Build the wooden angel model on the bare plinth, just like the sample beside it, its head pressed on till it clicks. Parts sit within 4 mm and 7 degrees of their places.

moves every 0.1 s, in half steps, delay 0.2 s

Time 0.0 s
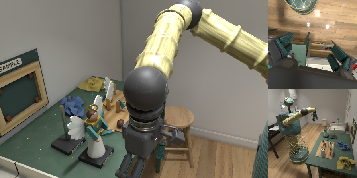C529 R506610340501600500447500415112e547535451

hold
B505500500
B518500500
B533500500
B543500501
B546500501
B542500501
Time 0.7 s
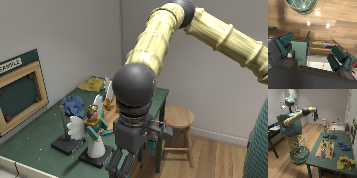C529 R498610345501600500447500415112e541535455

B530500500
B514500500
hold
hold
hold
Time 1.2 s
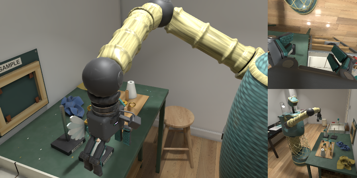C529 R484610353501600499447500415112e525535464

hold
hold
hold
hold
hold
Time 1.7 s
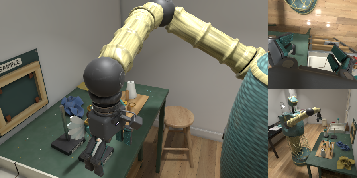C529 R485610353501600500447500415112e525535464

R499500514500504500460
R504498532500512500460
R505498565500522500460
R505500592500530500460
R505498612500538500484
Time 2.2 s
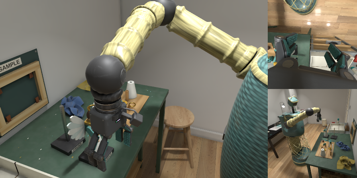C529 R486610357501600500442500419083e527534467

R505496622500542500500
R506498625500542500500
R507498626500542500500
R506498628501542498500
R507498626501542498500
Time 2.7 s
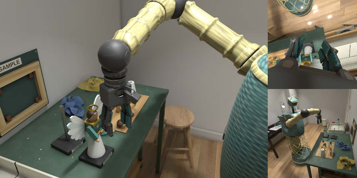C529 R487610389500600499417500445055e542532490

R506498625503544500500
R506498625503544500500
R506498625500542500500
R505500627500542500500
R506504628503542500500
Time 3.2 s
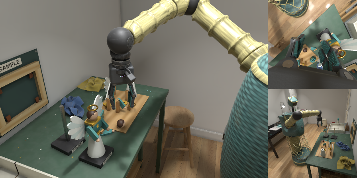C529 R490610423500600499402500482055e564532511

R506510625503542500500
R505516622502542501500
R504520624500542500500e567526544
R506522625501542498500e562528540
R506522625503542500500
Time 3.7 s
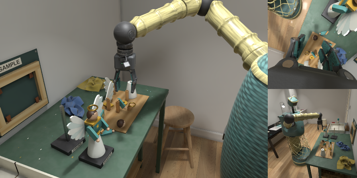C529 R492613457500600499402500521056e586535526

R505522622502542501500
R505522622502542501500
R504522624502542501500
R504522624502542501500
R504520624502542501500
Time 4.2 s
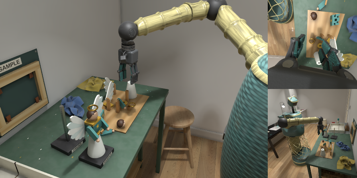C529 R494619491500600499418501557056e602542535

R504520624502542501500e533526516
R504522624501542498500e527526514
R503524618501540498500e522522511
R502528600502534501500
R502534576502528501500
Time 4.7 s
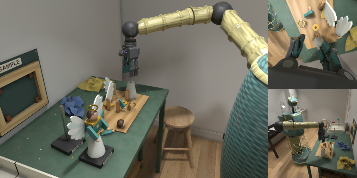C529 R496625525501600499447501585056e613549540

R500534544502516501500
R498530516
R499518502
R500508497503500500500
hold
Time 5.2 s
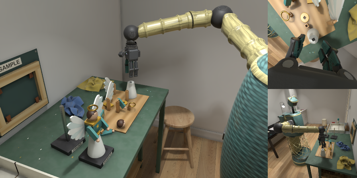C529 R497634539500600499462501592056e615554542

hold
R498498499
hold
hold
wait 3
R500498497
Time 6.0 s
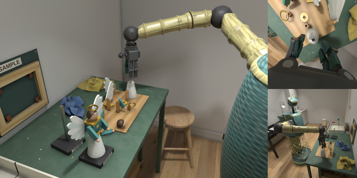C529 R497635539500600500462500592056e615554542

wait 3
R500508500
R499516502
R496532505
R495542506498500499500
R498546503
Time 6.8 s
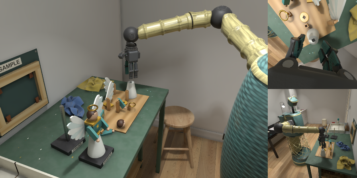C529 R497636539500600500462500592056e614554542

R499542502
R500534500
R500520500
R500508497
R500502497500500500476
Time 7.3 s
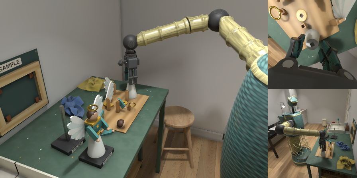C529 R496647540501600499462501592056e612558543

hold
hold
hold
R500496500
R500484500
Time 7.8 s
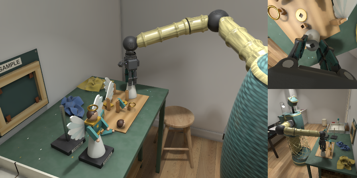C529 R496649540501600499462501592040e611559543

R501466498
R500434497
R499404494
R495386486e507462490
R486386475
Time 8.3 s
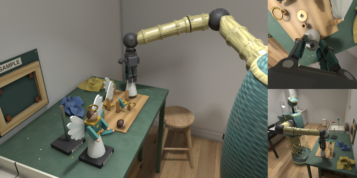C529 R496642540501600499462501592040e613556542

R466404448501502498500
R450424422501504498500
R437440406
R437448400500504500500
R437458400
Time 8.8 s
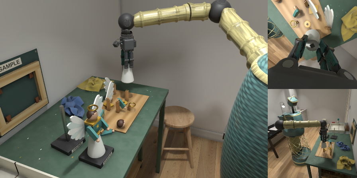C529 R489615530501600500463501593040e608545538

R435464399499504502500
R433468395499504502500
R433468395500504500500e422478454
R433470395500504500500
R433470398500504500500
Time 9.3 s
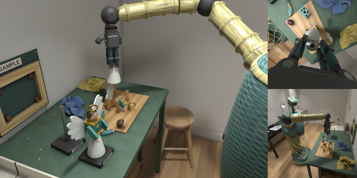C529 R473605506501600500466501594040e588535527

R433470398500504500500
R435470396500504503500
R435470396500504503500
R433470398500504500500
R433470398500504500500
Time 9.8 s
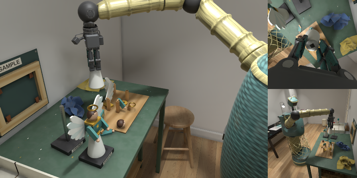C529 R453597476502600500470501595040e567529512

R437476400
R448488418500502503500
R462504440499504502500
R479518468
R492526487
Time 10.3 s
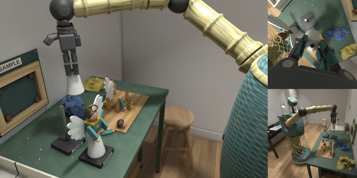C529 R436590450502600500473500596040e548527492

R500518497
R501506498
hold
hold
hold
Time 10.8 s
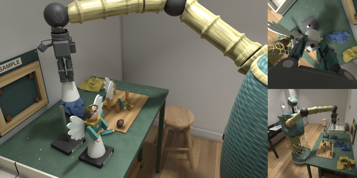C529 R433595446501600499474501597040e544529489

hold
R500498500
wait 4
R493498490
R486498478
R477500464
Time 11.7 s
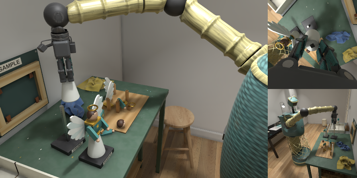C529 R433595445501600500474501597040e544529489

R470500456
R473504458
R481508469
R492512484
R498514496
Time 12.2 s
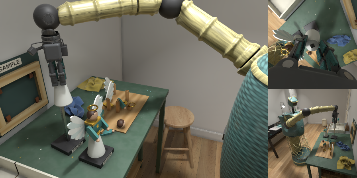C529 R427595437502600500474501597040e537530482

R502516501
R502520501
R500536500
R500556500
R500570500
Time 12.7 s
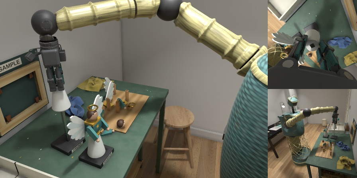C529 R426600435501600500474501597040e536533481

R500576500
R500576500
R500576500
R500576500
R500576500
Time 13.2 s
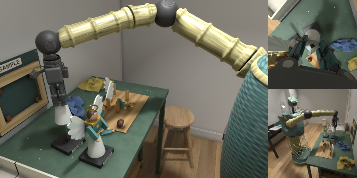C529 R426618435501600500474501597040e533540483

R500576500
R500570500
R500554500
R500534500
R500520500
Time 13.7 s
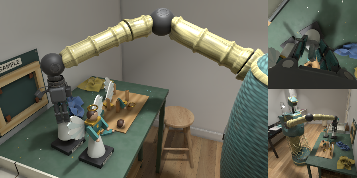C529 R426639435501600500474501597040e530550485

R500512500
R500506500
hold
hold
R500500500500500500510
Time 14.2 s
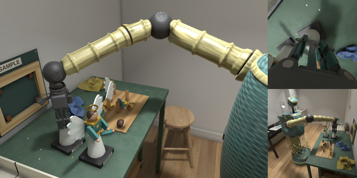C529 R426645435501600500474501597040e529553485

R500498500
R500486500
R500470497
R501444498
R501420498
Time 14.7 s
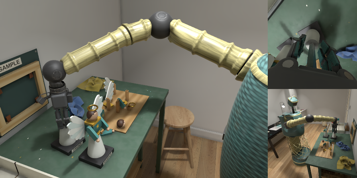C529 R426643435501600499474501597050e529552485

R502398501
R505388504
R514404518500494500500
R527434537500488500508
R545472564501482498500
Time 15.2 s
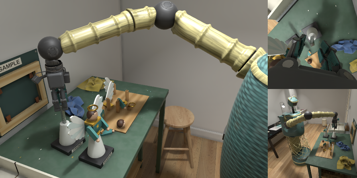C529 R426619435501600500474501596050e533542485

R558500587501476498500
R569516596498474499500
R569520599498472499500
R570522598501472498500
R570522598501472498500
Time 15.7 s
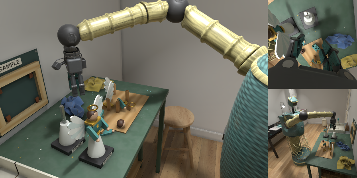C529 R439615453501600500457501590058e547538500

R570522598501472498500
R571522600501470498500
R571522600498470499500
R571520600498472499500
R572520599501472498500
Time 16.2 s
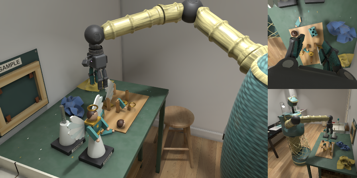C529 R460621482501600500432500574058e569542520

R569522599501472498500
R567524595501472498500
R563530590501474498500
R548544570501480498500
R530556544500488500500
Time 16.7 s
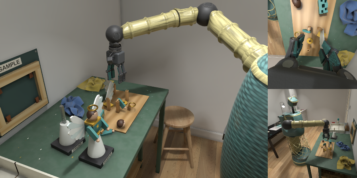C529 R479628509501600500415501553058e592549535

R514566522500494500500
R505572506
R502576501
R498574499
R498572499
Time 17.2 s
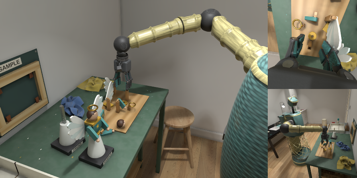C529 R486645517501600499411501546058e600557540

R498570499
R501556498
R498536499
R498516499
R500506497
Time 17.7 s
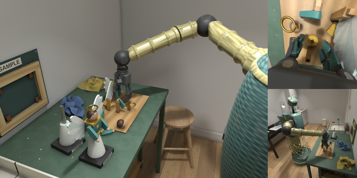C529 R486662518501600499411501546058e596565540

hold
hold
hold
R500506500
R501512498
R501524498
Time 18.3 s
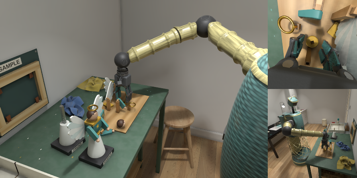C529 R485664517501600500411501546058e596566541

R503530500
R503528500
R500518500
hold
R498500499502500501476
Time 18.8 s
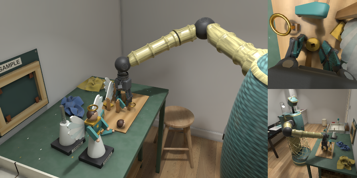C529 R486671517501600499411501546058e595568541

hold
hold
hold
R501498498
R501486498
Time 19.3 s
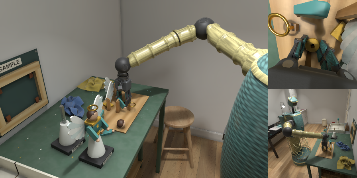C529 R486671517501600500411500546043e595569541

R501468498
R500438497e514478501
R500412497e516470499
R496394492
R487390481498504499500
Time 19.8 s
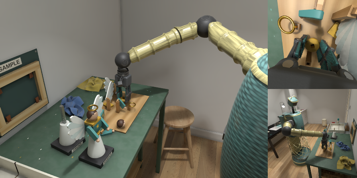C529 R486662517500600500411500546044e597566541

R468408455500510497500
R450430429501514498500
R437450413501518498500
R432456406500520500500
R433460405499520502500
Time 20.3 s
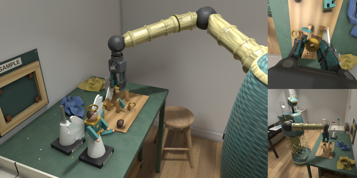C529 R478638506501600500415501553043e592554536

R433462405499520502500
R432462406500520500500e421480448
R431460404500520500500
R431460404499520502500
R433460405499520502500
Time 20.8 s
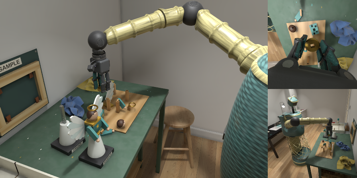C529 R459627481502600500427501568043e571546523

R434460408502520501500
R432460406502520501500
R434462408499520502500
R438466411499518502500
R450482429502514501500
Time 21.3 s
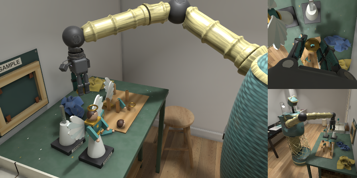C529 R440616456502600500441501581043e550540505

R461500447502512501500
R479516470
R491524489
R498518499
R500508500
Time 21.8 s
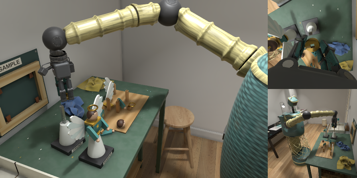C529 R430615441501600500450500587043e538539490

hold
hold
hold
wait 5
R495500489
R490502480
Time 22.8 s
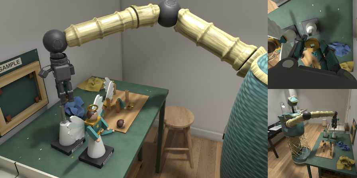C529 R429617441501600500450500587043e537541490

R484504471500502500500
R482506467
R488510476
R495514489
R500514497
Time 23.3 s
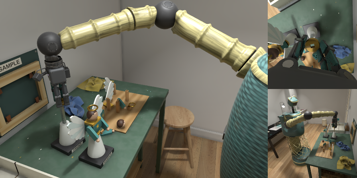C529 R426618435501600500451501587043e534542486

R500514500
R500522500
R500532500
R500548500
R500562500
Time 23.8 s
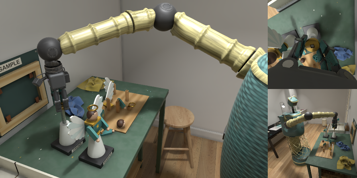C529 R426623435501600500451500587043e532544485

R500566500
R500560500
R501544498
R500528500
R500518500
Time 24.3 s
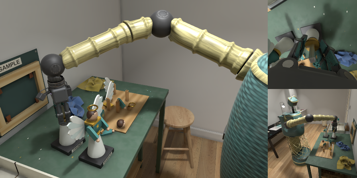C529 R426639434501600500451501587043e530551486

R500514500
hold
hold
R500500500500500500511
R500498500
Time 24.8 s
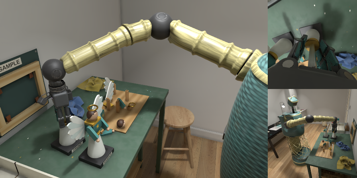C529 R426643435501600500451500587043e529554486

R500486500
R501468498
R503446500500498500500
R509432504500492500500
R530436519500472500500
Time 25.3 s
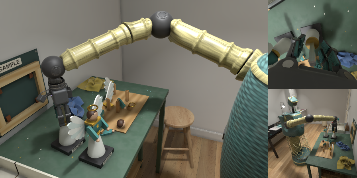C529 R426638434501600500451500587054e530552486

R554450531500452500500
R572460544500436500500
R579464547500426500500
R584468548501422498500
R583468550501422498500
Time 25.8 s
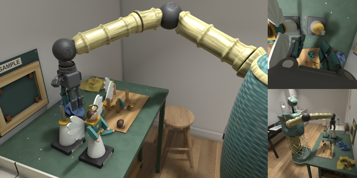C529 R438624442500600500421500561054e540545496

R579468547500426497500
R572470544500432497500
R554478531501450498500
R532488518501470498500
R514496505500486497500
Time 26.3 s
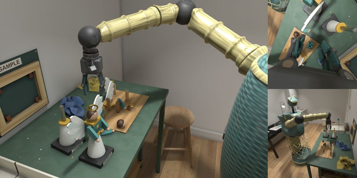C529 R459615454499600500400499499054e560543515

R505498504500494497500
hold
hold
hold
R499510504500502500500
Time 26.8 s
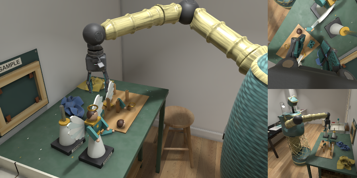C529 R462614456500600500401500489054e564544518

R498522513500504500500
R493542527500508500500
R489560536500512500500
R486578547500516500500
R484588553500516500500
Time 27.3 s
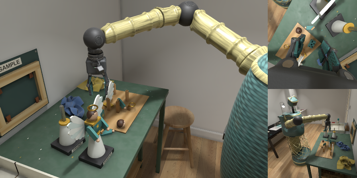C529 R461621460501600500400501494054e564546519

R485592555500518500500
R485590555502518501500
R488582543502514501500
R491570530500508500500
R494548515500504500500
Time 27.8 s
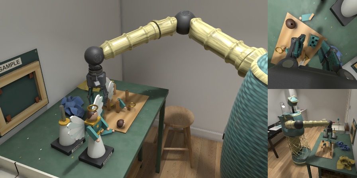C529 R457645474501600500400501509054e563557522

R499530504
R500512500500502503500
R500506500
hold
hold
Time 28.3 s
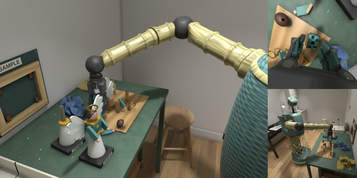C529 R456654477500600500401500513054e562563523

hold
R500506500
R499518502
R496534502
R497540500
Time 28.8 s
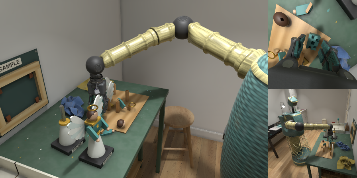C529 R456656478500600500401500513054e562564524

R499534502
R500522500
R500512500
R501504498500500500476
hold
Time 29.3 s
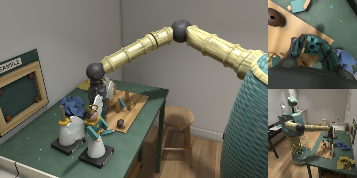C529 R456664478501600500401501513054e560568523

hold
hold
R498496499
R500482500
R498464499
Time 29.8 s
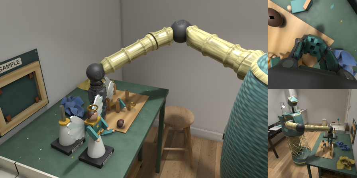C529 R456664478501600500401501513039e560568523

R497434493
R492408484501504498500
R477394464501512498500e486452475
R463396446500518500500
R453402432500520500500
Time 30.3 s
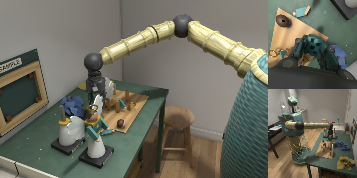C529 R454648476501600500401501515039e561561522

R449404426500522500500
R449408424500524500500
R448408425500524500500
R451412428500522500500
R455420433500520500500
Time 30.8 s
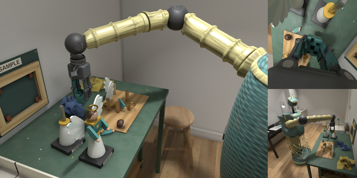C529 R441622457501600500406501535040e550549509

R463444446502518501500
R472470460502514501500
R485500477499508502500
R493518493
R498518499
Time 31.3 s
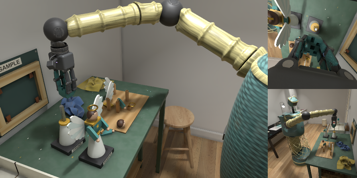C529 R431607443501600501413501550040e540540493

R498510499
R500502497
hold
hold
hold
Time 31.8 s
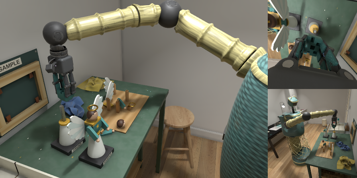C529 R430610442501600500413501550040e538542492

hold
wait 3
R495500489
R488502476
R480504466
R478506462
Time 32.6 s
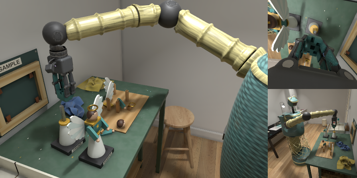C529 R429610441501600500413501550040e538542492

R486510475
R494514491
R501516498
R501518498
R500530497
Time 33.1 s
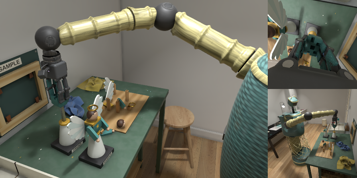C529 R426613435501600500413501550040e533544486

R500546500
R500560500
R500564500
R500554500
R500538500
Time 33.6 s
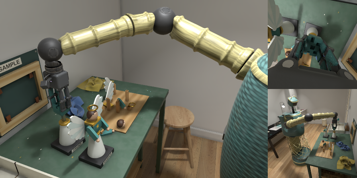C529 R426624435501600500413501550040e532548488

R500522500
R501514498
R501508498
R500502500
hold
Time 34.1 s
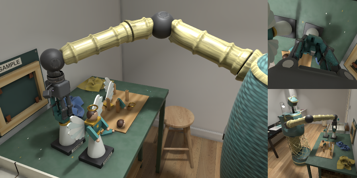C529 R426633435501600500413501550040e531553488

hold
R500500500500500500510
R500498500500500500509
R501486498
R501468498
R501440498
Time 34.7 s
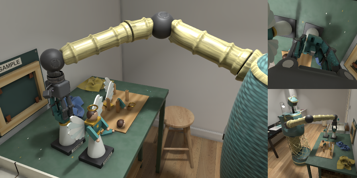C529 R426633435501600500413501550049e531553488

R502420501500502500500
R510418510500508500500
R525438523500516500477
R546474543500528500500
R564510561500540500500
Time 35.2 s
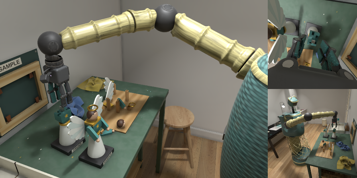C529 R427615436501600500416501554049e534546488

R577532578500550500500
R585540584499554502500
R587542585497556500500
R587542585498556499500
R585544584498556499500
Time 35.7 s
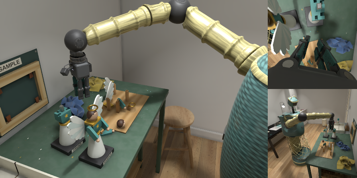C529 R447620454499600500445500583026e551540505

R585542584498556499500
R587542585498556499500
R587544585500556500500
R587542585500554500500
R583542580498552499500
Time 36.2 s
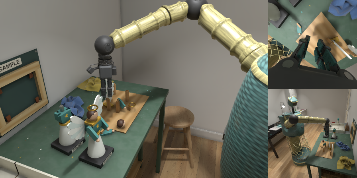C529 R470632477499600499494501600026e574539522

R571546569498546499500
R555550554498536499500
R531544529501520498500
R512534511501508498500
R502520501
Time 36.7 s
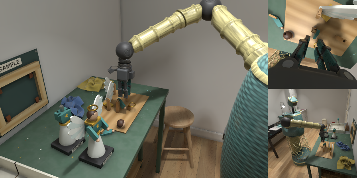C529 R489645495499600498535502594026e595542533

R498508499
hold
hold
hold
R500510500
R500522500e496514505
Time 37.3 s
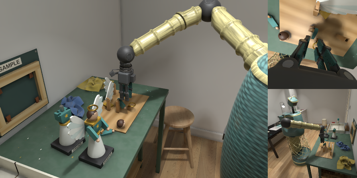C529 R490649496499600499537501593026e595544533

R498536499e493522507
R500544497
R500540497
R498526499
R500512500
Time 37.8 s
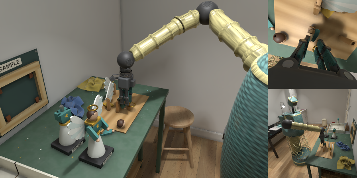C529 R490656496499600499537501593026e593547534

R501504498499500502480
R501500498
hold
hold
R500496500
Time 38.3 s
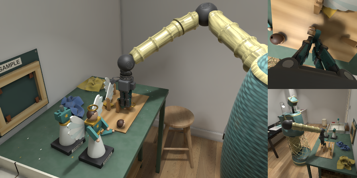C529 R490659495499600498537502593011e592549535

R500486500
R500474500
R500460500
R500448497
R498430496
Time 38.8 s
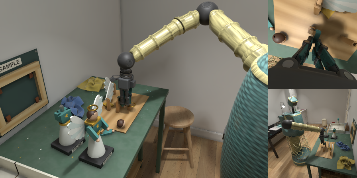C529 R490656496499600498536502593011e593548535

R493416490501500498500
R478422469501502498500
R458438445501504498500
R439452427501506498500
R430460415501506498500
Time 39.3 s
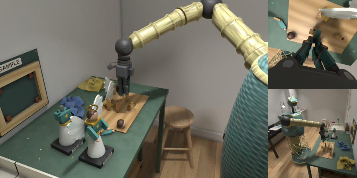C529 R487637491499600499537502593011e595539532

R428464408500506500500
R428466408500506500500
R427464410500508500500
R427464410500508500500e423490439
R428464408500506500500e424494438
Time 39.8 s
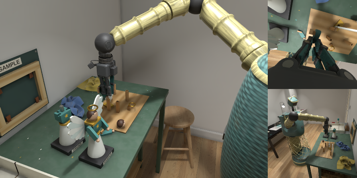C529 R468626469500600500543500590011e574532518

R428466411500506500500e426490432
R432468414500506500500
R437480420500506500500
R450506436500506500500
R465532460
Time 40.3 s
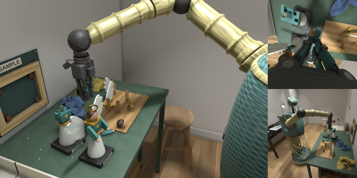C529 R450618448501600500548499588011e553529500

R482538480
R495530494
R500518500
R500508500
hold
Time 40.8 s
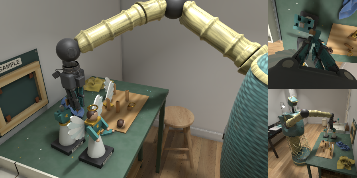C529 R442624437502600500550499586011e543532491

hold
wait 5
R498504496
R493510493
R491514491
R496516495
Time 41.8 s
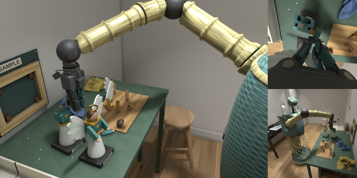C529 R441625437501600500550499586011e543533491

R501518498
R503520500
R501522498
R498528499
R498524499
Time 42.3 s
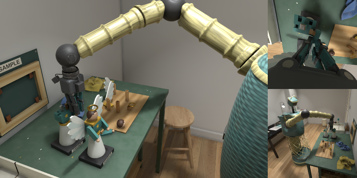C529 R441629436501600500550499586011e541535491

R500520500
R500514500
R500508500
hold
hold
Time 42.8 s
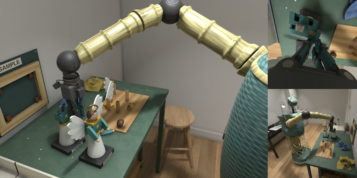C529 R440635436502600500550499586011e539538491

R500500500500500500510
R500498500
R500488500
R500470500
R501444498
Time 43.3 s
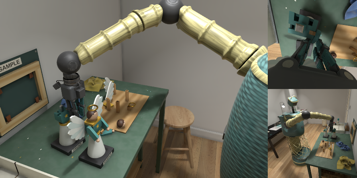C529 R440635436501600500550499586021e539538491

R504424501499498502500
R519416508495486511500
R538420520492474521518
R560432536493460534500e615434566
R572444544491450543500e644410557
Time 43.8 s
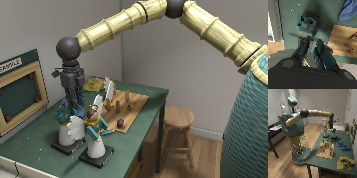C529 R442620437498600498547502588021e545531493

R574456541494450545500e646432561
R568472539497454545500e633482576
R564498541500456544500e622522588
R566520542504458545500e616546589
R564538538507462545500e604552578
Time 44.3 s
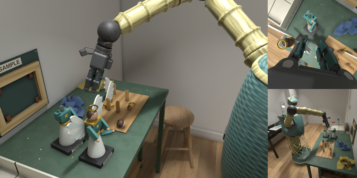C529 R459606447464592486503517599039e580516511

R555550530507466542500
R536564519505478528500
R517572507502490511500
R503576500
R498574499500500500500
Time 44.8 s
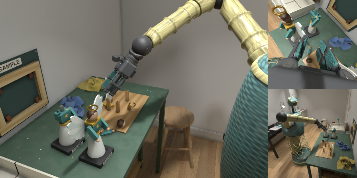C529 R474617456438574474467505594039e604528529

R500576500
R500574503
R500574500
R498574499
R498574499
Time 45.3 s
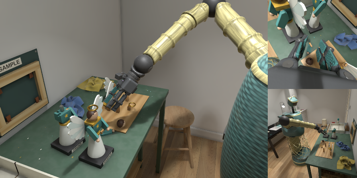C529 R475637456438573474466505594039e598539533

R500570500
R500554500
R500536500
R501518498
R501508498
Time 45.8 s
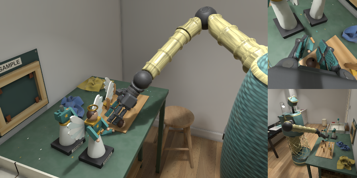C529 R475656456438574474466505594039e593555537

hold
hold
hold
R494506498
R486514495
R477524491
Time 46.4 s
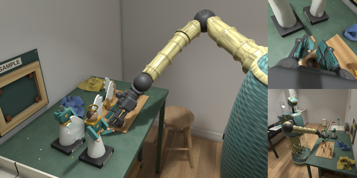C529 R475659456437574474466505594039e592558538

R471532489
R471536486
R471532486
R477526488
R485518494
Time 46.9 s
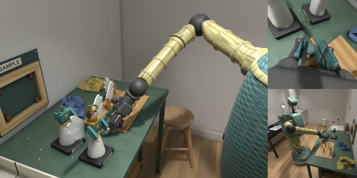C529 R469666454438574474466505594039e585564536

R492508497
R498502499500500500479
hold
hold
R500500497
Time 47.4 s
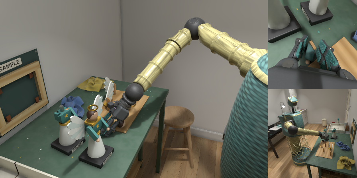C529 R465670452438574474466505594036e581567535

R501498498
R506490502
R511478505
R513460507
R511442505e524456500
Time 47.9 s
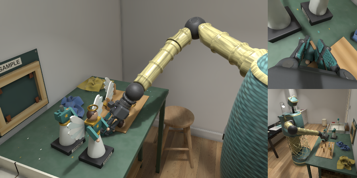C529 R466669453438574474466505594026e581567535

R506418502e525432493
R503396500e524406480
R500382500e525390472
R500378497e531390468
R500378497e533398467
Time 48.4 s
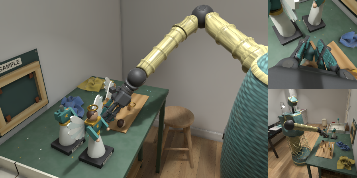C529 R468648454437574474466505594026e588552534

R500382500500502500500
R499394502
R498416503500504500500
R492456514501510498500
R485494524502518497500
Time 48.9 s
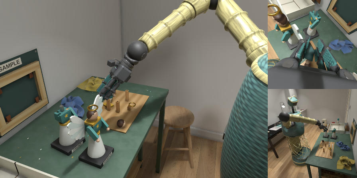C529 R468617454437574474467505594026e597528527

R480536535501526496500
R476568544501532496500
R474590553502538497500e452540505
R472600556503542500500
R471604558502544501500
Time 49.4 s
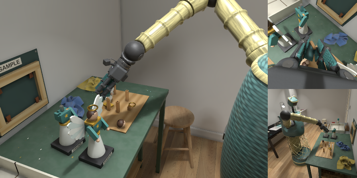C529 R463623463436576489488505599026e594525524

R472602556502544504500
R476598547501536506500
R480592538501528506500
R488584523502518504500
R493572513502510504500
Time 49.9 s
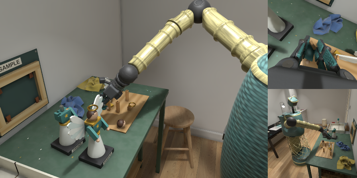C529 R456650477435575513525504597026e581544528

R498554503500506503500
R500536500
R500518500
R500508500
hold
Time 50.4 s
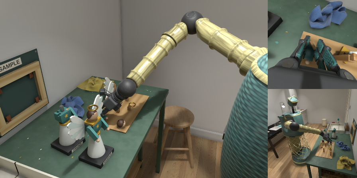C529 R455665480435574519532504595026e575559530

hold
hold
R500502500500498500500
R499506502498496499500
R499510502
R500510500
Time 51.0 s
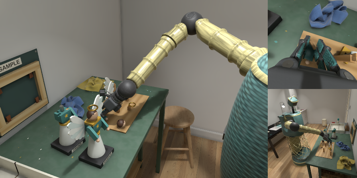C529 R455666480435574518531504595026e575560530

R500510500
R500500500
hold
hold
hold
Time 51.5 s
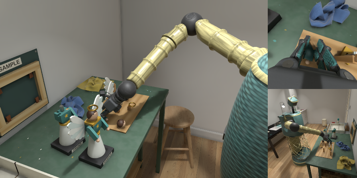C529 R455668480435574517530505595026e575561531

hold
hold
R501500498500500500515
hold
hold
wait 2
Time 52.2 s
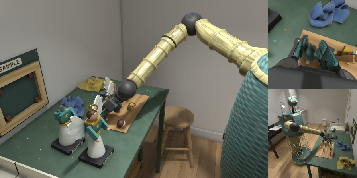C529 R455668480435574517530504595041e575561531

R503494500
R510486497
R519476494498500499500
R527466493
R525456493499500492500
R518450496497500483500
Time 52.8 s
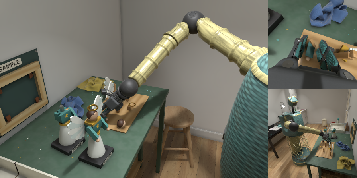C529 R458664479435575517530505595041e577559531

R504444498494500474500e502428474
R494444501492500467500e497454480
R489450502490500466500e492480487
R492464501493500473500e490490490
R494476498496500482500
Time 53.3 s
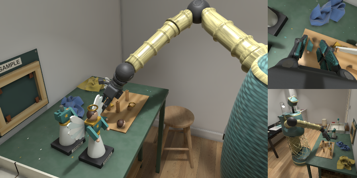C529 R461651479452587512531504595041e579545528

R496486499
R498494499500500497500
hold
hold
hold
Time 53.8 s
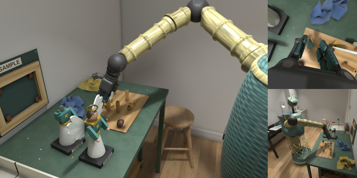C529 R459646479462592509531503595041e578543526

R493504500504492491481
R486508499507484480500
R474512496510472465500
R467516494512462452500
R463516493509456447500
R463518493505454445500
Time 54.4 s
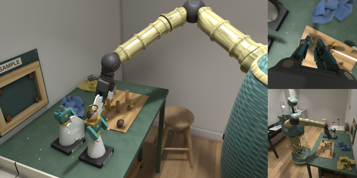C529 R457648479474596510519495598022e570543522

R464518496501454447500
R465520494499456447500
R467530494495460452500
R472540495493466458500
R482538497496478475500
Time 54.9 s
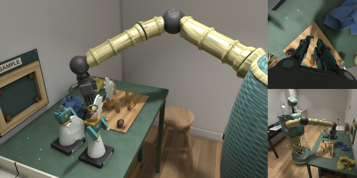C529 R447653478520598510474495596022e544554505

R494528498500490490500
R502514501501498498500
R502506501
hold
hold
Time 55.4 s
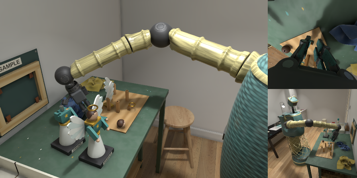C529 R443661477538592511458506591022e532566495

hold
hold
hold
R500500500
hold
hold
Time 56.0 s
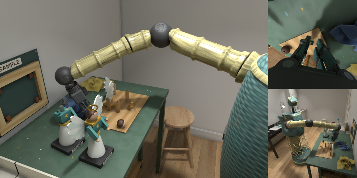C529 R443661477538592511458506591022e532566495

R504506501498498503500
R509514501495498506500
R514524505497498508500
R515532506497498508500
R512530504
R509520501
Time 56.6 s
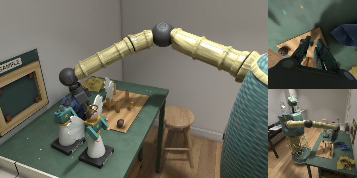C529 R445665478533594510457506590022e534566499

hold
R500502500500500500478
hold
hold
hold
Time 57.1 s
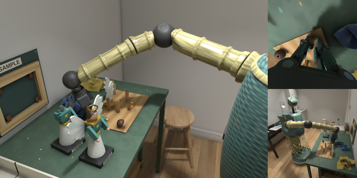C529 R447669478532594509456506590014e536568501

R501496498
R501484498
R500464500
R502432501500498500500
R506408502500494500500
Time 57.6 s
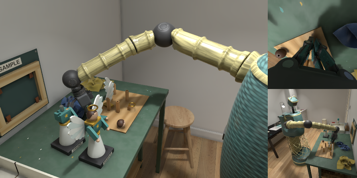C529 R447666478532594509456506590007e536567501

R519408514500480497500
R538428530501464496500
R553460546501446491500
R567484558504432488500
R572496562505428484500
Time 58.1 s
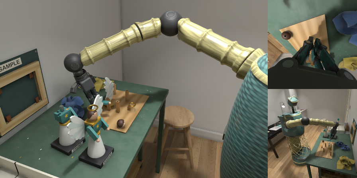C529 R452646483530594516439506579007e543554504

R571500559504428481500
R571502559505428476500
R573506560504428474500
R572506562507432470500
R572506562508434469500
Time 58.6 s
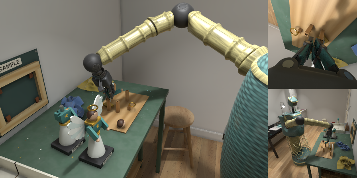C529 R471646499527588538405519524007e558547515

R570506560509434464500
R571506559508436461500e545486523
R571506559509438457500
R572508562508440454500
R570508560510442453500
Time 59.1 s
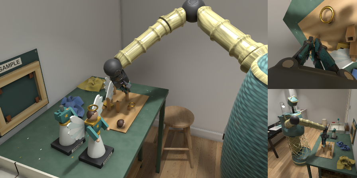C529 R491647515523578559418548469007e572542522

R571508559511444451500
R571510559513446448500
R571510559513450445500e526480502
R570508560512454442500e523478499
R571510559513456441500e515478496
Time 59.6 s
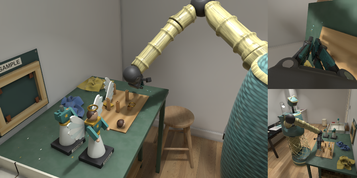C529 R510650531518562576473578443007e583536525

R571512559515458439500e503480490
R566522555516462440500e491486489
R550540544512472452500e474506491
R533558529508484469500e462526497
R515554513505492484500e467532501
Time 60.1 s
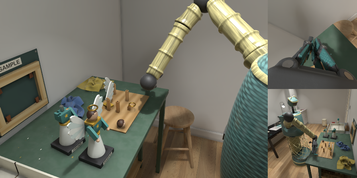C529 R529655547515543589539580455007e586531524

R505540504
R500520500
R501508498
hold
hold
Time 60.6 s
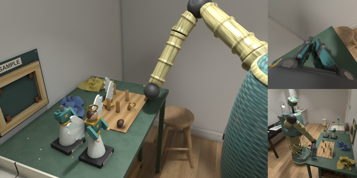C529 R532665550514539591550577459007e579538524

hold
R498498499
hold
R497498498
hold
R498498499
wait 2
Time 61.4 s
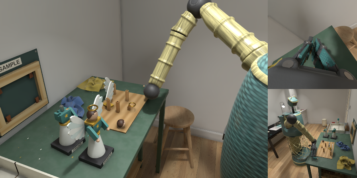C529 R532665549514539591549577459007e579538524

R501502498500502500500
R501506496498504499500
R497508493500506497500
R497508493501506498500
R497510493501506498500
R499510494
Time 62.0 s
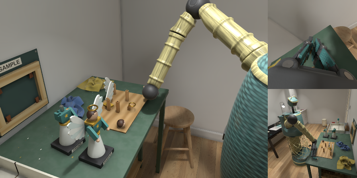C529 R532666549517539590549576457007e577539524

R500510497500502500500
R500510500
R500510500
R500498500
R500498500
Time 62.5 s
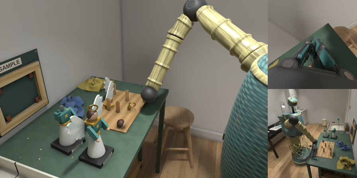C529 R532669548520539590548576457007e574541523

hold
hold
hold
hold
R498500499500500500515
hold
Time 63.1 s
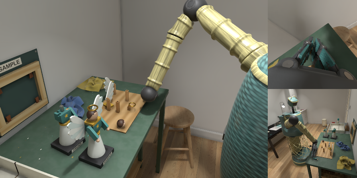C529 R532669548520539590548576456007e574541523

hold
hold
R501500498
R498496489
R496490478
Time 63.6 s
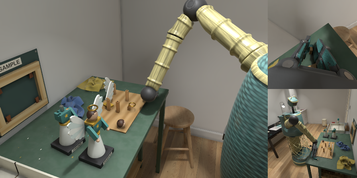C529 R532669548520539590548576456022e574541523

R493480465497500500500
R491474461492500501500
R494464471476502505500e558462512
R499454487460502508500e610454532
R505446504447500511500e653454544
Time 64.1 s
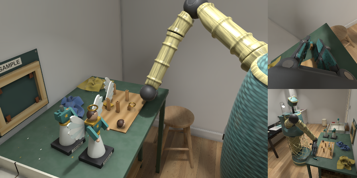C529 R530665540519544588548574453022e574538521

R503448512445498512500e665470545
R501460513456498510500
R499474509471500506500
R500488503485500504500
R500494500
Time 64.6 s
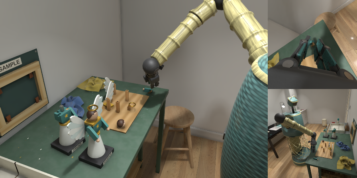C529 R530653542514577562542552426022e608529530

hold
hold
hold
hold
hold
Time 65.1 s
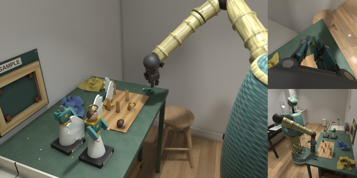C529 R530652542513580559541550423022e614529531

R502500501
hold
R501500498
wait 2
R498500506495506514503
R496500512491514530500
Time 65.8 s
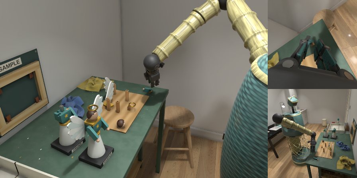C529 R531652542513580559541550423022e614529531

R498500520485522548500
R494500525478528561500e632568539
R493498527473530564500e643586537
R492498529470532565500e639594529
R490498527466532564500e632600519
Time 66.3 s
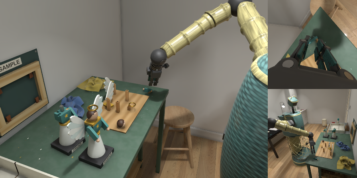C529 R529652547491587548506548413025e633538538

R490500527463532562500e621602511
R493510527462528556500e601598504
R494524523466524547500e576584501
R495528514478516531500e540554499
R496524505489506515500e517526500
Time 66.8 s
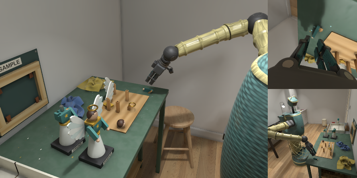C529 R527654554454584528462510408025e665562542

R498514499
R500506497
hold
hold
hold
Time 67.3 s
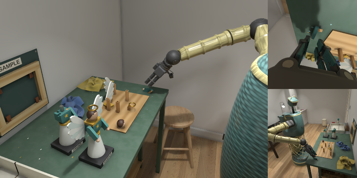C529 R527658556447581524457499410025e670570542

hold
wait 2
R496506502
R491514506
R483522507499500502500
R477530508
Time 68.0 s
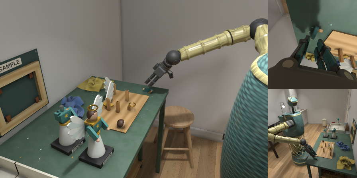C529 R527659556447581524457499410025e670570542

R476534510
R476534510
R481526506
R488516503
R493506503
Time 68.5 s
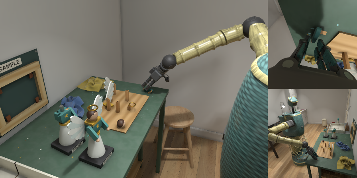C529 R521667559447581524457498410025e660568544

R497500500500500500481
R500498497
hold
hold
R500496500
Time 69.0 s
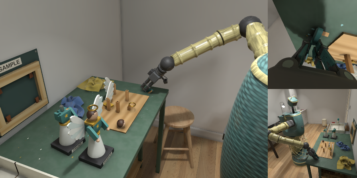C529 R519669559447581524457498410011e657567545

R500484500
R500468497
R497440493500502500500e516490495
R492418487497508500500
R480418466486518502500
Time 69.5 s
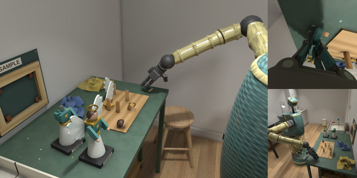C529 R519665559447581524457498410011e658566544

R465434440478530504500
R449454417470544503500
R439466404465552504500
R435474396464556506500e407464499
R437476396464556506500
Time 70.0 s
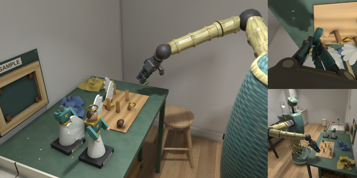C529 R510647545451584523434481427011e653558543

R439476397464558506500
R437474396464558506500
R436474394466558505500
R437474396468560504500e398470478
R438474398468560504500
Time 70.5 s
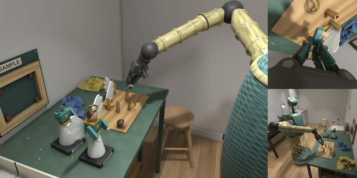C529 R493641517458588520410462480011e627547541

R438474398469560505500
R436474397472560505500
R437474396472562505500
R436474397473562503500
R437474396473562503500e403482447
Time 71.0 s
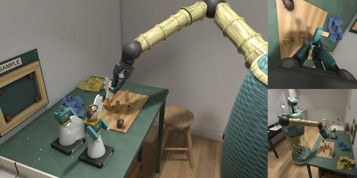C529 R477634493465592518415461536011e599539533

R439474397474564501500e405486444
R438474398476564502500
R436474397477564501500
R437474396477564501500
R436474397480564500500
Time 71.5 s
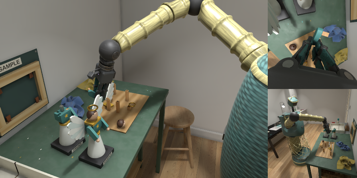C529 R458627463474595514458475587011e572533517

R438474398482564502500
R439476397483566500500
R439476399483564500500
R444486407486558499500
R451500420488552499500
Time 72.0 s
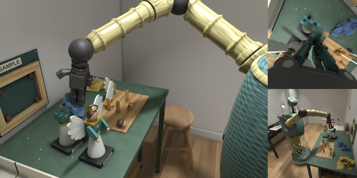C529 R441620435483598511517492598011e549529495

R467528444493538500500
R479548468496522502500
R491548489
R498534499499502502500
R501518498
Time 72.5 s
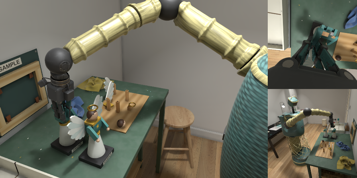C529 R431626419487599509550499586011e535531478

R501508498
hold
hold
hold
hold
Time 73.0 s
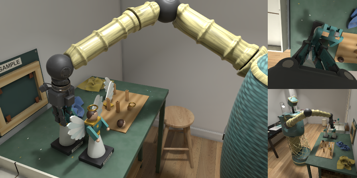C529 R431629419486599509550499586011e533534478

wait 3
R500502503
R503506510
R503510510
R501514506
R502516501
R500518500
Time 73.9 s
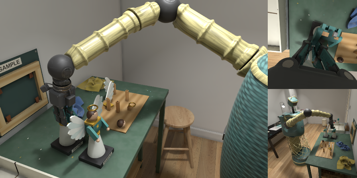C529 R432631420486599509550499586011e534534479

R500522500
R500524500
R501524498
R501522498
R500514500
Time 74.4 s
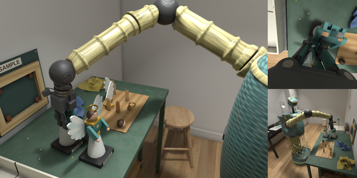C529 R432636421486599509550499586011e532536479

R500506500
hold
hold
R498500499500500500510
R498498499
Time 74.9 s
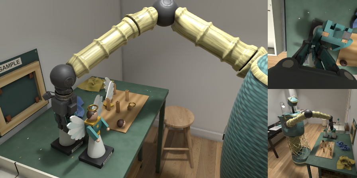C529 R432639421486599509550499586011e532538479

R500486500
R500472500
R501446498
R503424500
R503408507498502499500
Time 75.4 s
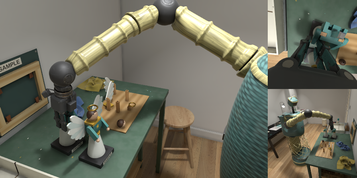C529 R432635421486599509550499586021e532536479

R504406518498506499500
R508428543497516500500
R517460569496524499500
R524490596494532498500
R527506613492538497500
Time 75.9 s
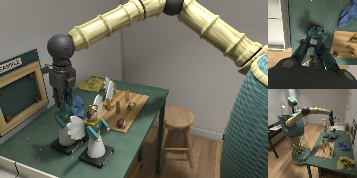C529 R433614427487599509557501582021e539527481

R529510617494540498500
R530510615494540498500
R530510615494540498500
R529512617495538496500
R529512617495538496500
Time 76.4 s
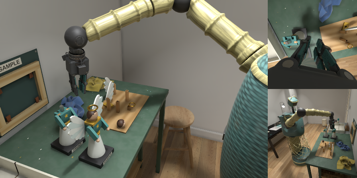C529 R441615457491599506582504557021e552527497

R529512617497540498500
R529510617497540498500
R528510614497540498500
R529512617498540496500
R529512617498540496500
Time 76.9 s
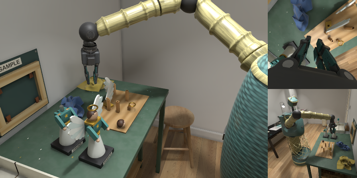C529 R449619489496600504597503523021e565529510

R527510616498540496500
R530510615498540496500
R528510614498540496500
R528512612500538497500
R522522592500532497500
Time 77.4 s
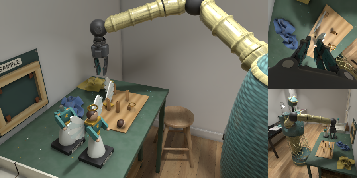C529 R458622520501600502599500485021e573533518

R515530568500524497500
R509532536501512498500
R503528512503504500500
R502516501
R498506499
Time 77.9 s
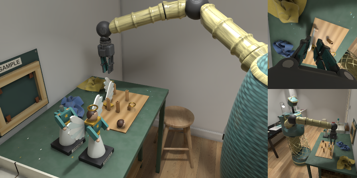C529 R463629539503600501593497464021e576539523

hold
hold
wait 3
R501500498
hold
hold
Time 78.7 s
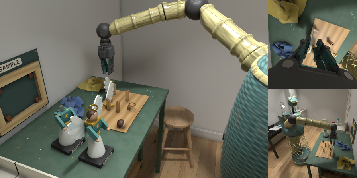C529 R462631539503600502593498464021e576540523

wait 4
R501508498
R501518498
R500534500
R500544500
R501548498
R503546500
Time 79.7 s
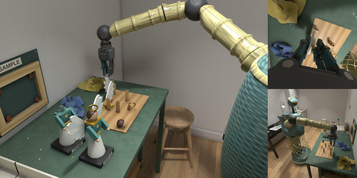C529 R463635539503600502593498464021e575541524

R502548501
R502546501
R502536501
R501524498500502500500
R501510498
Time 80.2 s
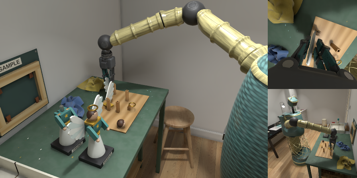C529 R463648539503600502593497464021e573547525

R498502499500500500479
hold
R501498498
R501498498
R501496498
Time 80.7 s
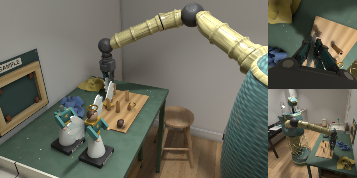C529 R463651539503600501593497464005e573548525

R500484497
R500470497
R501454498
R501444498
R499426494
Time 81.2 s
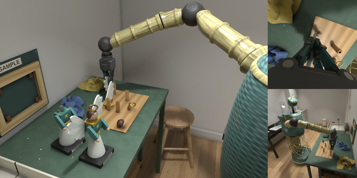C529 R463648539503600502593497464005e573547525

R493412485
R482422457500502500500
R468444428
R457464402501504498500
R451470390500504500500
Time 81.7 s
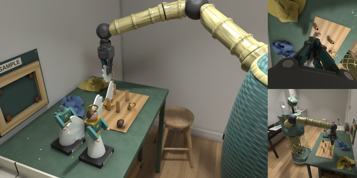C529 R462629535503600501593498463005e575538522

R450474385499504502500
R450474385497504500500
R450476385497504500500
R450476385499506502500
R450474385
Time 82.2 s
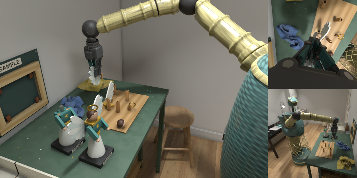C529 R449621507503600501592498460005e563531510

R450474385499504502500
R449476387499506502500
R449476387
R452474386497504500500
R453476384497504500500
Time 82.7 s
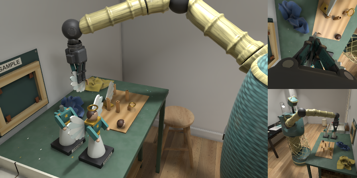C529 R435614477502600500589498455005e549527494

R450476385499504502500
R449476387499504502500
R452480392499506502500
R457492400
R466520424499502502500
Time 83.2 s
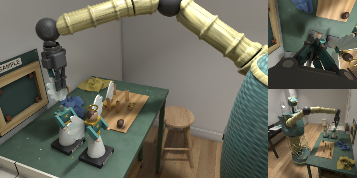C529 R422608449502600499588498452005e535527474

R478544452499502502500
R490548480
R497534493
R501518498
R500508500
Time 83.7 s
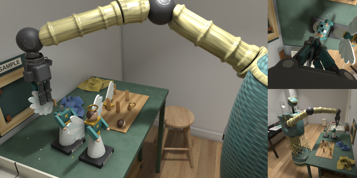C529 R413613428502600499587498450005e526533462

hold
R502500501
hold
hold
hold
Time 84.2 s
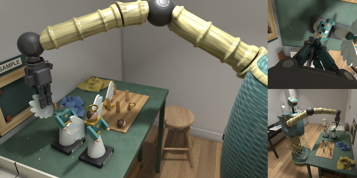C529 R413616428501600499587498450005e525534462

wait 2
R504502498500502500500
R508506496500504500500
R508512496
R506514499
R502516501
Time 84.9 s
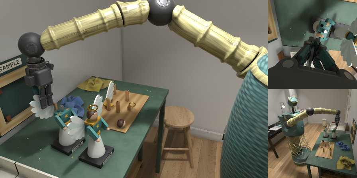C529 R413617428501600499586498449005e526533462

R500514500
R501514498
R501516498
R500520500
R500522500
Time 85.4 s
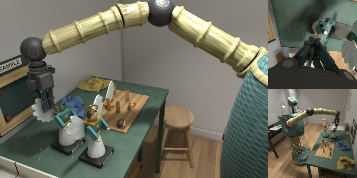C529 R414621428501600498586498448005e525535463

R500520500
R500516500
R500512500
hold
hold
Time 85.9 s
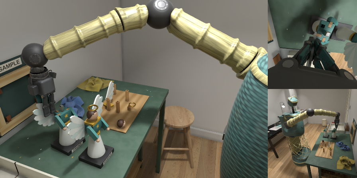C529 R414626428501600499586498448005e524537464

R500502500500500500510
R500498500500500500509
R500486500
R501470498
R501446498
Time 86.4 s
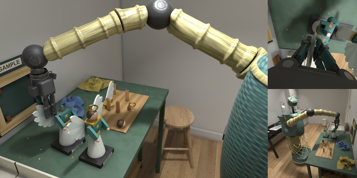C529 R414627428502600499586498448016e524537463

R500424500
R504408505500494500500
R511410513500484500500
R519436531500464500500
R529470548498446499507
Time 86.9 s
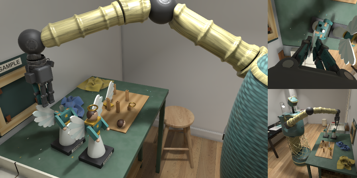C529 R414611428501600499586498450015e527531463

R537500561498434499500
R539514565499428502500
R539518565499426502500
R539518565500424500500
R539518565500424500500
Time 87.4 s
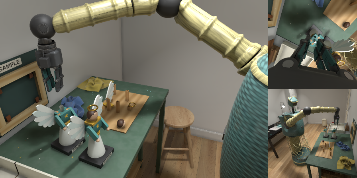C529 R422604441501600498600499497022e536528477

R540518564500426500500
R542518565500426500500
R539518565500424500500
R539518565499424502500
R539520565499426502500
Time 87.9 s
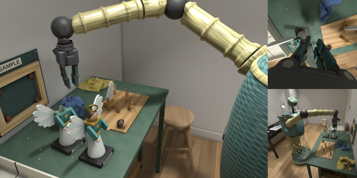C529 R433609458501600498578501563022e546534496

R539518565500426500500
R539518565500426500500
R539518563500426500500
R539518565500424503500
R540518564500424503500
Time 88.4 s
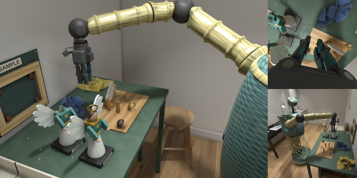C529 R444614476501600497519502598022e558542512

R542518565500424500500
R539518565500426500500
R538518564500426500500
R540518564500424503500
R539520563500426503500
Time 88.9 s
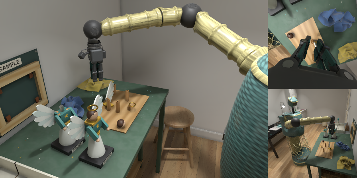C529 R455619494501600497451503587022e571550525

R535528557502434501500
R526538546500446500500
R516538526500468500500
R506530509500486500500
R502516501
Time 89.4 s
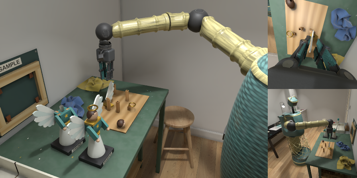C529 R465626509500600497409502542022e582558533

R500508500
hold
hold
hold
hold
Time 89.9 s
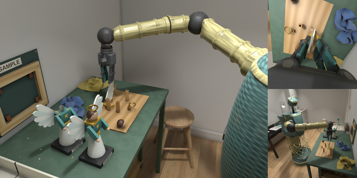C529 R466631511501600496407502536022e583560534

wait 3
R498508499
R498518499
R498534499
R498542499
R498546499502498501500
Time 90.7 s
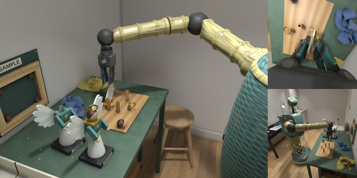C529 R466634511501600496407502536022e583561534

R501548498
R501548498500500500500
R500544497
R498536499
R501526498
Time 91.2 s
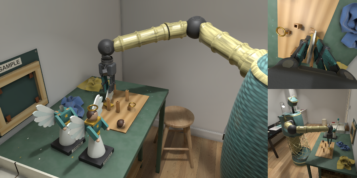C529 R466646511501600497407502536022e581566535

hold
R500500500500500500478
R498498499
hold
hold
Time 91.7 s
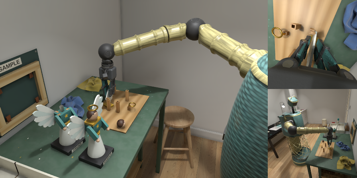C529 R466651511501600497407502536017e581568535

R501498498
R500486500
R500472500e504494501
R501458498e503488500
R501448498e506482499
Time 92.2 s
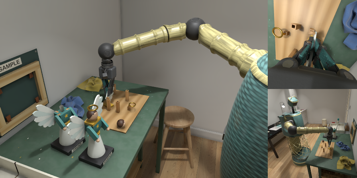C529 R466649511501600497407502536005e581568535

R498428496
R494414488
R480418466501502498500
R465436443503506500500
R450450419503508500500
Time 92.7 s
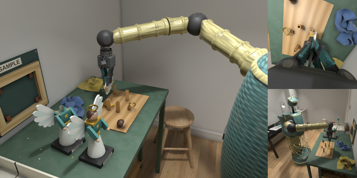C529 R465631509500600497407501536005e582561534

R442458406501508498500
R440460402500508500500
R439462399502508501500
R440464402502508501500
R438464401502508501500
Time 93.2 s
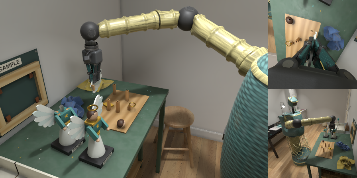C529 R450619487501600498410502543005e566553523

R438462401502508501500
R440462402502508501500
R444470407500508500500
R449484417500506500500
R461514437502504501500
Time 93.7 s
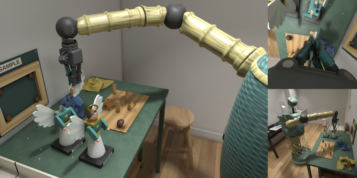C529 R433609461501600500413501549005e547546505

R476540461502504501500
R487544483
R495532496
R501516498
R501506498
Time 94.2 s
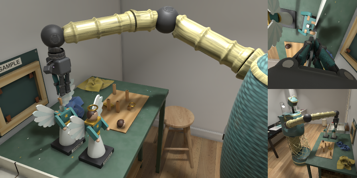C529 R425615449501600500415501553005e536548493

hold
R500502500
hold
hold
hold
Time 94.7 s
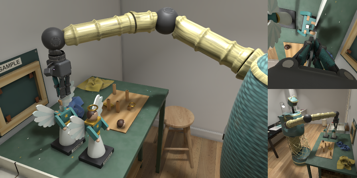C529 R426617449501600500415501552005e536549494

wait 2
R503502500
R507508497498500499500
R508514496
R504516498
R501516498
R500518500
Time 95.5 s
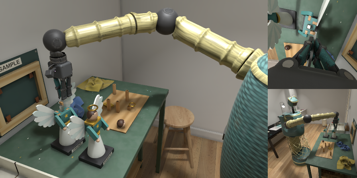C529 R427619448502600499415502552005e536550494

R500520500
R500522500
R500524500
R500522500
R500514500
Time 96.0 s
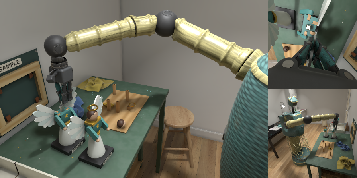C529 R427624448502600500415502552005e536553495

hold
hold
R501500498501500498510
R501498498500500500509
R500488500500500500500
R500470500
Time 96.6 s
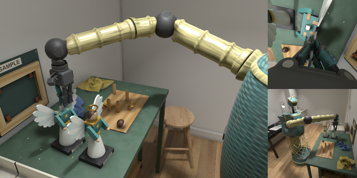C529 R427627448502600500415502553005e535554495

R501444498
R501422498
R503410502
R507414510
R519444531500504500500
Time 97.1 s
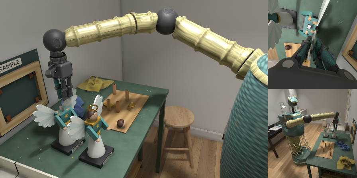C529 R427616448502600499415502553015e537549494

R532480555500506500540
R544518579500508500540
R552542592500510500540
R555556594500510500530
R554560593500508500500
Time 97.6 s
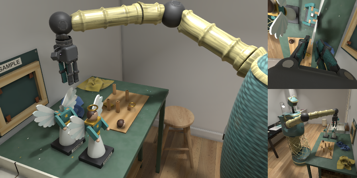C529 R433605459501600500417501556038e545544501

R552564592501508498500
R553564590501510498500
R553564590500510500500
R553564590500510500500
R552564592500510500500
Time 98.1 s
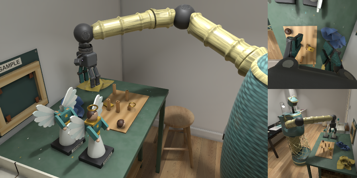C529 R448622484501600500422501563068e562550519

R552566589500508500500
R551566586501508498500
R546568580501508498500
R534568559500506500500
R520570537502504501500e519540518
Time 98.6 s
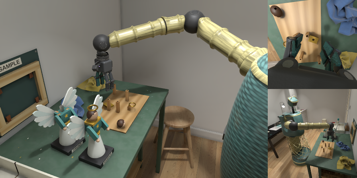C529 R463639508501600500428501569068e578558531

R510570517
R504570508
R502554501
R500536500500500500500
R500518500
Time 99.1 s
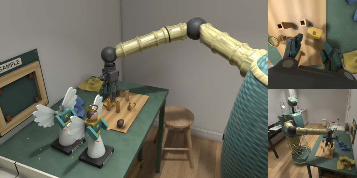C529 R468659518501600500430501572068e582568536

hold
R500502497
hold
hold
hold
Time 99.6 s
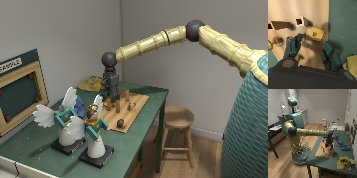C529 R469664518501600500430501572068e581570536

R501504498
R501512498
R500524497
R498530499
R498526499
R498516499
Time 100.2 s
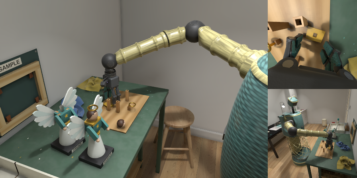C529 R469667518501600500430501572068e581572536

R500508497
R501502498500500500478
hold
hold
hold
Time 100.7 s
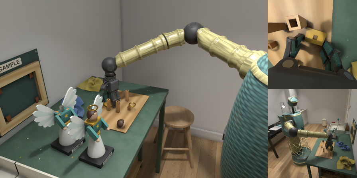C529 R469671518501600500430501572068e580574536

R498498499
R498486499
R501468498
R501440498
R500414497
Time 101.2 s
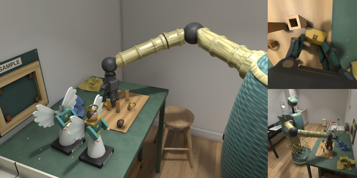C529 R468670518501600500430501572055e580573536

R499392492500502500500
R496386482500508500500
R484396457500518500500
R473410431501528498500
R463424414501536498500e456458466
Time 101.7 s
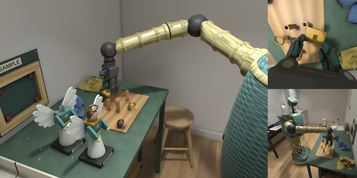C529 R468647516501600500432500573055e583562535

R460432405498540499500
R463436404498540499500
R463434404500540500500
R461436403500540500500
R461436403499540502500
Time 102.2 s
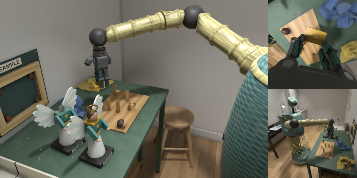C529 R459626494502600500459501591055e572550526

R463438404499540502500
R464440407500540500500
R464456413500538500500
R464474413500536500500
R462490406500540500500
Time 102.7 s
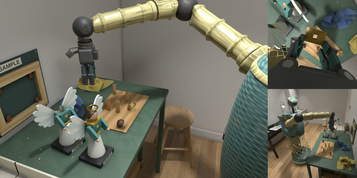C529 R448609469502600500496500600055e559537511

R457498395500544500500
R458506391499544502500
R461514397500542503500
R469532426500532503500
R480548453500522500500
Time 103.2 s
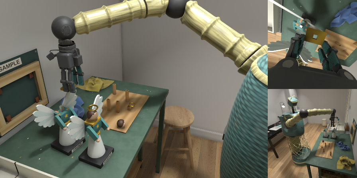C529 R437606442502600500534499594055e544532492

R491546479
R497532493499504502500
R501516498
R501508498
hold
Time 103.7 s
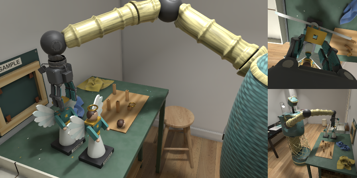C529 R432616431502600500550499586055e537534484

hold
hold
hold
hold
hold
hold
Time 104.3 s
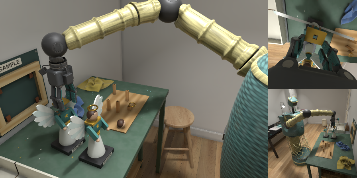C529 R432617431501600500550500586055e536535484

R499506502501498498500
R496514502
R496518502
R499516502
R501514498
R501518498
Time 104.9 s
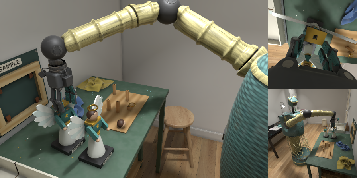C529 R432620431502600500550499587055e535536484

R500524500498500499500
R500524500
R500520500
R500516500
R500510500
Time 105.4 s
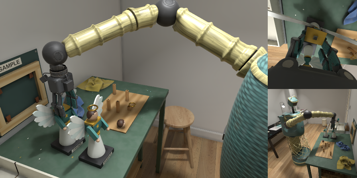C529 R432625431503600499550499587055e535539485

hold
hold
R500502500500500500510
R501498498
R500486500
R500468500
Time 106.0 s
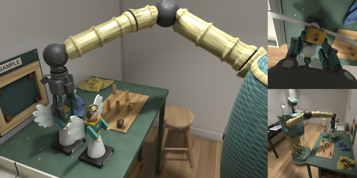C529 R432627431502600499550499587056e534540485

R504448501
R514438505500498500492
R538444523500496500500
R566460542500494500500
R589468557500492500500
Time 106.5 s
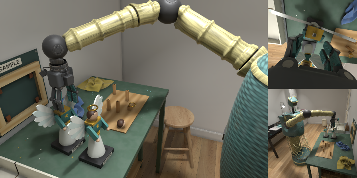C529 R433617432502600499549499587063e537535485

R601470565500492500500e589476582
R602476564501492498500
R597486560500492497500
R581502551500492497500
R568522542500494497500
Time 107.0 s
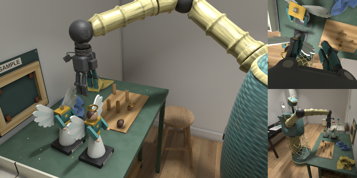C529 R456608446501600500543500590057e558527503

R557548537501494498500
R551568532
R544590527500496500500
R537608524498496499500
R534618522498496499500
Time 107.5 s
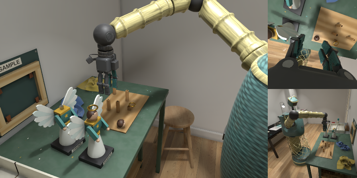C529 R474616457501600500538499592057e573529516

R534616522e503554530
R530606517500498500500e498550523
R521590512502498501500e494542515
R511564505
R503540502
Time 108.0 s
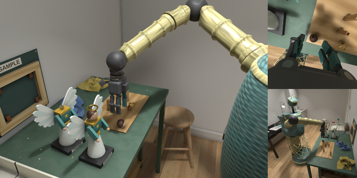C529 R483646463502600499535500594057e575542524

R500520500
R500508500
hold
hold
hold
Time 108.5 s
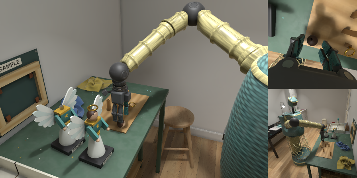C529 R485657463501600500535499594057e573547525

R500510500
R500522500
R500536500
R500544500
R501540498
R501528498
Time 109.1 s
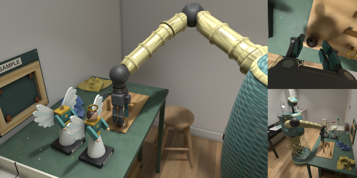C529 R485661464501600500535499594057e572549525

R500512500
R500504500500500500476
hold
R501500498
hold
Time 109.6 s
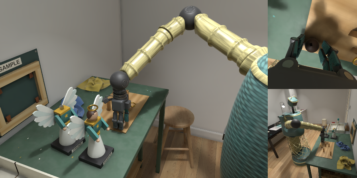C529 R485668464501600500535499594056e570552525

R501496498
R500486500
R498470499500500500490
R497442498500502500500
R494416495
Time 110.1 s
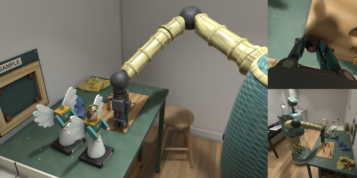C529 R485667464501600500535499594040e571551525

R484398491500506500500
R473390486500510500500e507454483
R464388481500512497500e496456478
R459392478500514497500
R456392476500514500500
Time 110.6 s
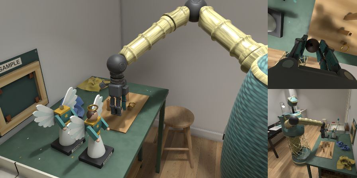C529 R481644462501600500539500592040e574541523

R454394474502514501500
R448398473500518500500
R441412469500520500500
R426442462500524500500
R412470454500530500500
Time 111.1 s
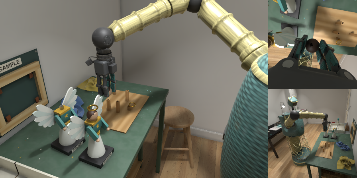C529 R469615456502600500552499586040e570528513

R400492450502534501500
R394500448502534501500
R395502447500534503500
R399506449500534503500
R416516459500528503500
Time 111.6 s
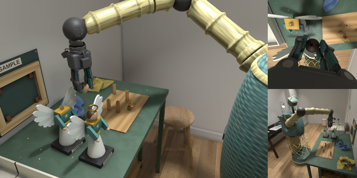C529 R445607444503600500573498568040e551526495

R439528468500520503500
R467530484500512503500
R488528496
R499518502
R499510502
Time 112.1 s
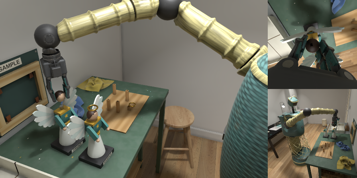C529 R426611435502600499586498551040e535532479

R500502500
hold
hold
hold
hold
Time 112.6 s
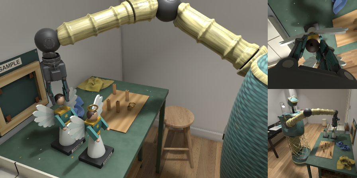C529 R425614435502600499587499550040e534533479

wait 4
R501508498501500498500
R501516498
R500518500
R500514500
R501514498
R501518498
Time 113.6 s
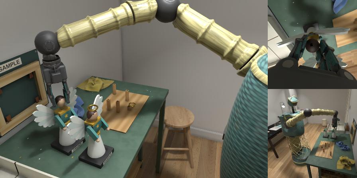C529 R426616435502600500587498550040e533534479

R500520500
R500518500
R500510500
hold
hold
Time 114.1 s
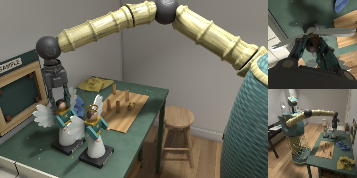C529 R426621435502600500587498550040e533536479

R500502500500500500512
R500498500
R500484500
R500468500
R501462498499500502500
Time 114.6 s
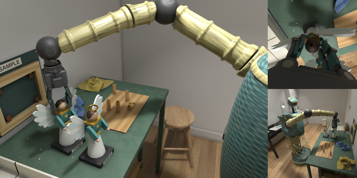C529 R426621435502600500587498550052e533536479

R501466498
R500478500
hold
hold
R500500500500500500462
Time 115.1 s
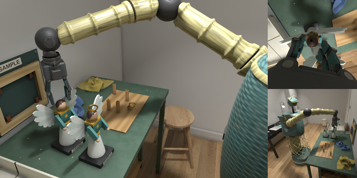C529 R426613435502600499587499550052e534532479

hold
hold
R501500498
R501502498
R500508500
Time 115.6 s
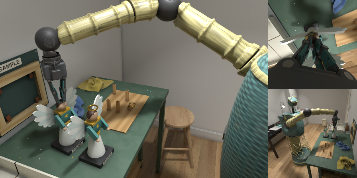C529 R426613435502600499587499550014e534532479

R500514500
R500518500
R500524500
R500532500
R500536500
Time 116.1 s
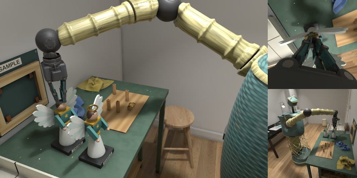C529 R426614435501600499587499550014e534533479

R500536500
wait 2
R500526500
R500516500
R500504500
R501496498500500497538
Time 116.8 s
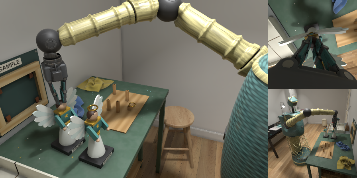C529 R426615435500600499587500550014e534533479

R501494498
R501494498500500500500
hold
R500502500
R498516499
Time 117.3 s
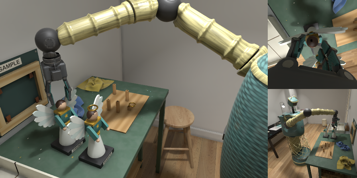C529 R426614435502600499587499550052e534533479

R498528499
R500534500501500498500
R500532500
R500520500
hold
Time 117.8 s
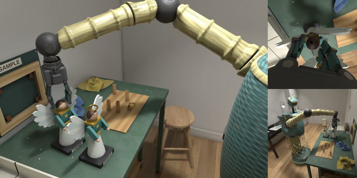C529 R426619435502600500587498550052e533535479

R500500500
R500500500500500500480
hold
hold
hold
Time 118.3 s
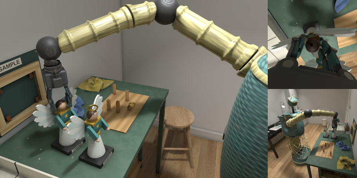C529 R426621435502600500587498550052e533536479

hold
R501498498
R501496498500498500490
hold
R501494498
hold
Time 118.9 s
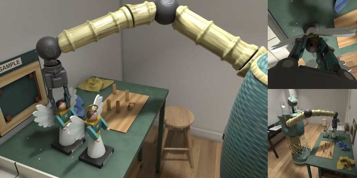C529 R426621435503600500587498550040e533536479

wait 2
R500496500500500500512
hold
R500488500
R501476498
R501450498
R504432501
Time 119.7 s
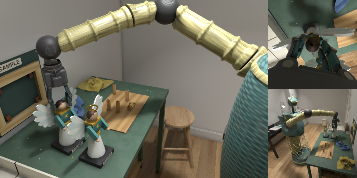C529 R426620435502600500587498550052e533535479

R517436515500506500500
R532454531500512500503
R553480553500518500500
R571500569500524500500
R576512572500526500500
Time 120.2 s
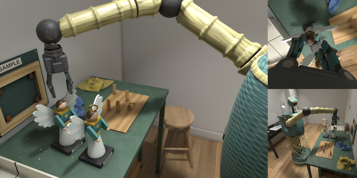C529 R429606438502600500589498546055e538528481

R573516570502526501500
R569530565502524501500
R568542564500524500500
R570554568500524500500
R573558573500526500500
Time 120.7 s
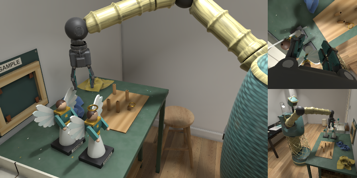C529 R448610456500600500597499525055e557521497

R576558572499526502500e567512558
R577558571499526502500e568514556
R576560572500526500500e565512550
R576560572500526500500
R576560572500526500500
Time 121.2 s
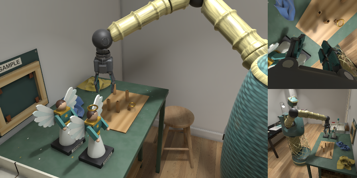C529 R468625474499600500600501501055e575523513

R576558572500526500500
R576558572502526501500
R573560570502526501500
R561560559500522500500
R546560543500516500500
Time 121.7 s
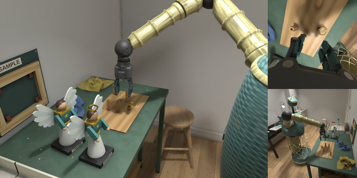C529 R489642494498600500597502476055e593527524

R525550523500510500500
R510532507
R500516500
R498508499
hold
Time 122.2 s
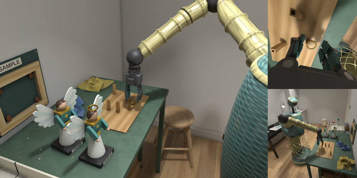C529 R500655504498600500593502464055e599532529

hold
hold
R501506498
R501516498
R500528500
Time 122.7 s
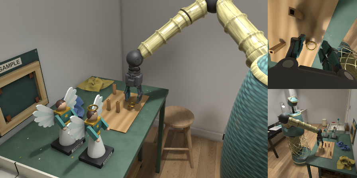C529 R500657504498600500593502464055e599532529

R498534499e489524509
R498530499e491520509
R500520500e493510503
R500508497e496502499
R500502497500500500476e502500501
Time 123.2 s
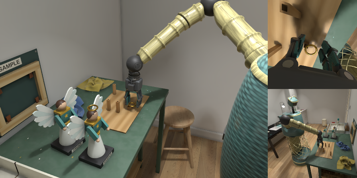C529 R500664504498600500593502464055e596536531

hold
hold
hold
R501498498
R501486498
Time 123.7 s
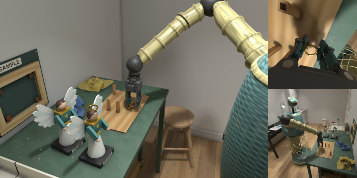C529 R500664504498600500593502464040e596536531

R501470498
R501450498
R498436496
R483428483
R463428466500502500500
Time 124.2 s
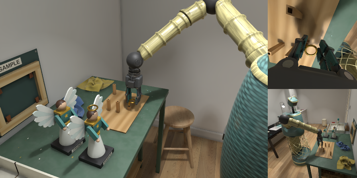C529 R500657504498600500593502464040e598534530

R442434443500504497500
R424440428500504497500
R419442421500504500500
R417442420500506500500
R419440421498506499500
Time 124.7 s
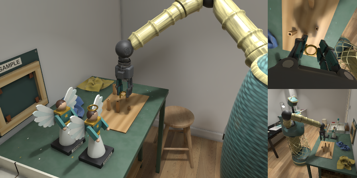C529 R486639491499600500592501462040e591525522

R419442421498506499500
R419442421
R420442420500504500500
R420442420500506500500
R419444421500506500500e434496438
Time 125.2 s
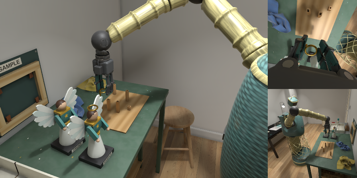C529 R464623470500600500590500457040e571519507

R419444421500506500500
R419442421499506502500
R420442423499504502500
R427450427500504500500
R439474441500504500500
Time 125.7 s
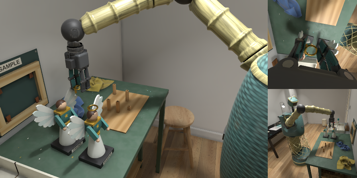C529 R444609451501600499588499452040e553517488

R456500458500504500500
R476518478
R491526491
R498518499499500502500
R500508500
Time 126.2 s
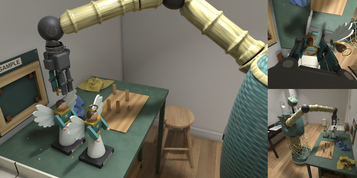C529 R429605437502600499586498450040e540520474

R500502500
hold
hold
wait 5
R500504500
R497508500
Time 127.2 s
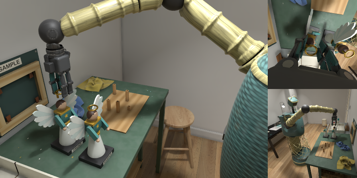C529 R429607437501600499586498450040e539521475

R497510500
R500508500
hold
R500502500
hold
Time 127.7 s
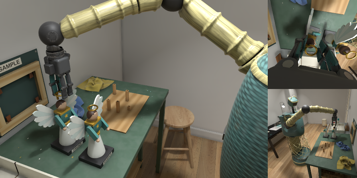C529 R429609437501600499586498450040e539522475

R500502497
R501502498
hold
hold
hold
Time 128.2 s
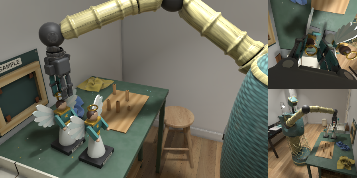C529 R428610437501600499586498450040e539522475

R501502498
hold
R500504500
R500504500
R500508500
R500512500
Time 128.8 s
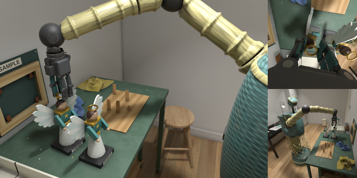C529 R429611437501600499586498450040e539523475

R500516500
R500514500
R500510500
R500506500
R500504500
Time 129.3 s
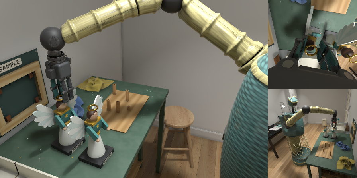C529 R429614437501600499586498450040e538524476

hold
hold
R500502500500500500510
R500498500
R500486500
R501472498
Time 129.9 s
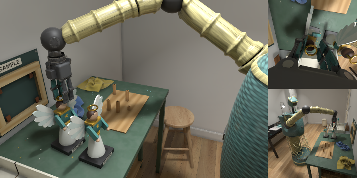C529 R429614437501600499586499450045e538524476

R501454498
R501436498
R507418500
R516408499500500500540
R526408499500500500540
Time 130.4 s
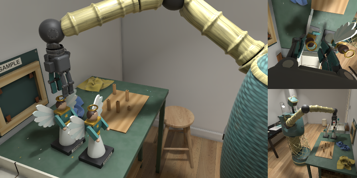C529 R429605437501600499586499450050e540520475

R533422499500500500540
R526446499501500498540
R516468499500500497524
R506486499
R502494501500500500500
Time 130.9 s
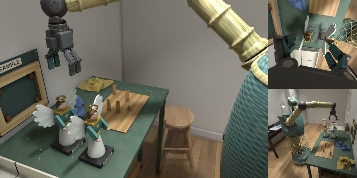C529 R435584437500600499586499450105e548510475

hold
hold
hold
hold
R501500498
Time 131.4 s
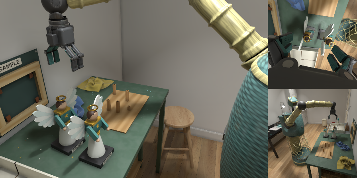C529 R436582437501600499587499450112e549510475

hold
hold
hold
hold
hold
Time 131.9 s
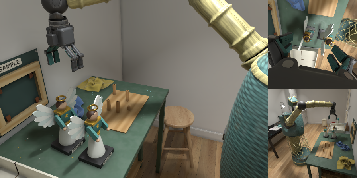C529 R436582437501600499586499450112e549509475

hold
hold
hold
hold
hold
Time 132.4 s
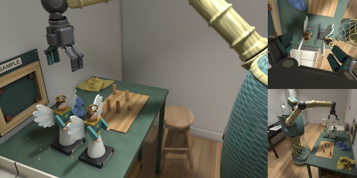C529 R436582437501600499586499450112e549509475

done
